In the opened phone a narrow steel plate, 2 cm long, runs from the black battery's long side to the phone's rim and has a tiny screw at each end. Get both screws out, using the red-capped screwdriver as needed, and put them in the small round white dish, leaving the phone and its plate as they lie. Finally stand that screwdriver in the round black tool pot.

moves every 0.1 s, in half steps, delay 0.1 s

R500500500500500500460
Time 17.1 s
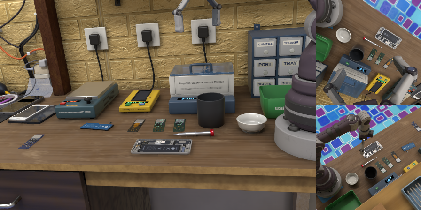C520 R518519423500600500417500444092e563475410

R500512500500492500460
R499532502500480500460
R496552505500468500460
R496564507500460500460
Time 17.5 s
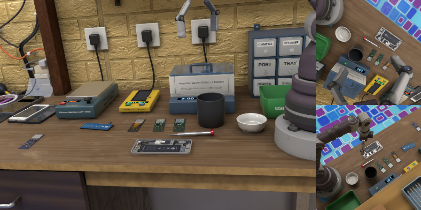C520 R517522423500600500421500439081e563475410

R496570507500454500460
R496572505500452500460
R496572505500452500463
R498572506500454500500
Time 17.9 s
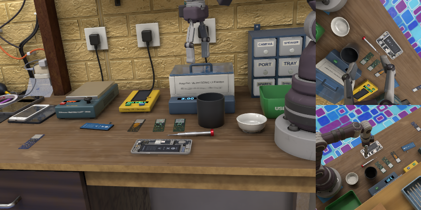C520 R517534425500600500440500420045e561476410

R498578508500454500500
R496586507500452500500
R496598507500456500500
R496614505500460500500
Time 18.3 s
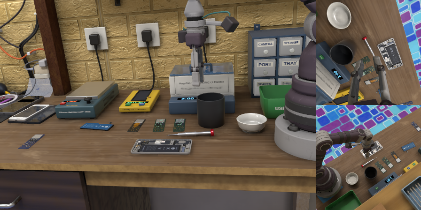C520 R516548426501600500465500406022e556478411

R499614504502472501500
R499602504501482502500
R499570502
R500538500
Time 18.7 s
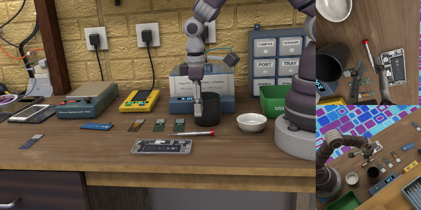C520 R516567427500600500480500402022e547484414

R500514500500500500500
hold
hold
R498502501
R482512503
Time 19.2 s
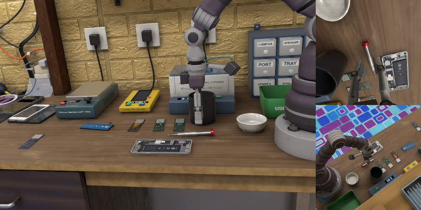C520 R516570427500600500481500402022e544486414

R467526505
R458534507
R460538507
R469536506
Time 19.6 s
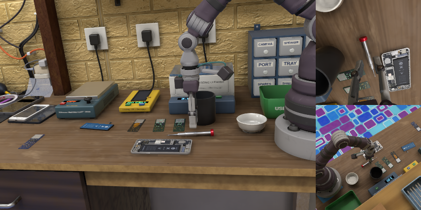C520 R511573427500600500481500402022e541491415

R482534503
R493522502
R498512501
hold
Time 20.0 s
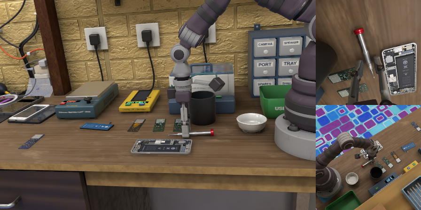C520 R507579428500600500481500402022e537496417

R500500500500500500487
hold
hold
hold
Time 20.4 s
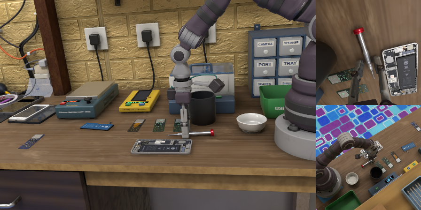C520 R507579428500600500481500402020e537496417

hold
hold
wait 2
R500480500499500498500
R498456499498500493500
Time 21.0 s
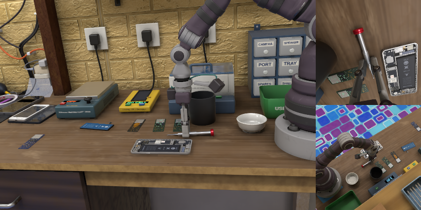C520 R507579428500600500481500402010e537496417

R496422501497500482500
R498400501494500469500
R500386506493500460500
R508390515491500458500
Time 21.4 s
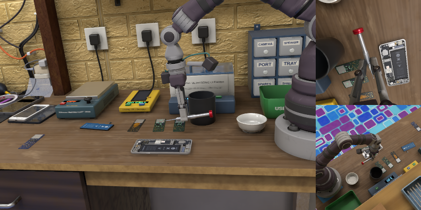C520 R507566428512599498481500402010e539493416

R532418541493500460500
R557454569494500463500
R574482588495500467500
R578496591494500471500
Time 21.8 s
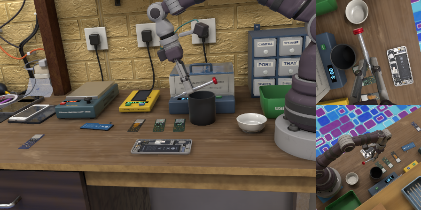C520 R513553436534594493481500402010e539495420

R566502575496500478500
R548504556497500482500
R528502531
hold
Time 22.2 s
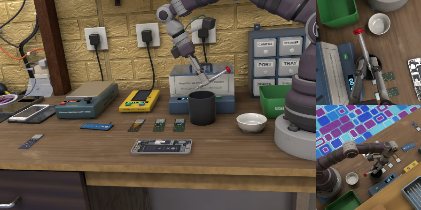C520 R523553448545589491481499402010e540498426

R505500506
hold
hold
hold
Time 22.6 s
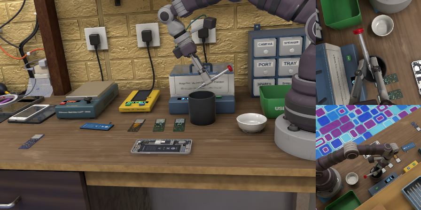C520 R524553449546588491481500402010e540499427

R498522499501500502500
R496542501502500509500
R494552500503500518500
R494550500505500526500
R496540499506500535500
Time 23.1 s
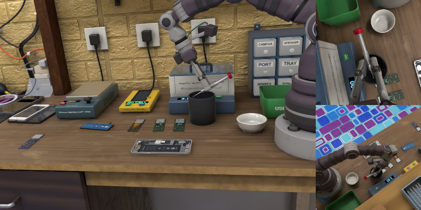C520 R524559449542590491481500402010e539499427

R500530500509500540500
R502524501510500545500
R502522499508500544500
R500514500507500540500
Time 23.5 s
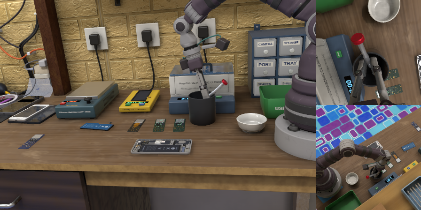C520 R523565449521598496481500402010e542493424

R496502501506500531500
R489482503505500520500
R484464504
R480454505
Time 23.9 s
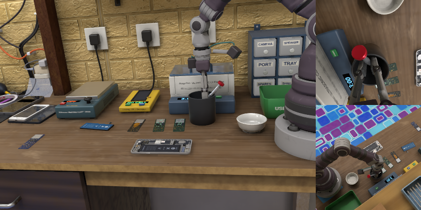C520 R523566449502600500481500402010e546488423

R478450504
R476456503
R474464505
R476476505
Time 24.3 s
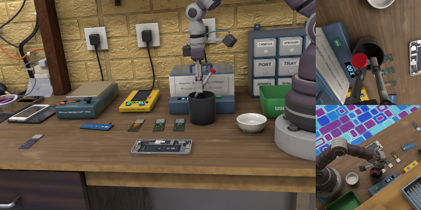C520 R519558450500600500481500402010e548486422

R476482505
R476486503
R476488503
hold
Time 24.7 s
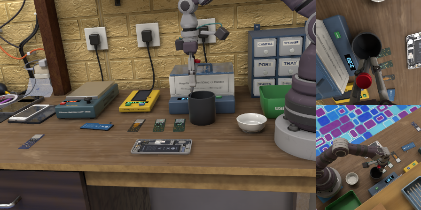C520 R515554451500600500481500402010e547487423

R491496502
hold
hold
hold
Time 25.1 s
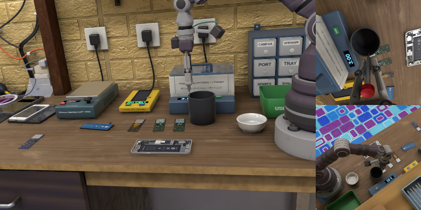C520 R513553451500600500481500402010e547488424

R500500500500500500495
R500500500500500500495
R500500500500500500495
hold
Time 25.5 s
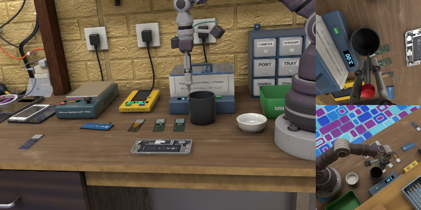C520 R513553451500600500481500402009e547488424

R500498500500504500500
R502482501500524500500
R505464497500552500500
R500458487500584500500
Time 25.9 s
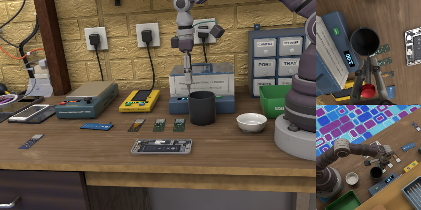C520 R513552451500600500477500403009e547488424

R489466474500610500500
R477482458500626500500
R472496446499632502500
R469510441499634502500
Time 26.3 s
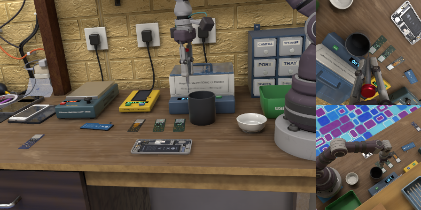C520 R511546448501600500427501431009e549485422

R470522439499634502500
R469530441500634500500
R471536442500634500500
R473536442500634500500
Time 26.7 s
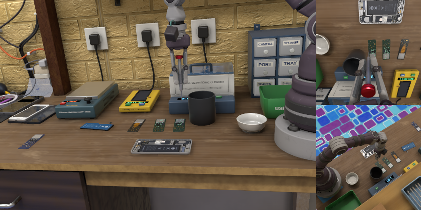C520 R506549438500600500400500504009e547486421

R473538442499634502500
R472538444499634502500
R474538447499634502500
R479536457500632500500
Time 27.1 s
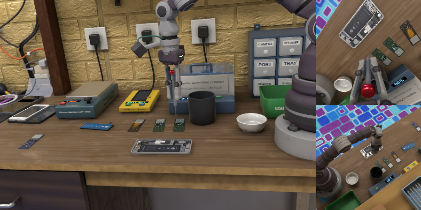C520 R501556428500600500433500574009e543490420

R486534469500630500500
R490532483500630500500
R496530491500624500500
R499520496500588500500
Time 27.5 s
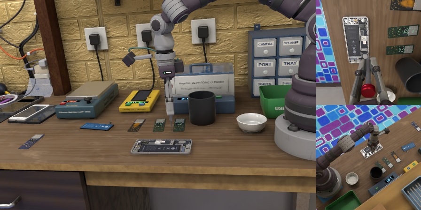C520 R498561422500600500494500600009e539495420

R501510498500546500500
hold
R499500502500504500500
hold
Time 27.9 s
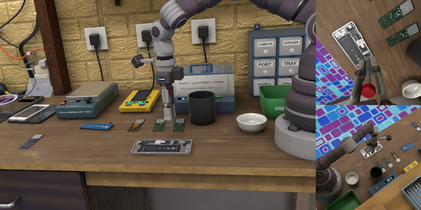C520 R498564421500600500542500591009e538497422

hold
R501504498
R499508496
R499510496
R501508498
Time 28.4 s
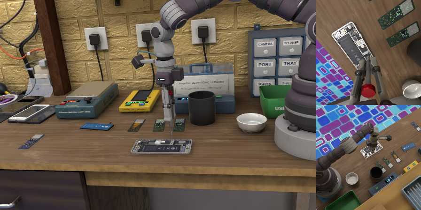C520 R498565421500600500542500591009e538498422

hold
hold
hold
R500504500
R500508500500492500500
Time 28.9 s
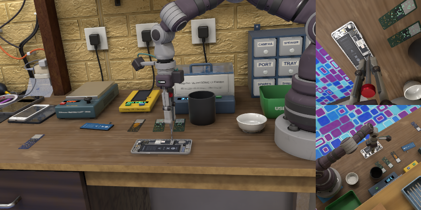C520 R498566421500600500542500591009e538498422

R500508500500454500500
R500504500500410500500
R500504500500376500500
R500504500500362500500
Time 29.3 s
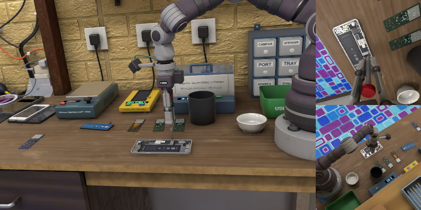C520 R498567421500600500521500598009e538498421

R501504498500358500500
R501504498500358500500
R501504498500358500500
R502504501500358500500
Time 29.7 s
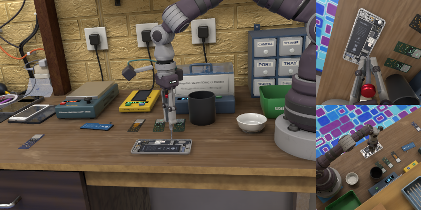C520 R498567421500600500443500582009e538496419

R502504501500356500500
R502504501500356500500
R502504501501358498500
R502504501501358498500
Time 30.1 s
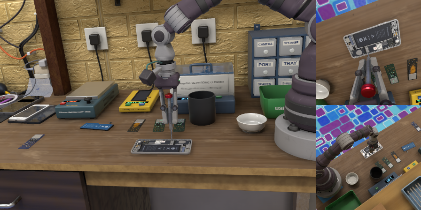C520 R498567421500600500401500513009e538494417

R502504501501358498500
R500504500500358500500
R500504500500358500500
R500504500501358498500
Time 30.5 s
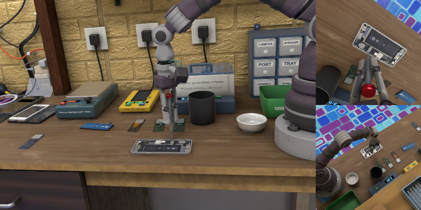C520 R498567421500600500424500435009e538494415

R500504500501358498500
R500504500501358498500
R500504500500360500500
R500504500500360500500
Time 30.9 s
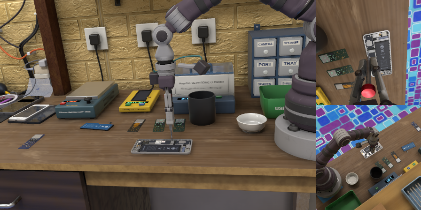C520 R498567421500600500498500400009e537494412

R500504500500360500500
R500504500500358500500
R500504500500358500500
R500504500502358501500
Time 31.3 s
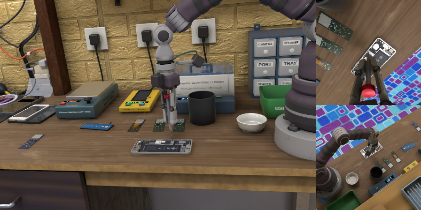C520 R498567421500600500573500431009e537494410

R500504500502358501500
R500502500500358500500
R500502500500358500500
R500504500500360500500
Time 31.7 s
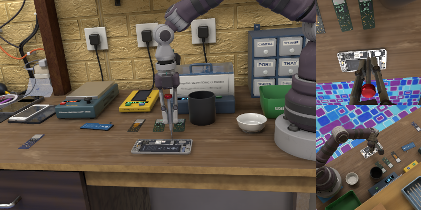C520 R498567421500600500600500509009e536496408

R500504500500360500500
R498504499500360500500
R500504500500358500500
R500502500500366500500
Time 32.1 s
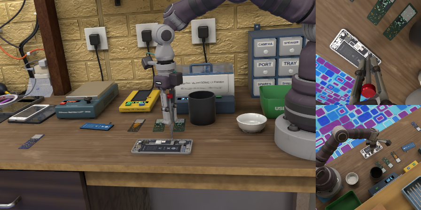C520 R498567421500600500561500579009e535498406

R500502500500404500500
hold
hold
hold
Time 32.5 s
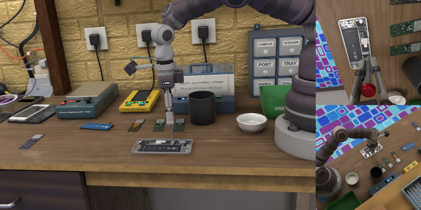C520 R498567421500600500503500600009e534500405

hold
R500498500
R500492500500508500500
R500492500500546500500
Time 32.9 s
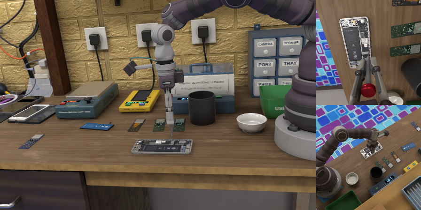C520 R498567421500600500502500600009e534500405

R500494500500592500500
R500498500500624500500
R502498501502638501500
R502500501502640501500
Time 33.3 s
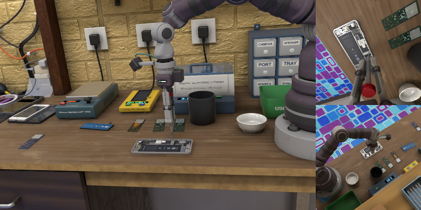C520 R498566421500600499543500590009e535498406

R502500501500640500500
R500500500500640500500
R500500500500640500500
R501500498500642500500
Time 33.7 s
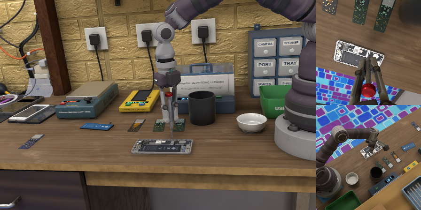C520 R498566421500600500596500530009e536495407

R502500499500642500500
R500500500500642500500
R500500500500640500500
R500500500500640500500
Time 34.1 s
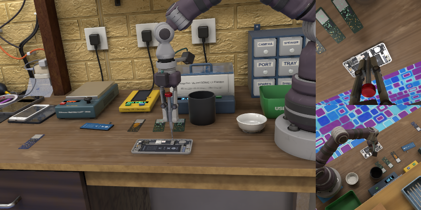C520 R498566421500600500586500448009e537494409

R501500498500640500500
R501500498500640500500
R500500500500642500500
R500500500500642500500
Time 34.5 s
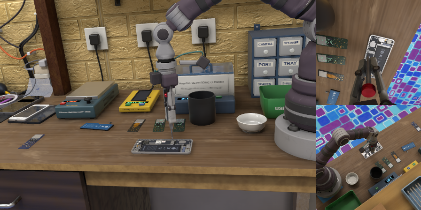C520 R498566420500600500520500402009e538493412

R500500500500642500500
R500500500500640500500
R500500500499640502500
R500500500499640502500
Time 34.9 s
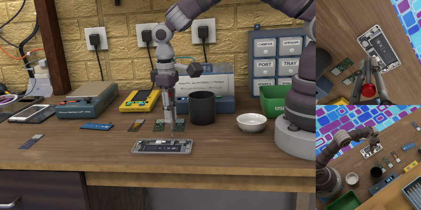C520 R498566421501600500440501420009e538493414

R500500500500642500500
R498500499500642500500
R498500499500640500500
R500500500500640500500
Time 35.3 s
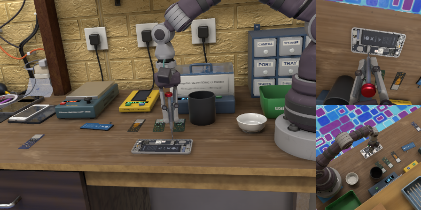C520 R498566421500600500400500491009e538494417

R500500500500640500500
R499500502500642500500
R499502502500642500500
R501500502502642501500e500506508
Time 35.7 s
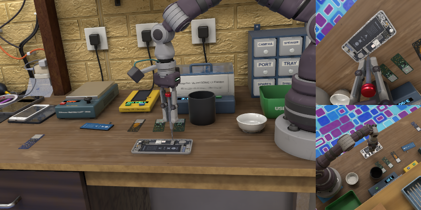C520 R498566421500600500426500568009e538495419

R502500501502640501500e500506508
R502500501500640500500e500506508
R500500500500632500500
R500500500500594500500
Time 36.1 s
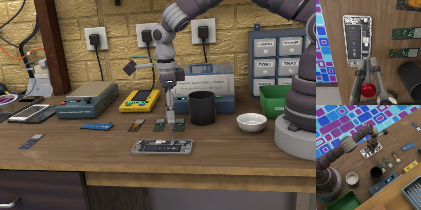C520 R498566421500600500501500600009e538497421

R500500500500550500500
R500500500500518500500
hold
hold
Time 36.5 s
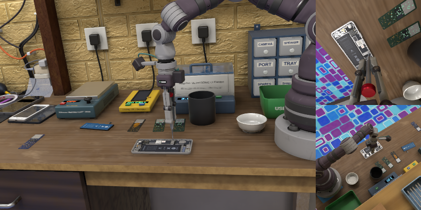C520 R498566421500600500542500591009e538498422

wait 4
R501504498
R501506498500494500500
R500506500500454500500
R500504500500410500500
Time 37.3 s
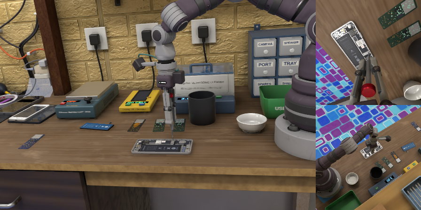C520 R498567421500600500541500591009e538498422

R500504500500376500500
R500504500500362500500
R500504500500358500500
R500504500500358500500
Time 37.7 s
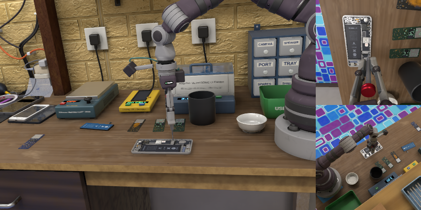C520 R498567421500600500481500598009e538496420

R500504500500358500500
R502504501500358500500
R502504501500358500500
R502504501500358500500
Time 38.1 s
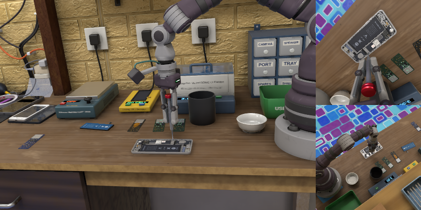C520 R498567421500600500414500552009e538495418

R500504500500358500500
R500504500500358500500
R500504500500358500500
R502504501500358500500
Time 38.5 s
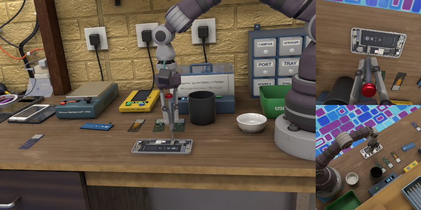C520 R498567421500600500404500471009e538494416

R502504501500358500500
R500504500502358501500
R500504500502358501500
R500504500500358500500
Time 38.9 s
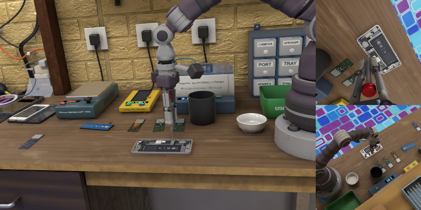C520 R499567421500600500458500409009e538493413

R500504500500358500500
R499504502500360500500
R500504500500360500500
R500504500500358500500
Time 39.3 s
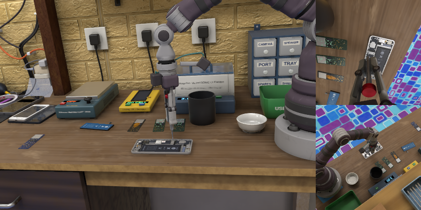C520 R499567421500600500539500408009e537494411

R500504500502358501500
R500504500500358500500
R498504499500358500500
R498504499500358500500
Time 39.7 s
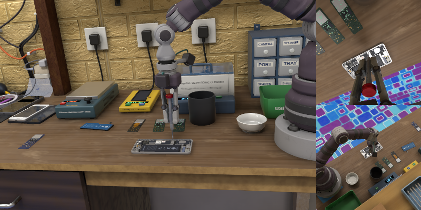C520 R499567421500600500594500467009e537494409

R498504499500358500500
R500504500499358502500
R500504500499358502500
R498504499500360500500
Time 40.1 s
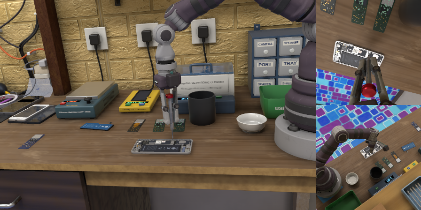C520 R499567421500600500588500548009e535496407

R498504499500360500500
R498504499500366500500
R500504500500404500500
hold
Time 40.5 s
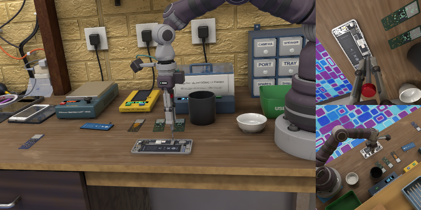C520 R498567421500600500524500597009e534498405

R500504500500482500500
hold
hold
hold
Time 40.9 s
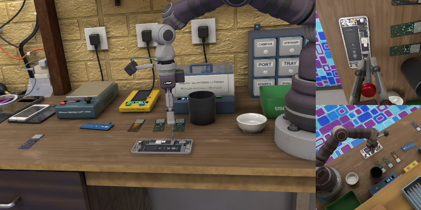C520 R498567421500600500501500600009e534499405

R500498500
R500492500500510500500
R500492500500548500500
R500494500500592500500
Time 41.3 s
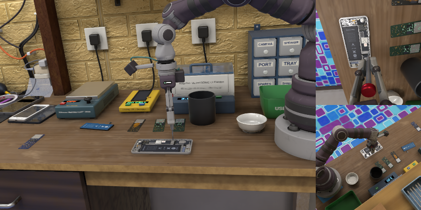C520 R498566421500600500502500600009e534499405

R500498500500624500500
R500500500500636500500
R500500500500640500500
R502500501500640500500
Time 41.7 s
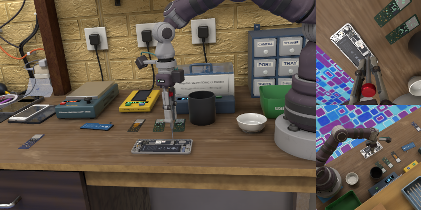C520 R498566421500600500560500580009e535497406

R500500500502640501500
R501500498502640501500
R501500498500642500500
R502500499500642500500
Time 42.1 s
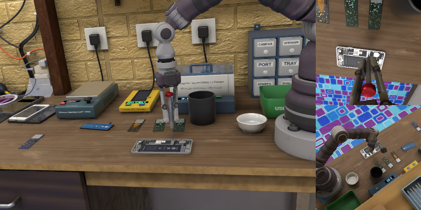C520 R498566421500600500600500509009e537495408

R500500500500642500500
R500500500500640500500
R500500500500640500500
R500500500500640500500
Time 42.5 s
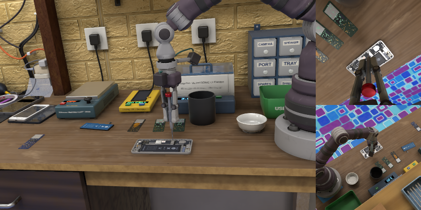C520 R499566421500600501573500432009e537493410

R501500498500642500500
R500500500500642500500
R500500500500642500500
R498500499499640502500
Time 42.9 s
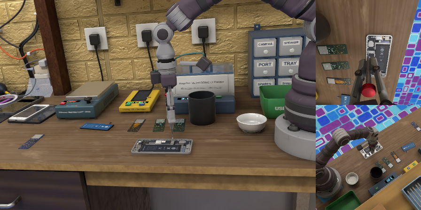C520 R499566420500600501498501400009e538493412

R498500499499640502500
R498500499499640502500
R500500500500642500500
R500500500500642500500
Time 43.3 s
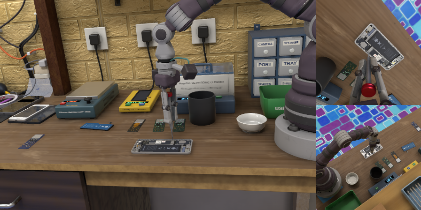C520 R498566420500600500425500434009e538493415

R500500500500642500500
R500500500500640500500
R499500502500640500500
R499500502500640500500
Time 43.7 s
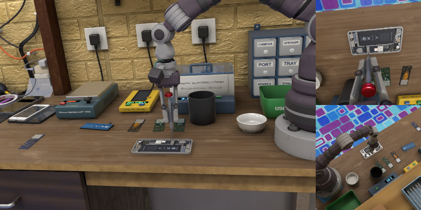C520 R498566420500600500401500512009e538494418

R500500500500640500500e500504508
R500500500500642500500
R500500500502642501500
R500500500502642501500
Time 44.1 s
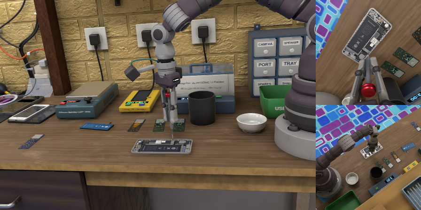C520 R498566421500600500442500581009e538495419

R500500500500640500500
R502500501500632500500
R502500501500594500500
R502502501500550500500
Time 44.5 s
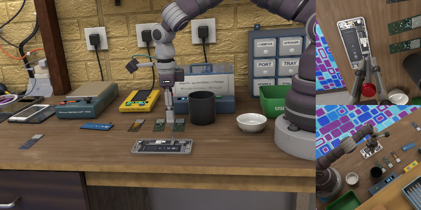C520 R498566421500600500521500598009e538497422

R500500500500518500500
hold
hold
hold
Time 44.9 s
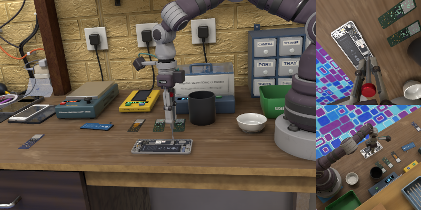C520 R499566421500600500542500591009e538498422

hold
R498500499
hold
hold
R500500500
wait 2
R500504500
R500508500500492500500
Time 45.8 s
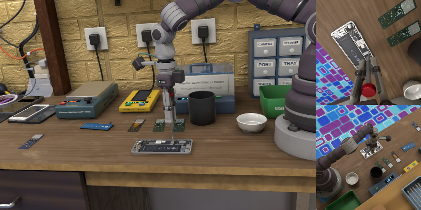C520 R498566421500600500542500591009e538498422

R500508500500454500500
R500504500500410500500
R500504500500376500500
R500504500500362500500
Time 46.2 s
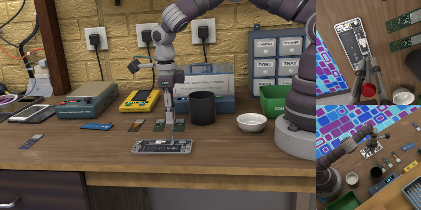C520 R498567421500600500512500599009e538498422

R500504500500358500500
R500504500500358500500
R500504500500358500500
R502504501500358500500
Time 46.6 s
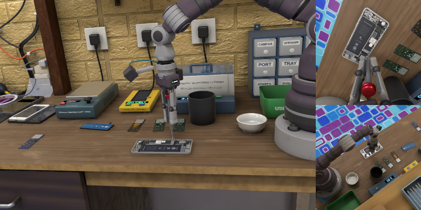C520 R498567421500600500435500576009e538496419

R502504501500358500500
R502504501500358500500
R500502500500356500500
R500502500500356500500
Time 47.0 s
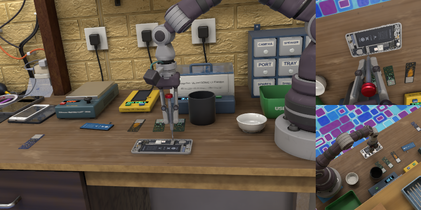C520 R498567421500600500400500503009e538494417

R500502500500356500500
R500502500500358500500
R499502502500358500500
R499502502500358500500
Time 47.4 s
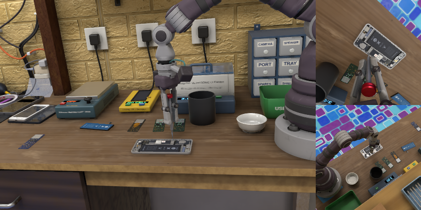C520 R499567421500600500431500427009e538494415

R499502502500356500500
R500502500499356502500
R500504500499358502500
R500504500499358502500
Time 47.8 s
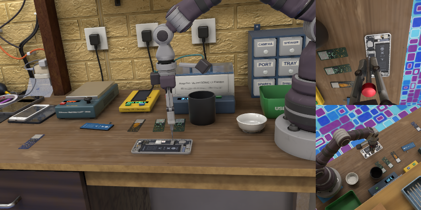C520 R499567421500600500508500400009e538494412

R500502500502358501500
R500502500502356501500
R499502502500356500500
R499502502500356500500
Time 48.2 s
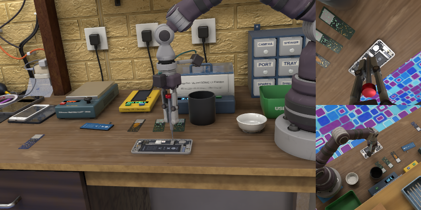C520 R499567421500600500579500439009e537494410

R498502499500358500500
R498502499500358500500
R498504499500358500500
R500502500499358502500
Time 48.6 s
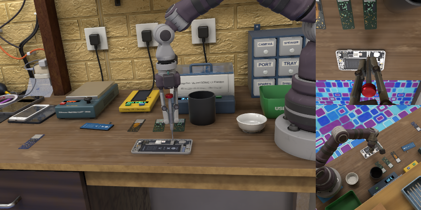C520 R498567421500600500598500518009e536495408

R500502500499356502500
R500502500500356500500
R498502499500356500500
R498504499500366500500
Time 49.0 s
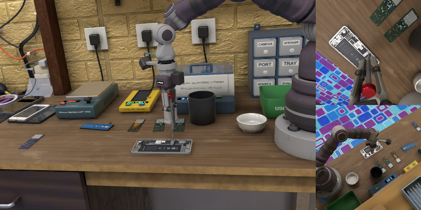C520 R498567421500600500552500585009e535497406

R500502500500404500500
R500502500500448500500
hold
hold
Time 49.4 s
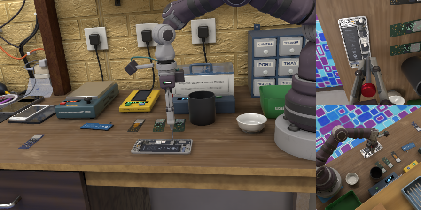C520 R498567421500600500503500600009e534499405

hold
hold
R500496500
R500492500500508500500
R500492500500546500500
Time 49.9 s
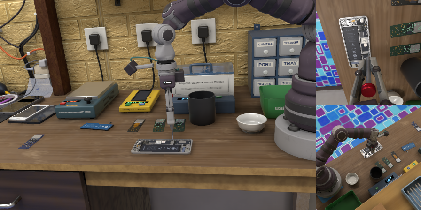C520 R498566421500600500502500600009e534499405

R500494500499590502500
R500498500500624500500
R502500501500636500500
R502500501500640500500
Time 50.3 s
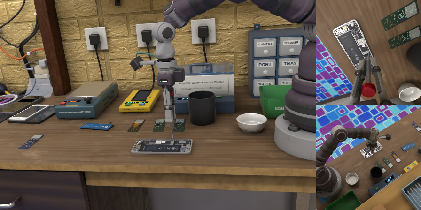C520 R498565421500600500543500591009e535497406

R502500501500640500500
R500500500500642500500
R500500500500640500500
R500500500500640500500
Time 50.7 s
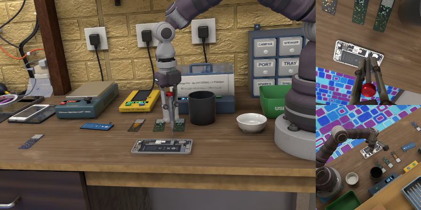C520 R499566421500600500596500529009e536495407

R501500498500640500500
R501500498500642500500
R501500498500642500500
R500500500500642500500
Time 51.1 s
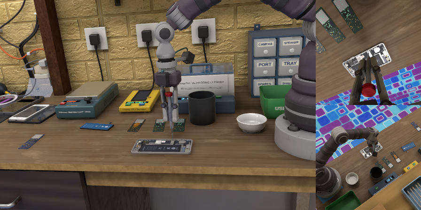C520 R499566421500600500586500449009e537493409

R500500500500640500500
R500500500500640500500
R501500498500640500500
R500500500500642500500
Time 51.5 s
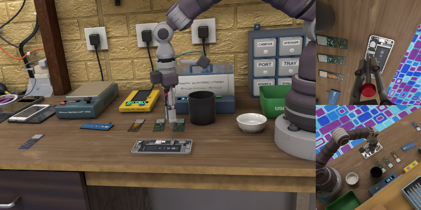C520 R499566421500600501520501402009e538493412

R498500499500642500500
R498500499500642500500
R498500499499640502500
R500500500499640502500
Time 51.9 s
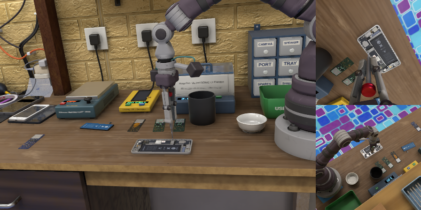C520 R498566420501600500440501420009e538493414

R500500500499640502500
R500500500500642500500
R500500500500642500500
R500502500500642500500e500504508
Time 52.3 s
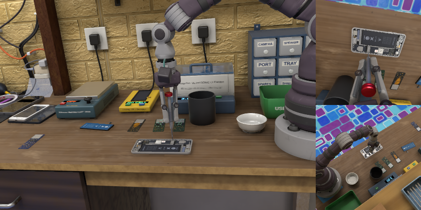C520 R498566421500600500400500491009e539494417

R499502502500640500500
R499500502500640500500
R499500502500640500500
R500500500500642500500
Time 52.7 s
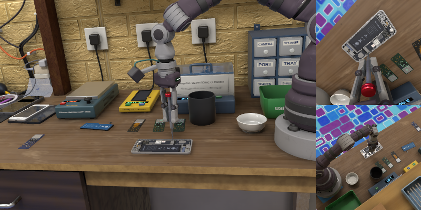C520 R498566421500600500426500568009e538495419

R500500500500642500500
R500500500500642500500
R500500500502634501500
R502500501500594500500
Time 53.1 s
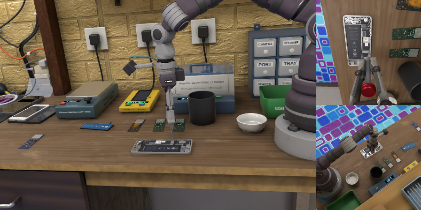C520 R498566421500600500502500600009e538497421

hold
R500500500500516500500
hold
hold
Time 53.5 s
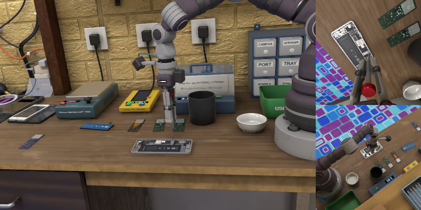C520 R498566421500600500541500591009e538498423

hold
R500504500
R500506500500494500500
R500506500500454500500
R500504500500410500500
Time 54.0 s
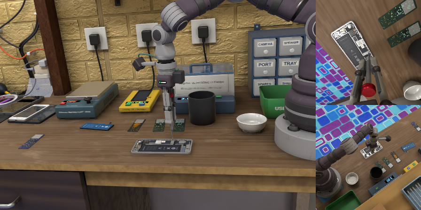C520 R498566421500600500541500591009e538498422

R500504500500376500500
R500502500500362500500
R500502500500358500500
R500502500500358500500
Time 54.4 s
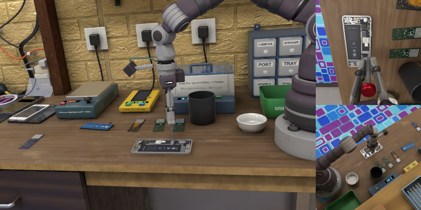C520 R498567421500600500481500598009e538497421

R500504500500358500500
R500504500500358500500
R500502500500356500500
R500502500500356500500
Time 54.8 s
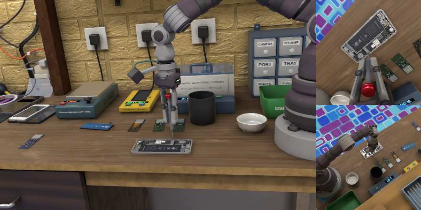C520 R498567421500600500415500552009e538495419

R500502500500356500500
R500502500500358500500
R500502500500358500500
R502504501500358500500
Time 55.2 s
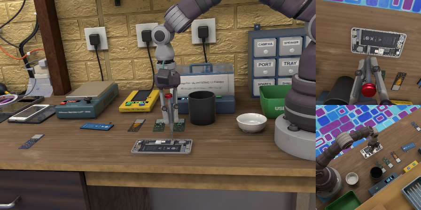C520 R498567421501600500404500472009e538494416

R500504500500356500500
R500502500500356500500
R500502500500356500500
R500502500499358502500
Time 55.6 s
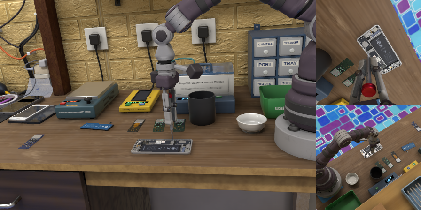C520 R498567421501600500457500410009e538494414

R500504500499358502500
R500502500500358500500
R500502500500356500500
R500502500500356500500
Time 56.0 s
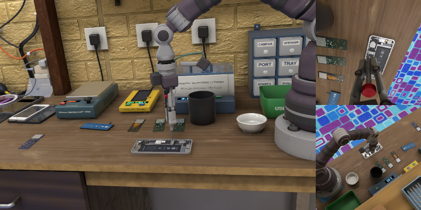C520 R498567421500600500538500407009e537494411

R500504500500356500500
R500504500500358500500
R500502500500358500500
R500502500500358500500
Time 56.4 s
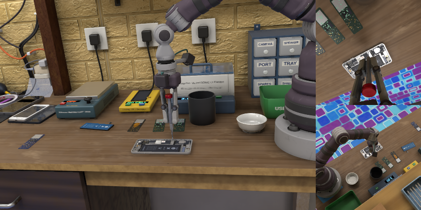C520 R498567421500600500594500467009e537495409

R500504500500356500500
R500504500500356500500
R500502500500356500500
R498502499500358500500
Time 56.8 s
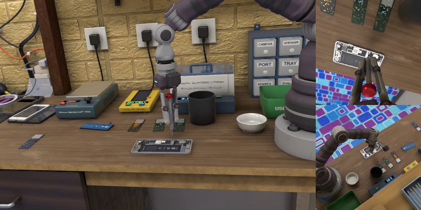C520 R498567421500600500588500548009e536496407

R498502499500358500500
R500504500500364500500
R500504500499402502500
hold
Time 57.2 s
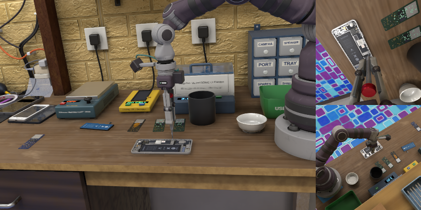C520 R498567421500600500525500597009e534498405

hold
hold
R500502500500498500500
hold
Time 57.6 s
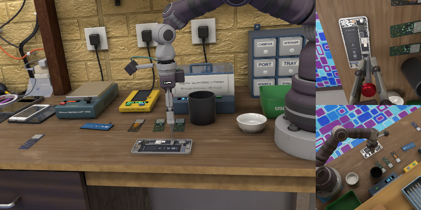C520 R498567421500600500502500600009e534499405

hold
R500498500
R500492500500508500500
R500492500500546500500
R500494500500590500500
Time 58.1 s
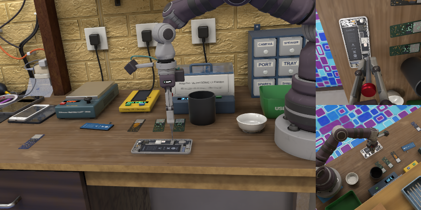C520 R498566421500600500505500600009e534499405

R500498500500624500500
R502500501500636500500
R502500501500640500500
R502500499500640500500
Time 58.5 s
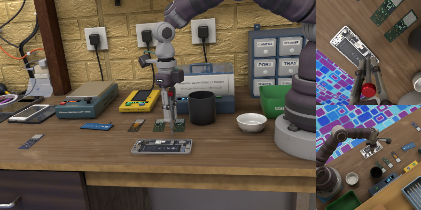C520 R498565421500600500568500573009e535496406

R501500498500640500500
R501500498500640500500
R500500500500642500500
R500500500500642500500
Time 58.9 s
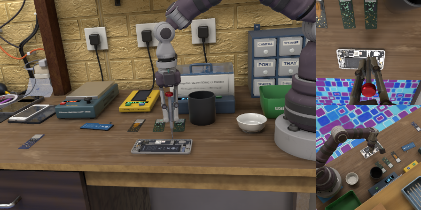C520 R499566421500600500600500499009e537494408

R500500500500642500500
R501500498500640500500
R501500498500640500500
R500500500500640500500
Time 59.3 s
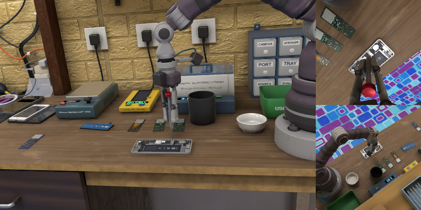C520 R499566421500600501566500425009e538493410

R500500500498642499500
R498500499500642500500
R498500499500642500500
R500500500500640500500
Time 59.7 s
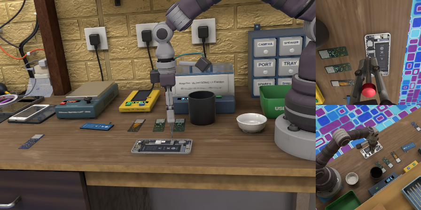C520 R498566421500600500488500401009e538493412

R500500500499640502500
R500500500499640502500
R498500499500640500500
R498500499500642500500
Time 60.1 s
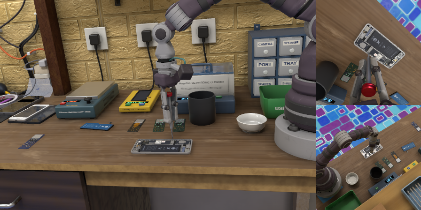C520 R498566421500600500418500442009e539493415

R498500499500642500500
R500500500500642500500e500502508
R499500502500640500500
R499500502500640500500
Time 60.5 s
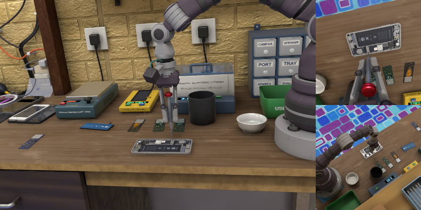C520 R498566421500600500403500522009e538494417

R499500502500640500500
R500500500500642500500
R502500501500642500500
R502500501502642501500
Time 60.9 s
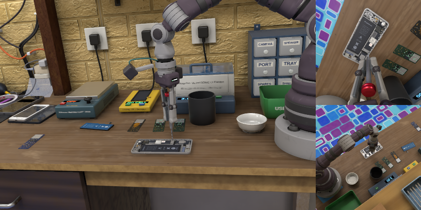C520 R498566421500600499451501587009e538495419

R502500501500640500500
R500500500500632500500
R500500500500594500500
R500500500501550498500
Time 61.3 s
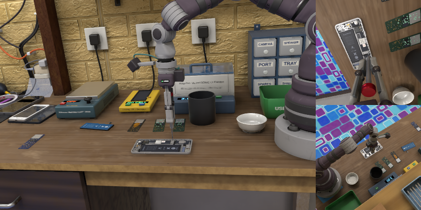C520 R498566421499600500529501596009e538497422

R500500500
R500500500500504500500
hold
hold
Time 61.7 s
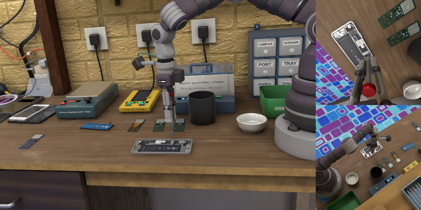C520 R498566421500600500542500591009e538498422

hold
R500504500
R500508500500492500500
R500508500500454500500
R500504500500410500500
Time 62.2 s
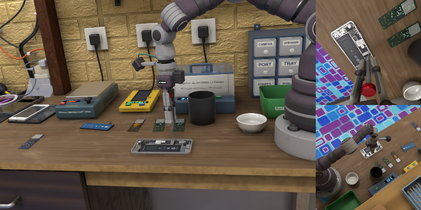C520 R498566421500600500539500592009e538498422

R500504500500376500500
R500504500500362500500
R500504500500358500500
R501502498500358500500
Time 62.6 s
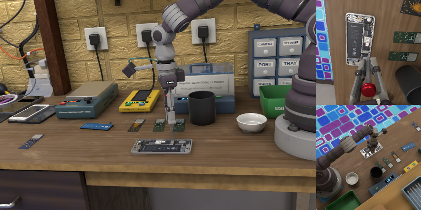C520 R498567421500600500471500596009e538497421

R501502498500358500500
R500502500500358500500
R500504500500358500500
R500504500500356500500
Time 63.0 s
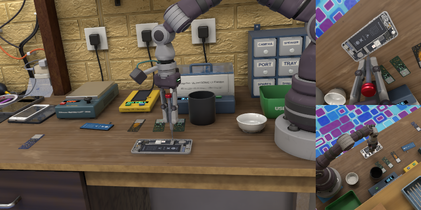C520 R498566421500600500410500543009e538495418

R500502500500356500500
R500502500500356500500
R500502500500358500500
R500504500500358500500
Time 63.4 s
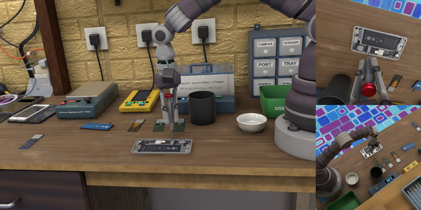C520 R498566421500600500404500471009e538494416

R500502500500358500500
R500502500500356500500
R500502500500356500500
R500502500500356500500
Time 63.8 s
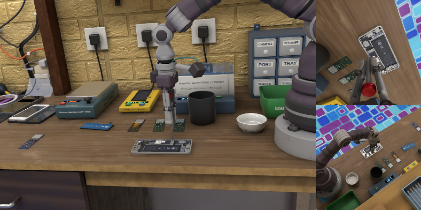C520 R498566421500600500467500406009e538493414

R500504500500358500500
R500504500500358500500
R500502500500358500500
R500502500500356500500
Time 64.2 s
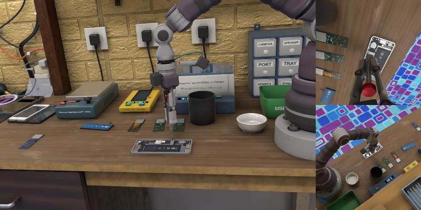C520 R498566421500600500548500412009e537494411

R500502500500356500500
R500504500500356500500
R499502502500358500500
R499502502500358500500
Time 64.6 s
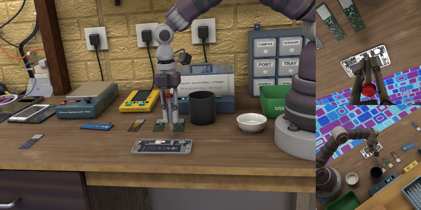C520 R498566421500600500597500477009e537494409

R500502500500358500500
R498502499500358500500
R498502499500358500500
R498502499500358500500
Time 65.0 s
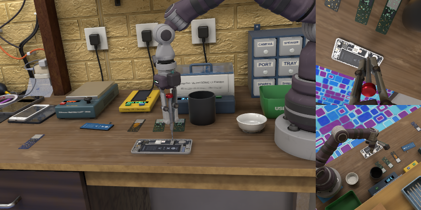C520 R498567421500600500582500557009e536496407

R500502500500358500500
R500502500500366500500
R500500500500404500500
R500498500
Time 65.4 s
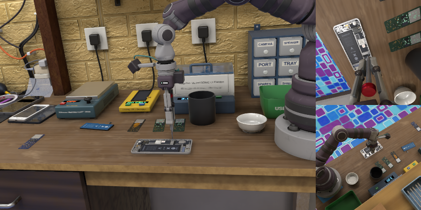C520 R498567421500600500515500599009e534498405

R500496500
R500492500
R500486500
R500482500
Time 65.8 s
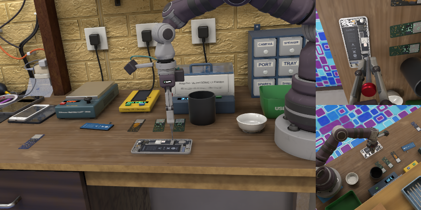C520 R498566421500600500502500600009e534499405

R500484500
R500492500
hold
hold
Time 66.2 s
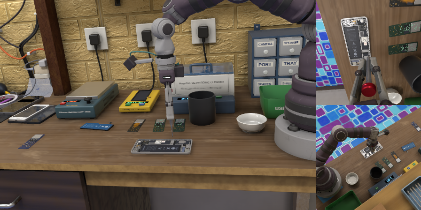C520 R498564421500600500502500600009e535497405

R510486501500542500500
R522474504500586500500
R532466505499620502500
R540468505500634500500e543444504
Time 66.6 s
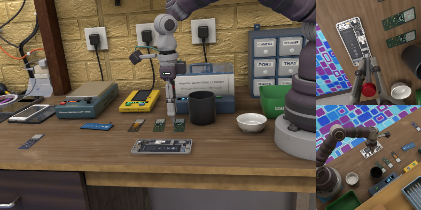C520 R500561421499600500531500595009e536495405

R548476506500638500500e552440515
R557484504500638500500e557444521
R563490506502636499500e554454516
R567496507502636499500
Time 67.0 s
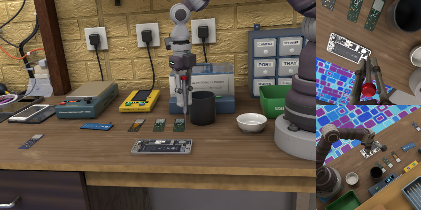C520 R508557422499600500591501542009e544485406

R567498507503636497500
R567500507503636497500
R564500508503638497500
R564502508503638497500
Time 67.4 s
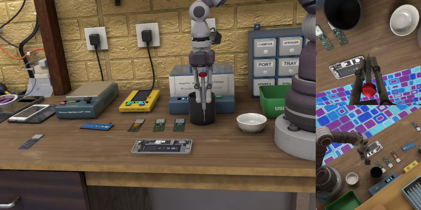C520 R520556423501600502593500464009e553479408

R564500510503638497500
R562500510501638496500
R562500510501638496500
R563502512501638496500
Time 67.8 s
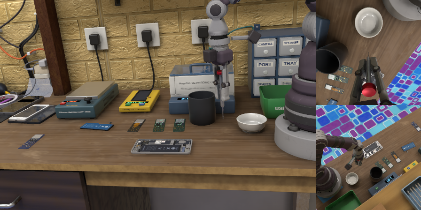C520 R529556425504600502546500411009e559476409

R563502512501638496500
R559504513499638498500
R553508511499634498500
R545510509498626499500
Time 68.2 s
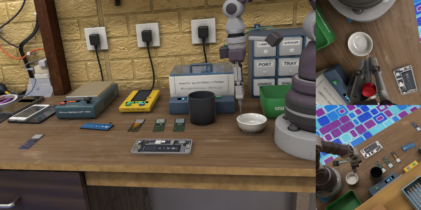C520 R541557427505600497457500410009e565474410

R529508506501588498500
R516504503
hold
R502500501500504500500
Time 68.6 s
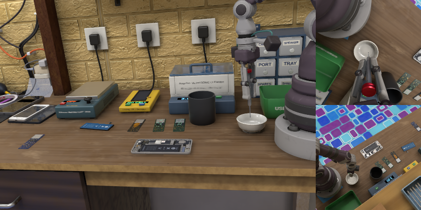C520 R546558428504600495420500439009e567474411

R500500500
hold
hold
R501514498
R502526499498500499500
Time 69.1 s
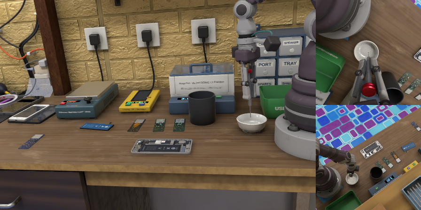C520 R546558428504600495420500440009e567474411

R502534499
R502532499498500499500
R502526499
R504518501
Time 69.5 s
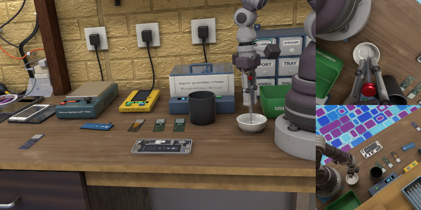C520 R547563427505600494420500440009e562475412

R505510504
R507506506
R507502506
R508502507
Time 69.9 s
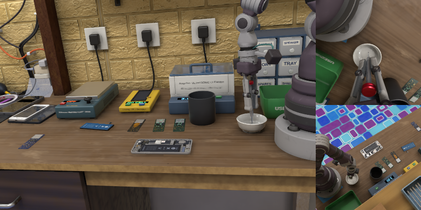C520 R547565428505600494420500440009e560476413

R510500507
R512496508
R510484507
R508474507
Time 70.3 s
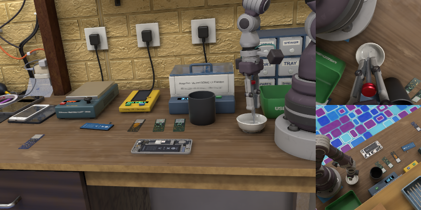C520 R549566429504600494420500440009e560476414

R505478504
R501488502
hold
hold
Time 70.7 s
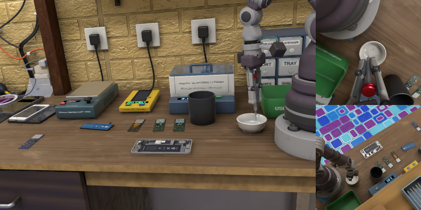C520 R550562430505600494420500440009e565475413

hold
R496480499500532500500
R487464496502566501500
R464468489506590502500
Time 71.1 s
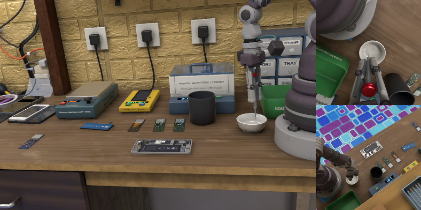C520 R550560430504600494415500448009e565475412

R439484482510600503500
R422496475510600503500
R414502473510598503500
R412504474506598502500
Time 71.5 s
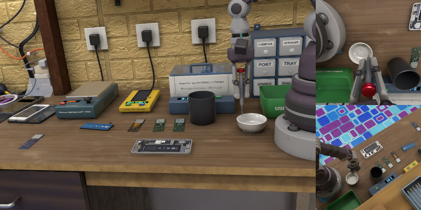C520 R540557427501600498400501503009e566474410

R411508476504598501500e438520490
R411508478502598501500
R411508478501598502500
R409508478499598502500
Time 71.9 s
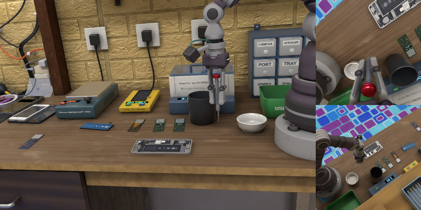C520 R524558423501600500418501557009e557477409

R409508478499598502500
R411508478499598502500
R412508481499598502500
R420510483501594502500
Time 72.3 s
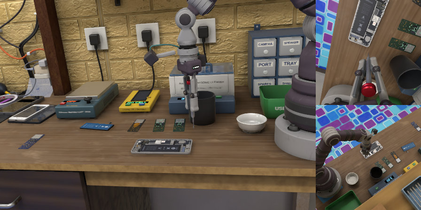C520 R509560420501600500462500593009e547483410

R432514484501590502500
R453522489501592502500
R473526494499590502500
R488520497499566502500
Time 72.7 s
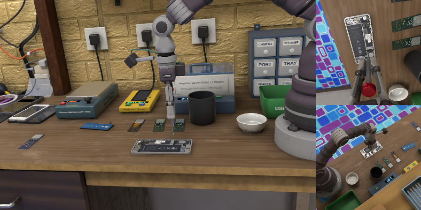C520 R499562417500600500509499600009e540491412

hold
R500502500500512500500
hold
hold
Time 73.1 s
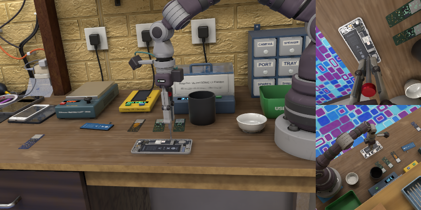C520 R497564417499600500537500593009e538494417

hold
R500506500
R500510500
R500512500
Re496510507
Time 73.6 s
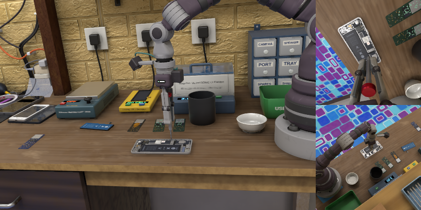C520 R497565417500600500537500593009e538495417

hold
hold
hold
hold
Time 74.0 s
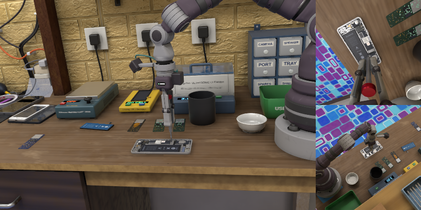C520 R497566417500600500537500593009e538496418

R500504500
R500508500500492500500
R500508500500454500500
R500504500500408500500
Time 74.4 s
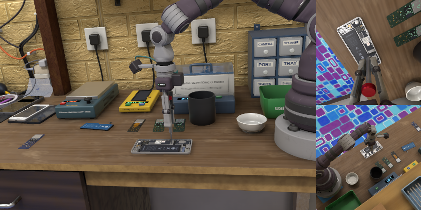C520 R497567417500600500534500594009e537496418

R500504500500376500500
R501504498500362500500
R501504498500358500500
R501504498500358500500
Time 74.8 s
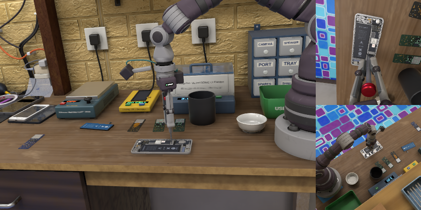C520 R497567417500600500476500597009e538495417

R500504500500358500500
R502504501500358500500
R502504501500358500500
R502504501500358500500
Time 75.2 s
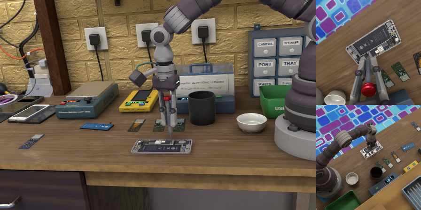C520 R497567417500600500407500538009e538494414

R500504500501358498500
R500504500502358499500
R500504500502358501500
R502504501500358500500
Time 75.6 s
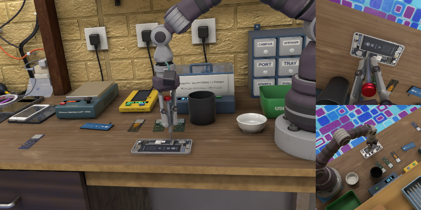C520 R497567417500600500410500456009e537494412

R502504501500358500500
R502504501500358500500
R500504500500358500500
R500504500500358500500
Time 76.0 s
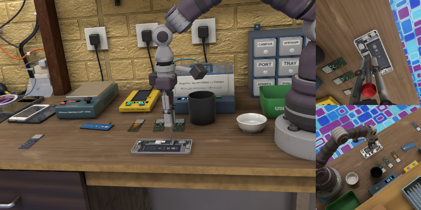C520 R498567417500600500472500404009e537494410

R500504500500358500500
R500504500502358501500
R500504500502358501500
R500504500500358500500
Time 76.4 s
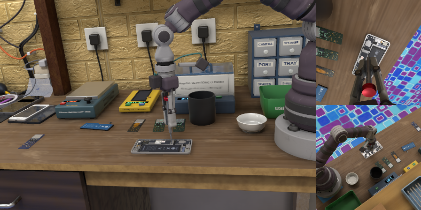C520 R498567417500600500553500415009e537494407

R499504502500358500500
R500504500500358500500
R500504500502358501500
R498504499502360501500
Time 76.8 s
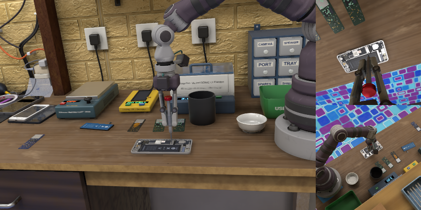C520 R498567417500600500599500483009e536496405

R500504500500360500500
R498504499500358500500
R500504500500358500500e495510496
R498504499500358500500e495508494
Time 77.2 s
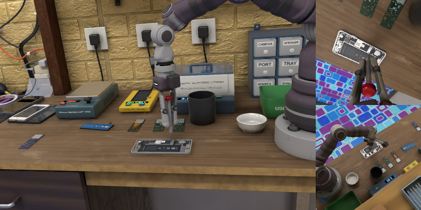C520 R498567417500600500579500561009e535498404

R498504499500358500500
R500504500500366500500
R500504500500404500500
hold
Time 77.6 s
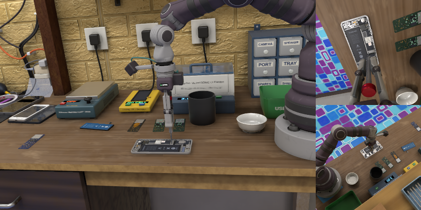C520 R497567417500600500510500599009e534499403

hold
R500504500500496500500
hold
hold
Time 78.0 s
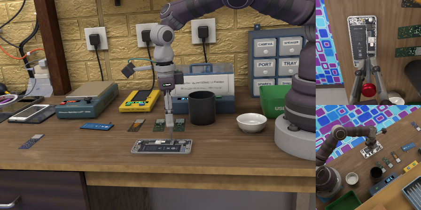C520 R498567417500600500496500600009e534500402

R500498500
R500492500500508500500
R500492500500548500500
R500494500500592500500
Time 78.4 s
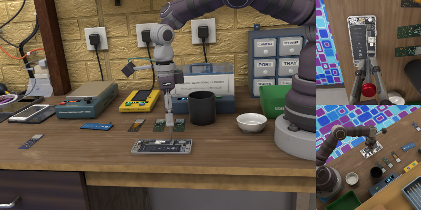C520 R498566417500600500499500600009e534500402

R500498500500624500500
R500500500500636500500
R501500498500640500500
R501500498500640500500
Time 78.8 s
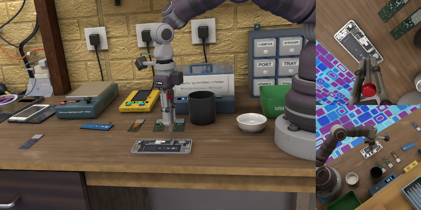C520 R498566417500600500564500577009e535497404

R502500501500642500500
R500500500500642500500
R500500500501642498500
R501500498501640498500
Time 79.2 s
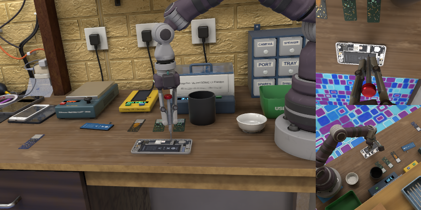C520 R498566417499600500600501504009e536495405

R501500498500640500500
R501500498500640500500
R500500500500640500500
R500500500500642500500
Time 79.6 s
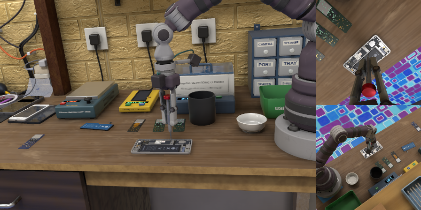C520 R498566417500600500570500429009e537494408

R500500500500642500500
R498500499500642500500
R498500499500640500500
R498500499500640500500
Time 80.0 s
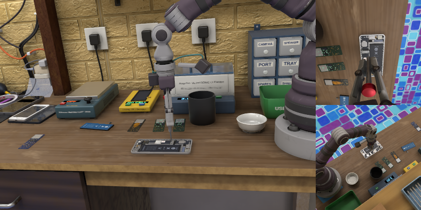C520 R498566417500600500493500400009e538493410

R500500500500640500500
R500500500500642500500
R500500500500642500500
R500500500500640500500
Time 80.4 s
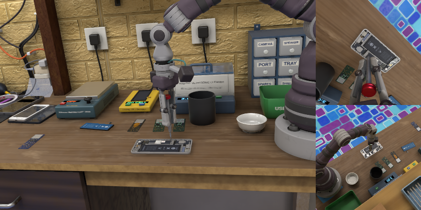C520 R497566417501600500421500438009e538494413

R499500502500640500500
R499500502500640500500
R499500502502642501500
R500500500502642501500
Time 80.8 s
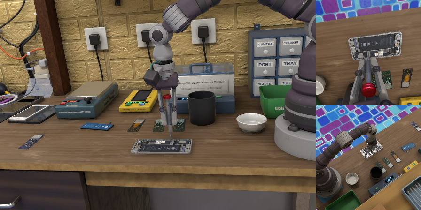C520 R497566417501600499401501517009e538495415

R500500500502640501500
R502500501500640500500
R500500500499640502500
R502500501500642500500
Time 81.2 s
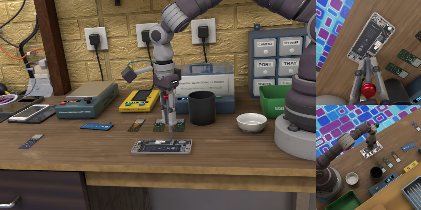C520 R497566417500600500446500584009e537496418

R502500501500642500500
R502500501500634500500
R500502500500594500500
R500500500500550500500
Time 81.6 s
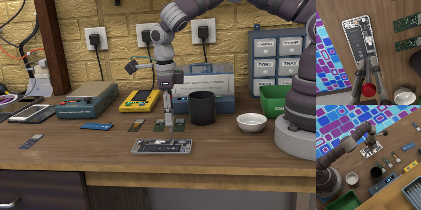C520 R498566417500600500524500597009e537498420

hold
hold
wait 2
R500504500
R500508500500492500500
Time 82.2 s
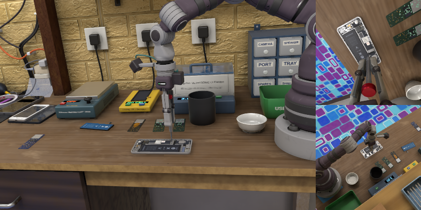C520 R498566417500600500537500593009e537498421

R500508500500454500500
R500504500500410500500
R500504500500376500500
R500504500500362500500
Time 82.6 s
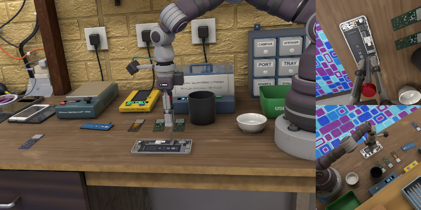C520 R498567417500600500516500599009e537498420

R500504500500358500500
R500504500500358500500
R501504498500358500500
R501504498500356500500
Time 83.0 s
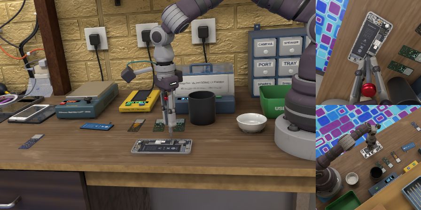C520 R497567417500600500439500579009e537496418

R501504498500356500500
R500504500500356500500
R500504500500358500500
R500504500500358500500
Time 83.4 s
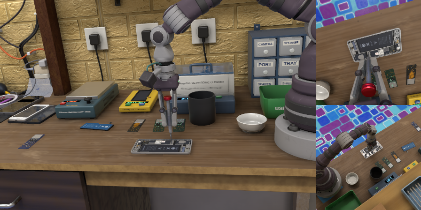C520 R497567417500600500400500507009e538495416

R500504500500356500500
R500504500500356500500
R502504501500356500500
R502504501500358500500
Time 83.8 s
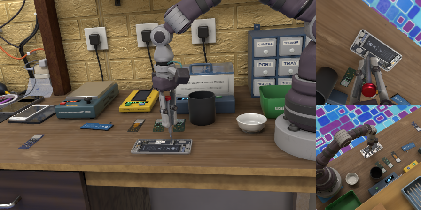C520 R497567417500600500428500431009e538494413

R500504500502358501500
R500504500502358501500
R500504500500356500500
R500504500500356500500
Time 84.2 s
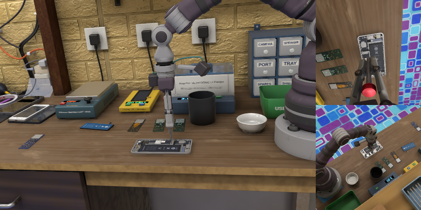C520 R498567417500600500503500400009e537494411

R500504500500356500500e494508477
R500504500500356500500
R500504500500358500500
R500504500502358501500
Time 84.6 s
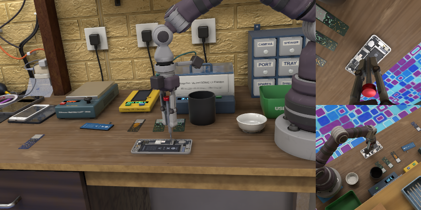C520 R498567417500600500576500435009e537494408

R500504500502358501500
R500504500500356500500
R499504502500356500500
R500504500500356500500
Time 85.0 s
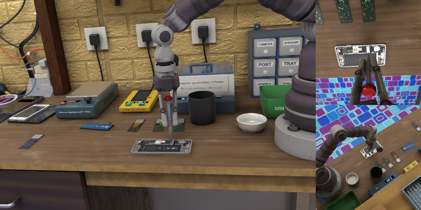C520 R498567417500600500599500513009e536496405

R500504500500358500500
R500504500500358500500
R500504500500356500500
R500504500500364500500
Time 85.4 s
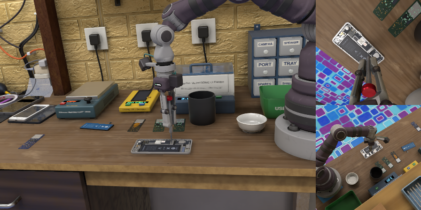C520 R498567417500600500557500582009e535498403

R500504500500402500500
hold
hold
hold
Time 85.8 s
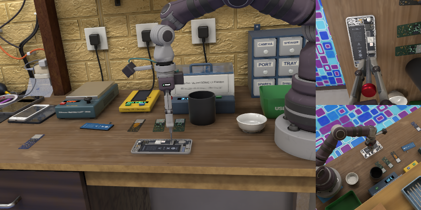C520 R498567417500600500499500600009e534500402

hold
R500496500
R500492500500506500500
R500492500500546500500
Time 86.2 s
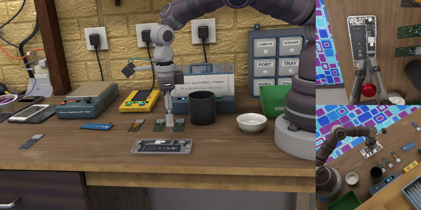C520 R498566417500600500497500600009e534500402

R500494500500590500500
R500498500500624500500
R500500500500636500500
R502500499500640500500
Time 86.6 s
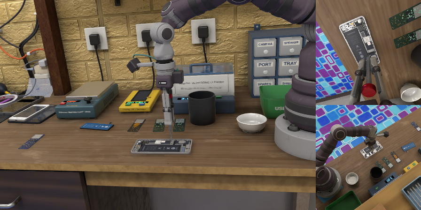C520 R497565417500600500538500593009e535498403

R501500498500640500500
R501500498500640500500
R500500500500640500500
R500500500500642500500
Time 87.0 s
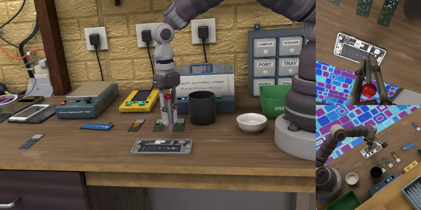C520 R498566417500600500594500535009e536495405

R500500500500642500500
R500500500500640500500
R501500498500640500500
R501500498500640500500
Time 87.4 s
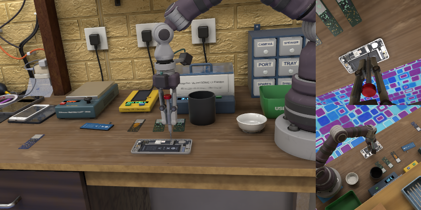C520 R498566417500600500588501453009e537494407

R500500500500642500500
R498500499500642500500
R498500499500642500500
R498500499500640500500
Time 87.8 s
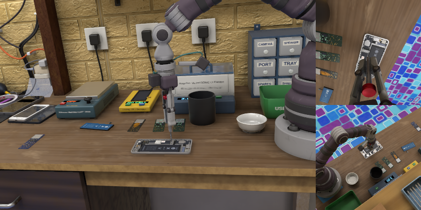C520 R498566417500600501525501403009e538493409

R500500500500640500500
R500500500499640502500
R500500500499642502500
R499500502499642502500
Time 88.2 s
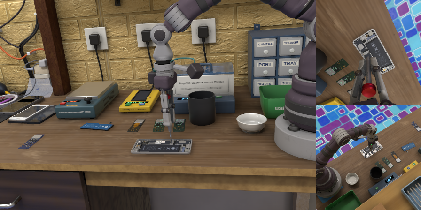C520 R497566417500600500445501417009e538493412

R499500502500640500500
R499500502500640500500
R500500500500640500500
R500500500500642500500
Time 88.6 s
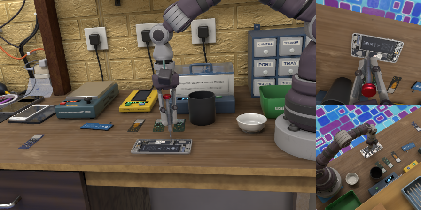C520 R497566417500600500401500485009e538494415

R500500500500642500500
R502500501500642500500
R502502501500640500500
R500500500500640500500
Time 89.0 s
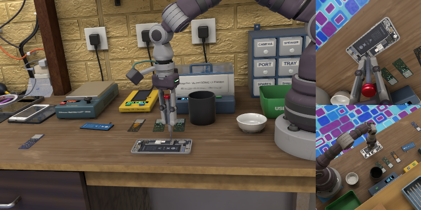C520 R497566417500600500423500564009e538495417

R500500500500640500500
R502500501502642501500
R502500501502634501500
R500500500500594500500
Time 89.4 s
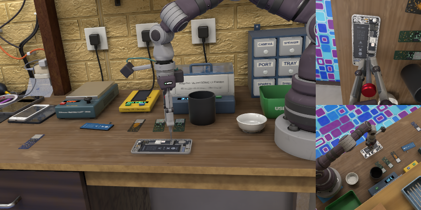C520 R498566417500600500496500600009e537497420

R500500500500550500500
hold
hold
hold
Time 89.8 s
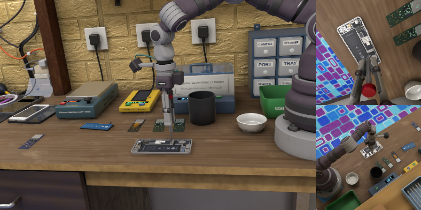C520 R498566417500600500537500593009e537498421

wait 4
R500504500
R500508500500492500500
R500508500500454500500
R500504500500410500500
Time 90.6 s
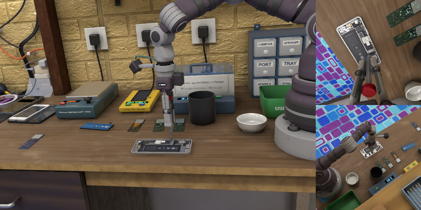C520 R498567417500600500534500594009e537499421

R498504499500376500500
R498504499500362500500
R500504500500358500500
R500504500500358500500
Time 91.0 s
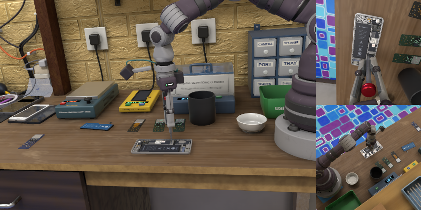C520 R497567417500600500466500594009e537497419

R500504500500358500500
R500504500500358500500
R500504500500358500500
R500504500500358500500
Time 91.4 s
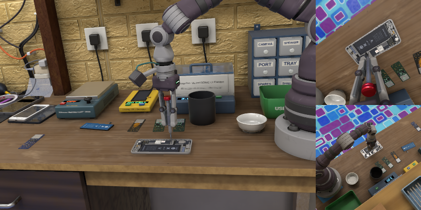C520 R497567417500600500408500538009e538495417

R500504500501356498500
R500504500500356500500
R500504500500356500500
R500504500500358500500
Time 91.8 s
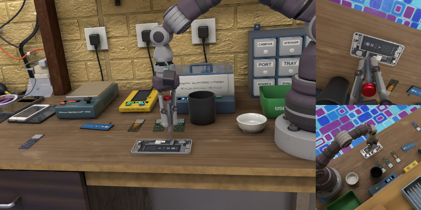C520 R497567417500600500410500457009e538494415

R500504500502358501500
R500504500500358500500
R500504500500356500500
R500504500500356500500
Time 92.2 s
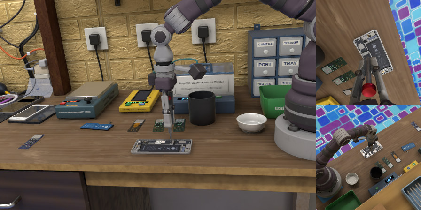C520 R497567417500600500462500408009e538494412

R500504500500356500500
R500504500500358500500
R500504500500358500500
R500504500499358502500e494506477
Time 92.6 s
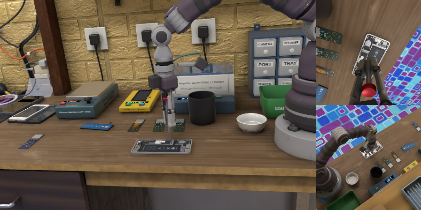C520 R498567417501600500552500415009e537494410

R500504500499358502500
R500502500500356500500
R500502500500356500500
R500504500500356500500
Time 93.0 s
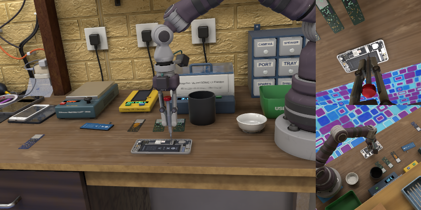C520 R498566417500600500598500482009e536495407

R500504500499358502500
R500504500499358502500
R500502500500358500500
R500502500500356500500
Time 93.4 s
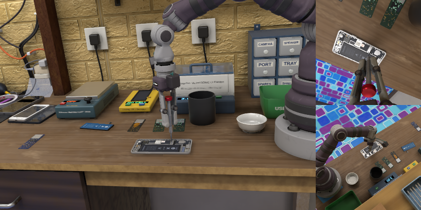C520 R498567417500600500579500561009e535497404

R500504500500356500500
R500504500500364500500
R500504500500404500500
R500502500500448500500
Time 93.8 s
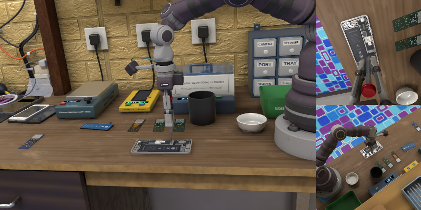C520 R498566417500600500510500599009e534499403

hold
hold
hold
hold
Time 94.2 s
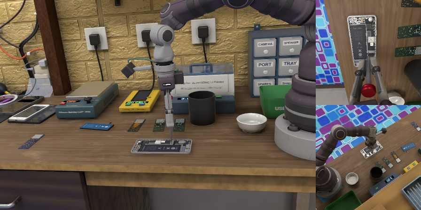C520 R498566417500600500496500600009e534500402

R500498500
R500492500500508500500
R500492500500546500500
R500494500500590500500
R500498500500624500500
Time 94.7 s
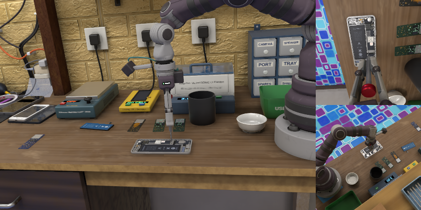C520 R498566417500600500504500600009e534499403

R500500500500636500500
R501500498500640500500
R501500498500640500500
R501500498502642501500
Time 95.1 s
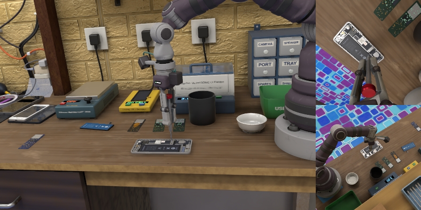C520 R498565417500600500572500570009e535497404

R499500498500640500500
R500500500500642500500
R500500500500640500500
R500500500500642500500
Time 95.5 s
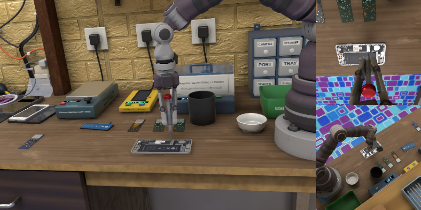C520 R498565417500600500600500494009e536495406

R498500499500640500500
R500500500500640500500
R500500500500640500500
R500500500500642500500
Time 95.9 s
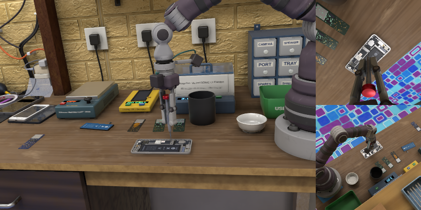C520 R497566417500600500562500422009e537494408

R498500501500642500500
R498500501500642500500
R499500502500640500500
R502500501500640500500
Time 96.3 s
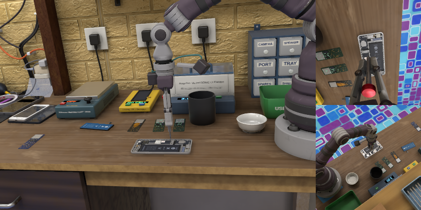C520 R497566417500600500483500401009e538494411

R502500501499640502500
R500500500499642502500
R500500500500642500500
R500500500500642500500
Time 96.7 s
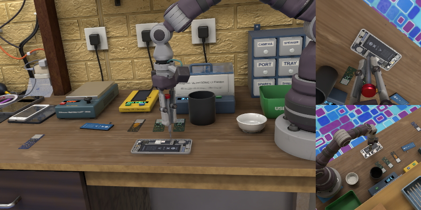C520 R497566417500600500416500446009e538494413

R500500500500640500500
R500500500500640500500
R502500501500640500500
R502500501500640500500
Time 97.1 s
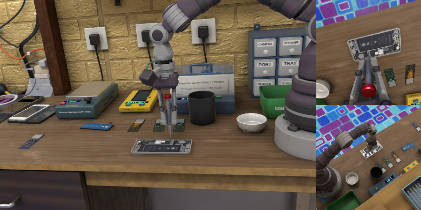C520 R497566417500600500404500527009e538495416

R502500501500642500500
R500500500500642500500
R500500500502642501500
R501502498502640501500
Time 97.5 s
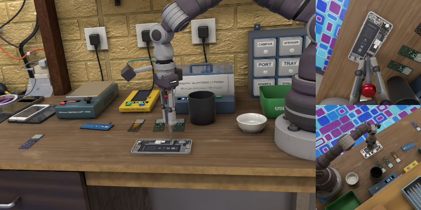C520 R498566417500600499456500590009e538496419

R501500498500632500500
R500500500500594500500
R500500500500550500500
hold
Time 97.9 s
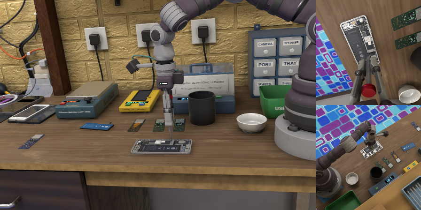C520 R498566417500600500524500597009e537498421

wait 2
R500500500500500500500
R500502500
R500506500
R500506500500476500500
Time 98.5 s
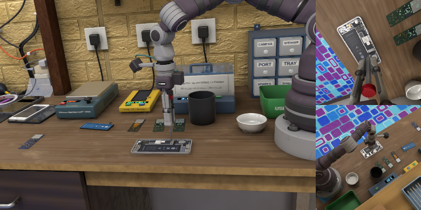C520 R498566417500600500537500593009e537498421

R500504500500430500500
R500504500500390500500
R500504500500368500500
R500504500500360500500
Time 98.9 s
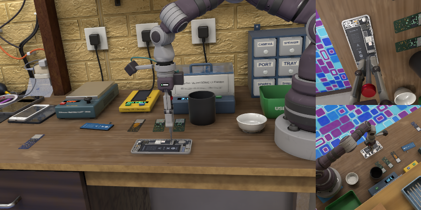C520 R498566417500600500506500600009e537498420

R500504500500358500500
R499502502500358500500
R499502502500356500500
R500504500500356500500
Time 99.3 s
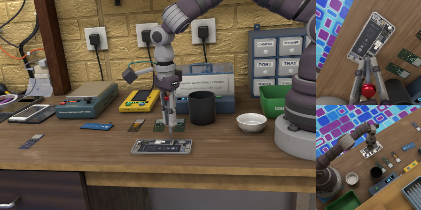C520 R498566417500600500431500572009e538496418

R500504500500356500500
R500504500501358498500
R500502500501358498500
R500502500500358500500
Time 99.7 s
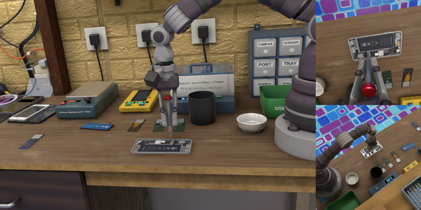C520 R498566417500600500400500497009e538494416

R500504500500356500500
R500504500500356500500
R500502500501356498500
R500502500500358500500
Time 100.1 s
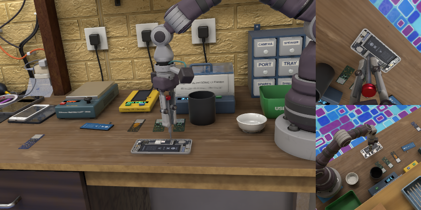C520 R497566417500600500428500431009e538494413

R500502500500358500500
R501504498500358500500
R501504498500356500500
R500504500500356500500
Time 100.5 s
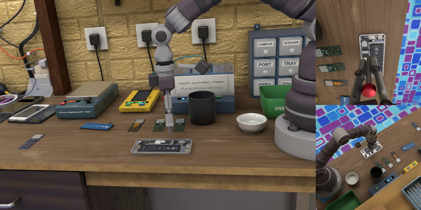C520 R497566417500600500513500401009e537494411

R500502500500356500500
R500502500500356500500
R500504500502358501500
R500504500502358501500
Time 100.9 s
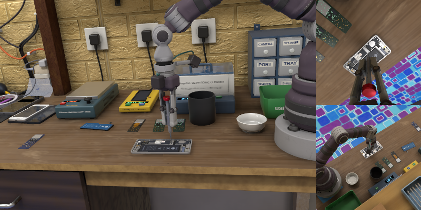C520 R497566417500600500583500444009e537494408

R500502500500358500500
R500502500500356500500
R500502500500356500500
R500502500500356500500
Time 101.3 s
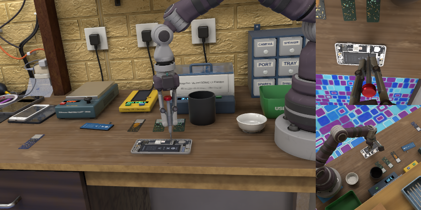C520 R498566417500600500597500523009e536495406

R500502500500358500500
R500502500500358500500
R500502500500360500500
R502500501500384500500
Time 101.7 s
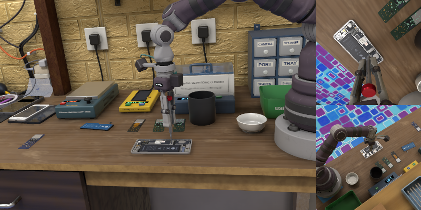C520 R497567417500600500547500588009e535497404

R500498500500428500500
R500496500
R500494500
R500490500
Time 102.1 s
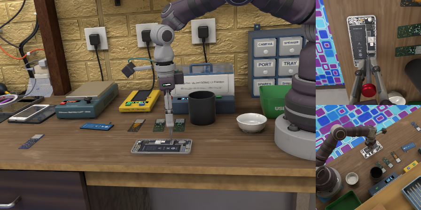C520 R498566417500600500497500600009e534498403

R500484500
R500484500
hold
R500494500
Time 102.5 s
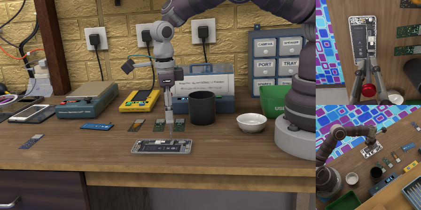C520 R498564417500600500496500600009e535497403

hold
hold
hold
R512486503500544500500
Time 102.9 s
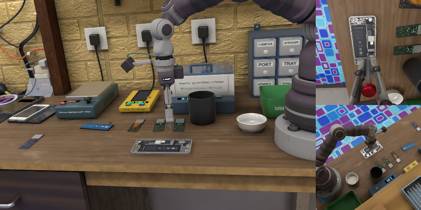C520 R498563417500600500496500600009e535497403

R521474506500588500500
R533466508500624500500e536448504
R540468507500634500500e546442513
R549476510500638500500e554440522
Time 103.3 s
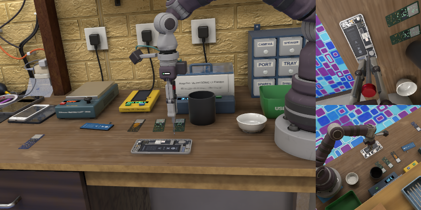C520 R500560418499600500536500593009e538492403

R557484510502638501500e553448524
R561492512504638499500
R563496512504638499500
R564500515504640499500
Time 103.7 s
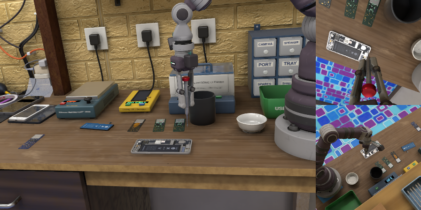C520 R509557419499600501593501537009e547483407

R564500515504640499500
R562500516503640497500
R562500516503640497500
R561500518501640496500
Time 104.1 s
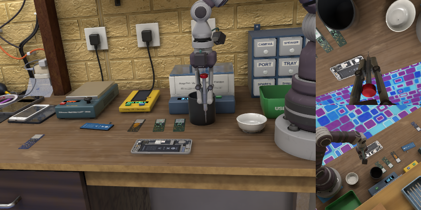C520 R520556422501600503590501456009e554478408

R561500518501640496500
R561500520501640496500
R563502520501640496500
R562502522499640496500
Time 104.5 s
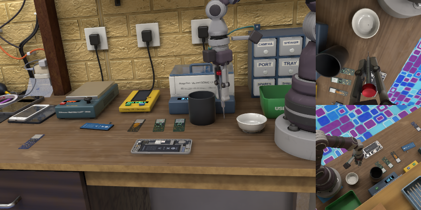C520 R531556425505600502528500404009e560476409

R560504522499638496500
R553508519499636496500
R546512515499626498500
R530510511501588498500
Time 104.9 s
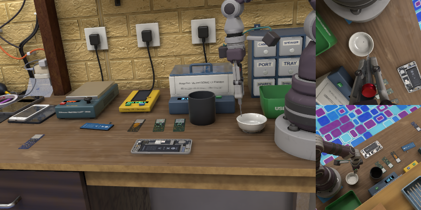C520 R541557428506600496449500414009e564475411

R515504504500546500500
hold
hold
hold
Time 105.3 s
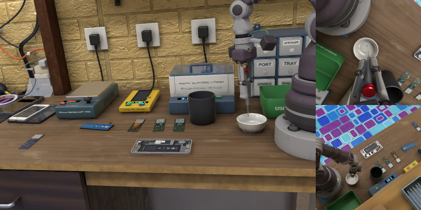C520 R545558430505600494420500440009e566474412

R500514500
R500526500
R500534500
R500532500
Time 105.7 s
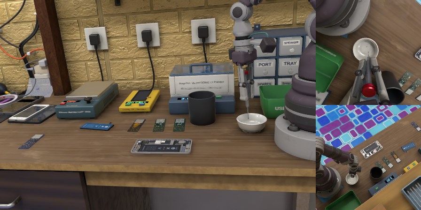C520 R545560430505600494420500440009e564475413

R501526502
R503518503
R503510503
R505506504
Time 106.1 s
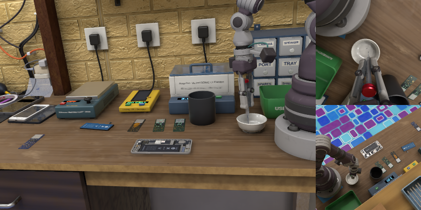C520 R545565430505600494420500440009e559477415

R507504506
R510502507
R510500507
R512496508
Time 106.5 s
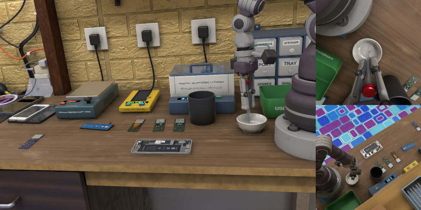C520 R547566431505600494420500440009e559477415

R510484507
R508474507
R505478506
R501488502
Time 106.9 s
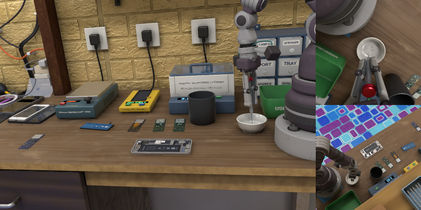C520 R548564432505600494420500440009e562476415

hold
hold
hold
R498474501500496500500
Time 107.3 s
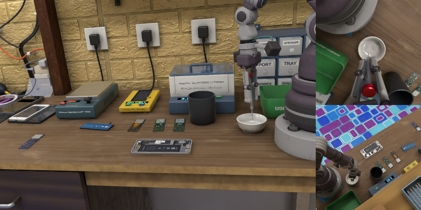C520 R549562432505600494420500440009e563475414

R493448504500492500500
R480420511502486501500
R463410520503480503500
R437428536507478506500
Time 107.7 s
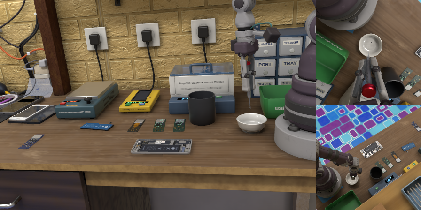C520 R547553433505600495423500436009e568474412

R415456550508478509500
R401484561508478507500
R398498564507478506500
R411506555503482505500
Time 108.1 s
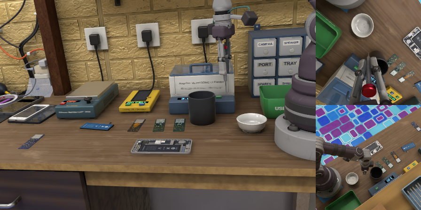C520 R533545442502600499432501426009e564475413

R429508544501486504500
R457506527
hold
R493500504
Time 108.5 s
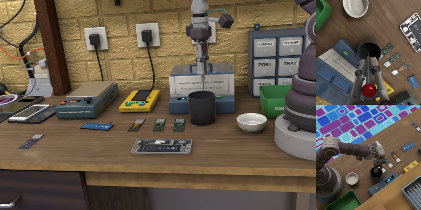C520 R522546449500600500438500421009e554481419

hold
hold
hold
R498524501497500495500
R495548503493500490500
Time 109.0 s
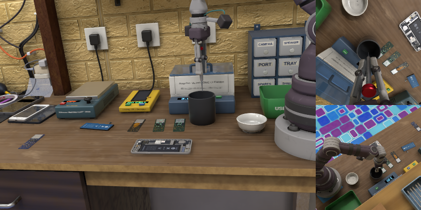C520 R521546449500600500438500421009e554481420

R493576504490500485500
R492586506488500484500
R494578505489500486500
R497562503491500489500
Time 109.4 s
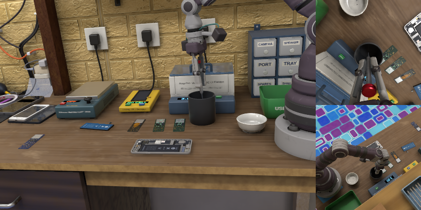C520 R520557450508600494438500421009e548487425

R498542501
R499530502499500498516
R500518500
hold
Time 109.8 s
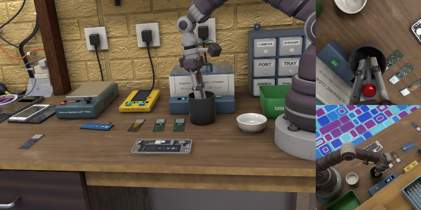C520 R520566450512599490438500421009e544494428

hold
hold
hold
hold
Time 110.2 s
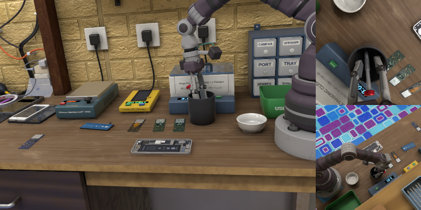C520 R520567450512599491438500421025e543494428

hold
R498478501501500502500
R495454503503500505500
R492422506506500508500
R491400508509500511500
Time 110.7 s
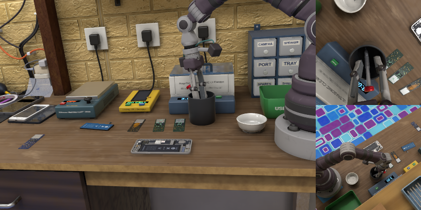C520 R519564450511599491438500421025e544493428

R491388508511500514500
R492388506511500514500
R492410506509500511500
R494436505506500508500
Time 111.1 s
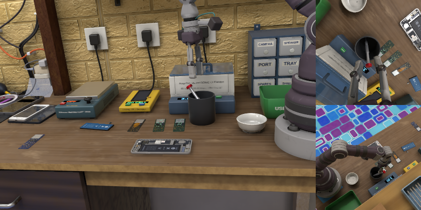C520 R518546452504600497439500421025e551485424

R498466501
hold
hold
hold
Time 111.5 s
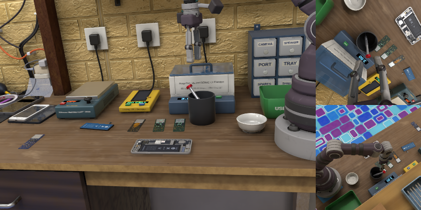C520 R517538452500600500438500421025e553482423

hold
hold
hold
hold
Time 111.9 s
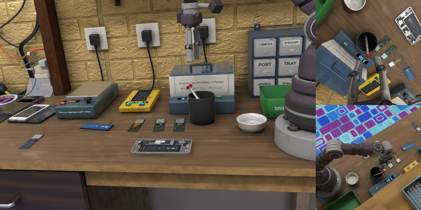C520 R517538452500600500439500421025e553482423

hold
hold
hold
hold
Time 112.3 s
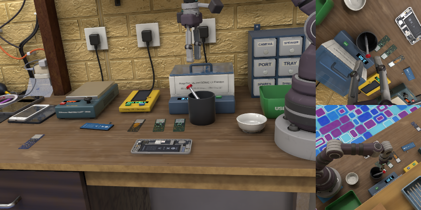C520 R517538452500600500439500421025e553482423

done
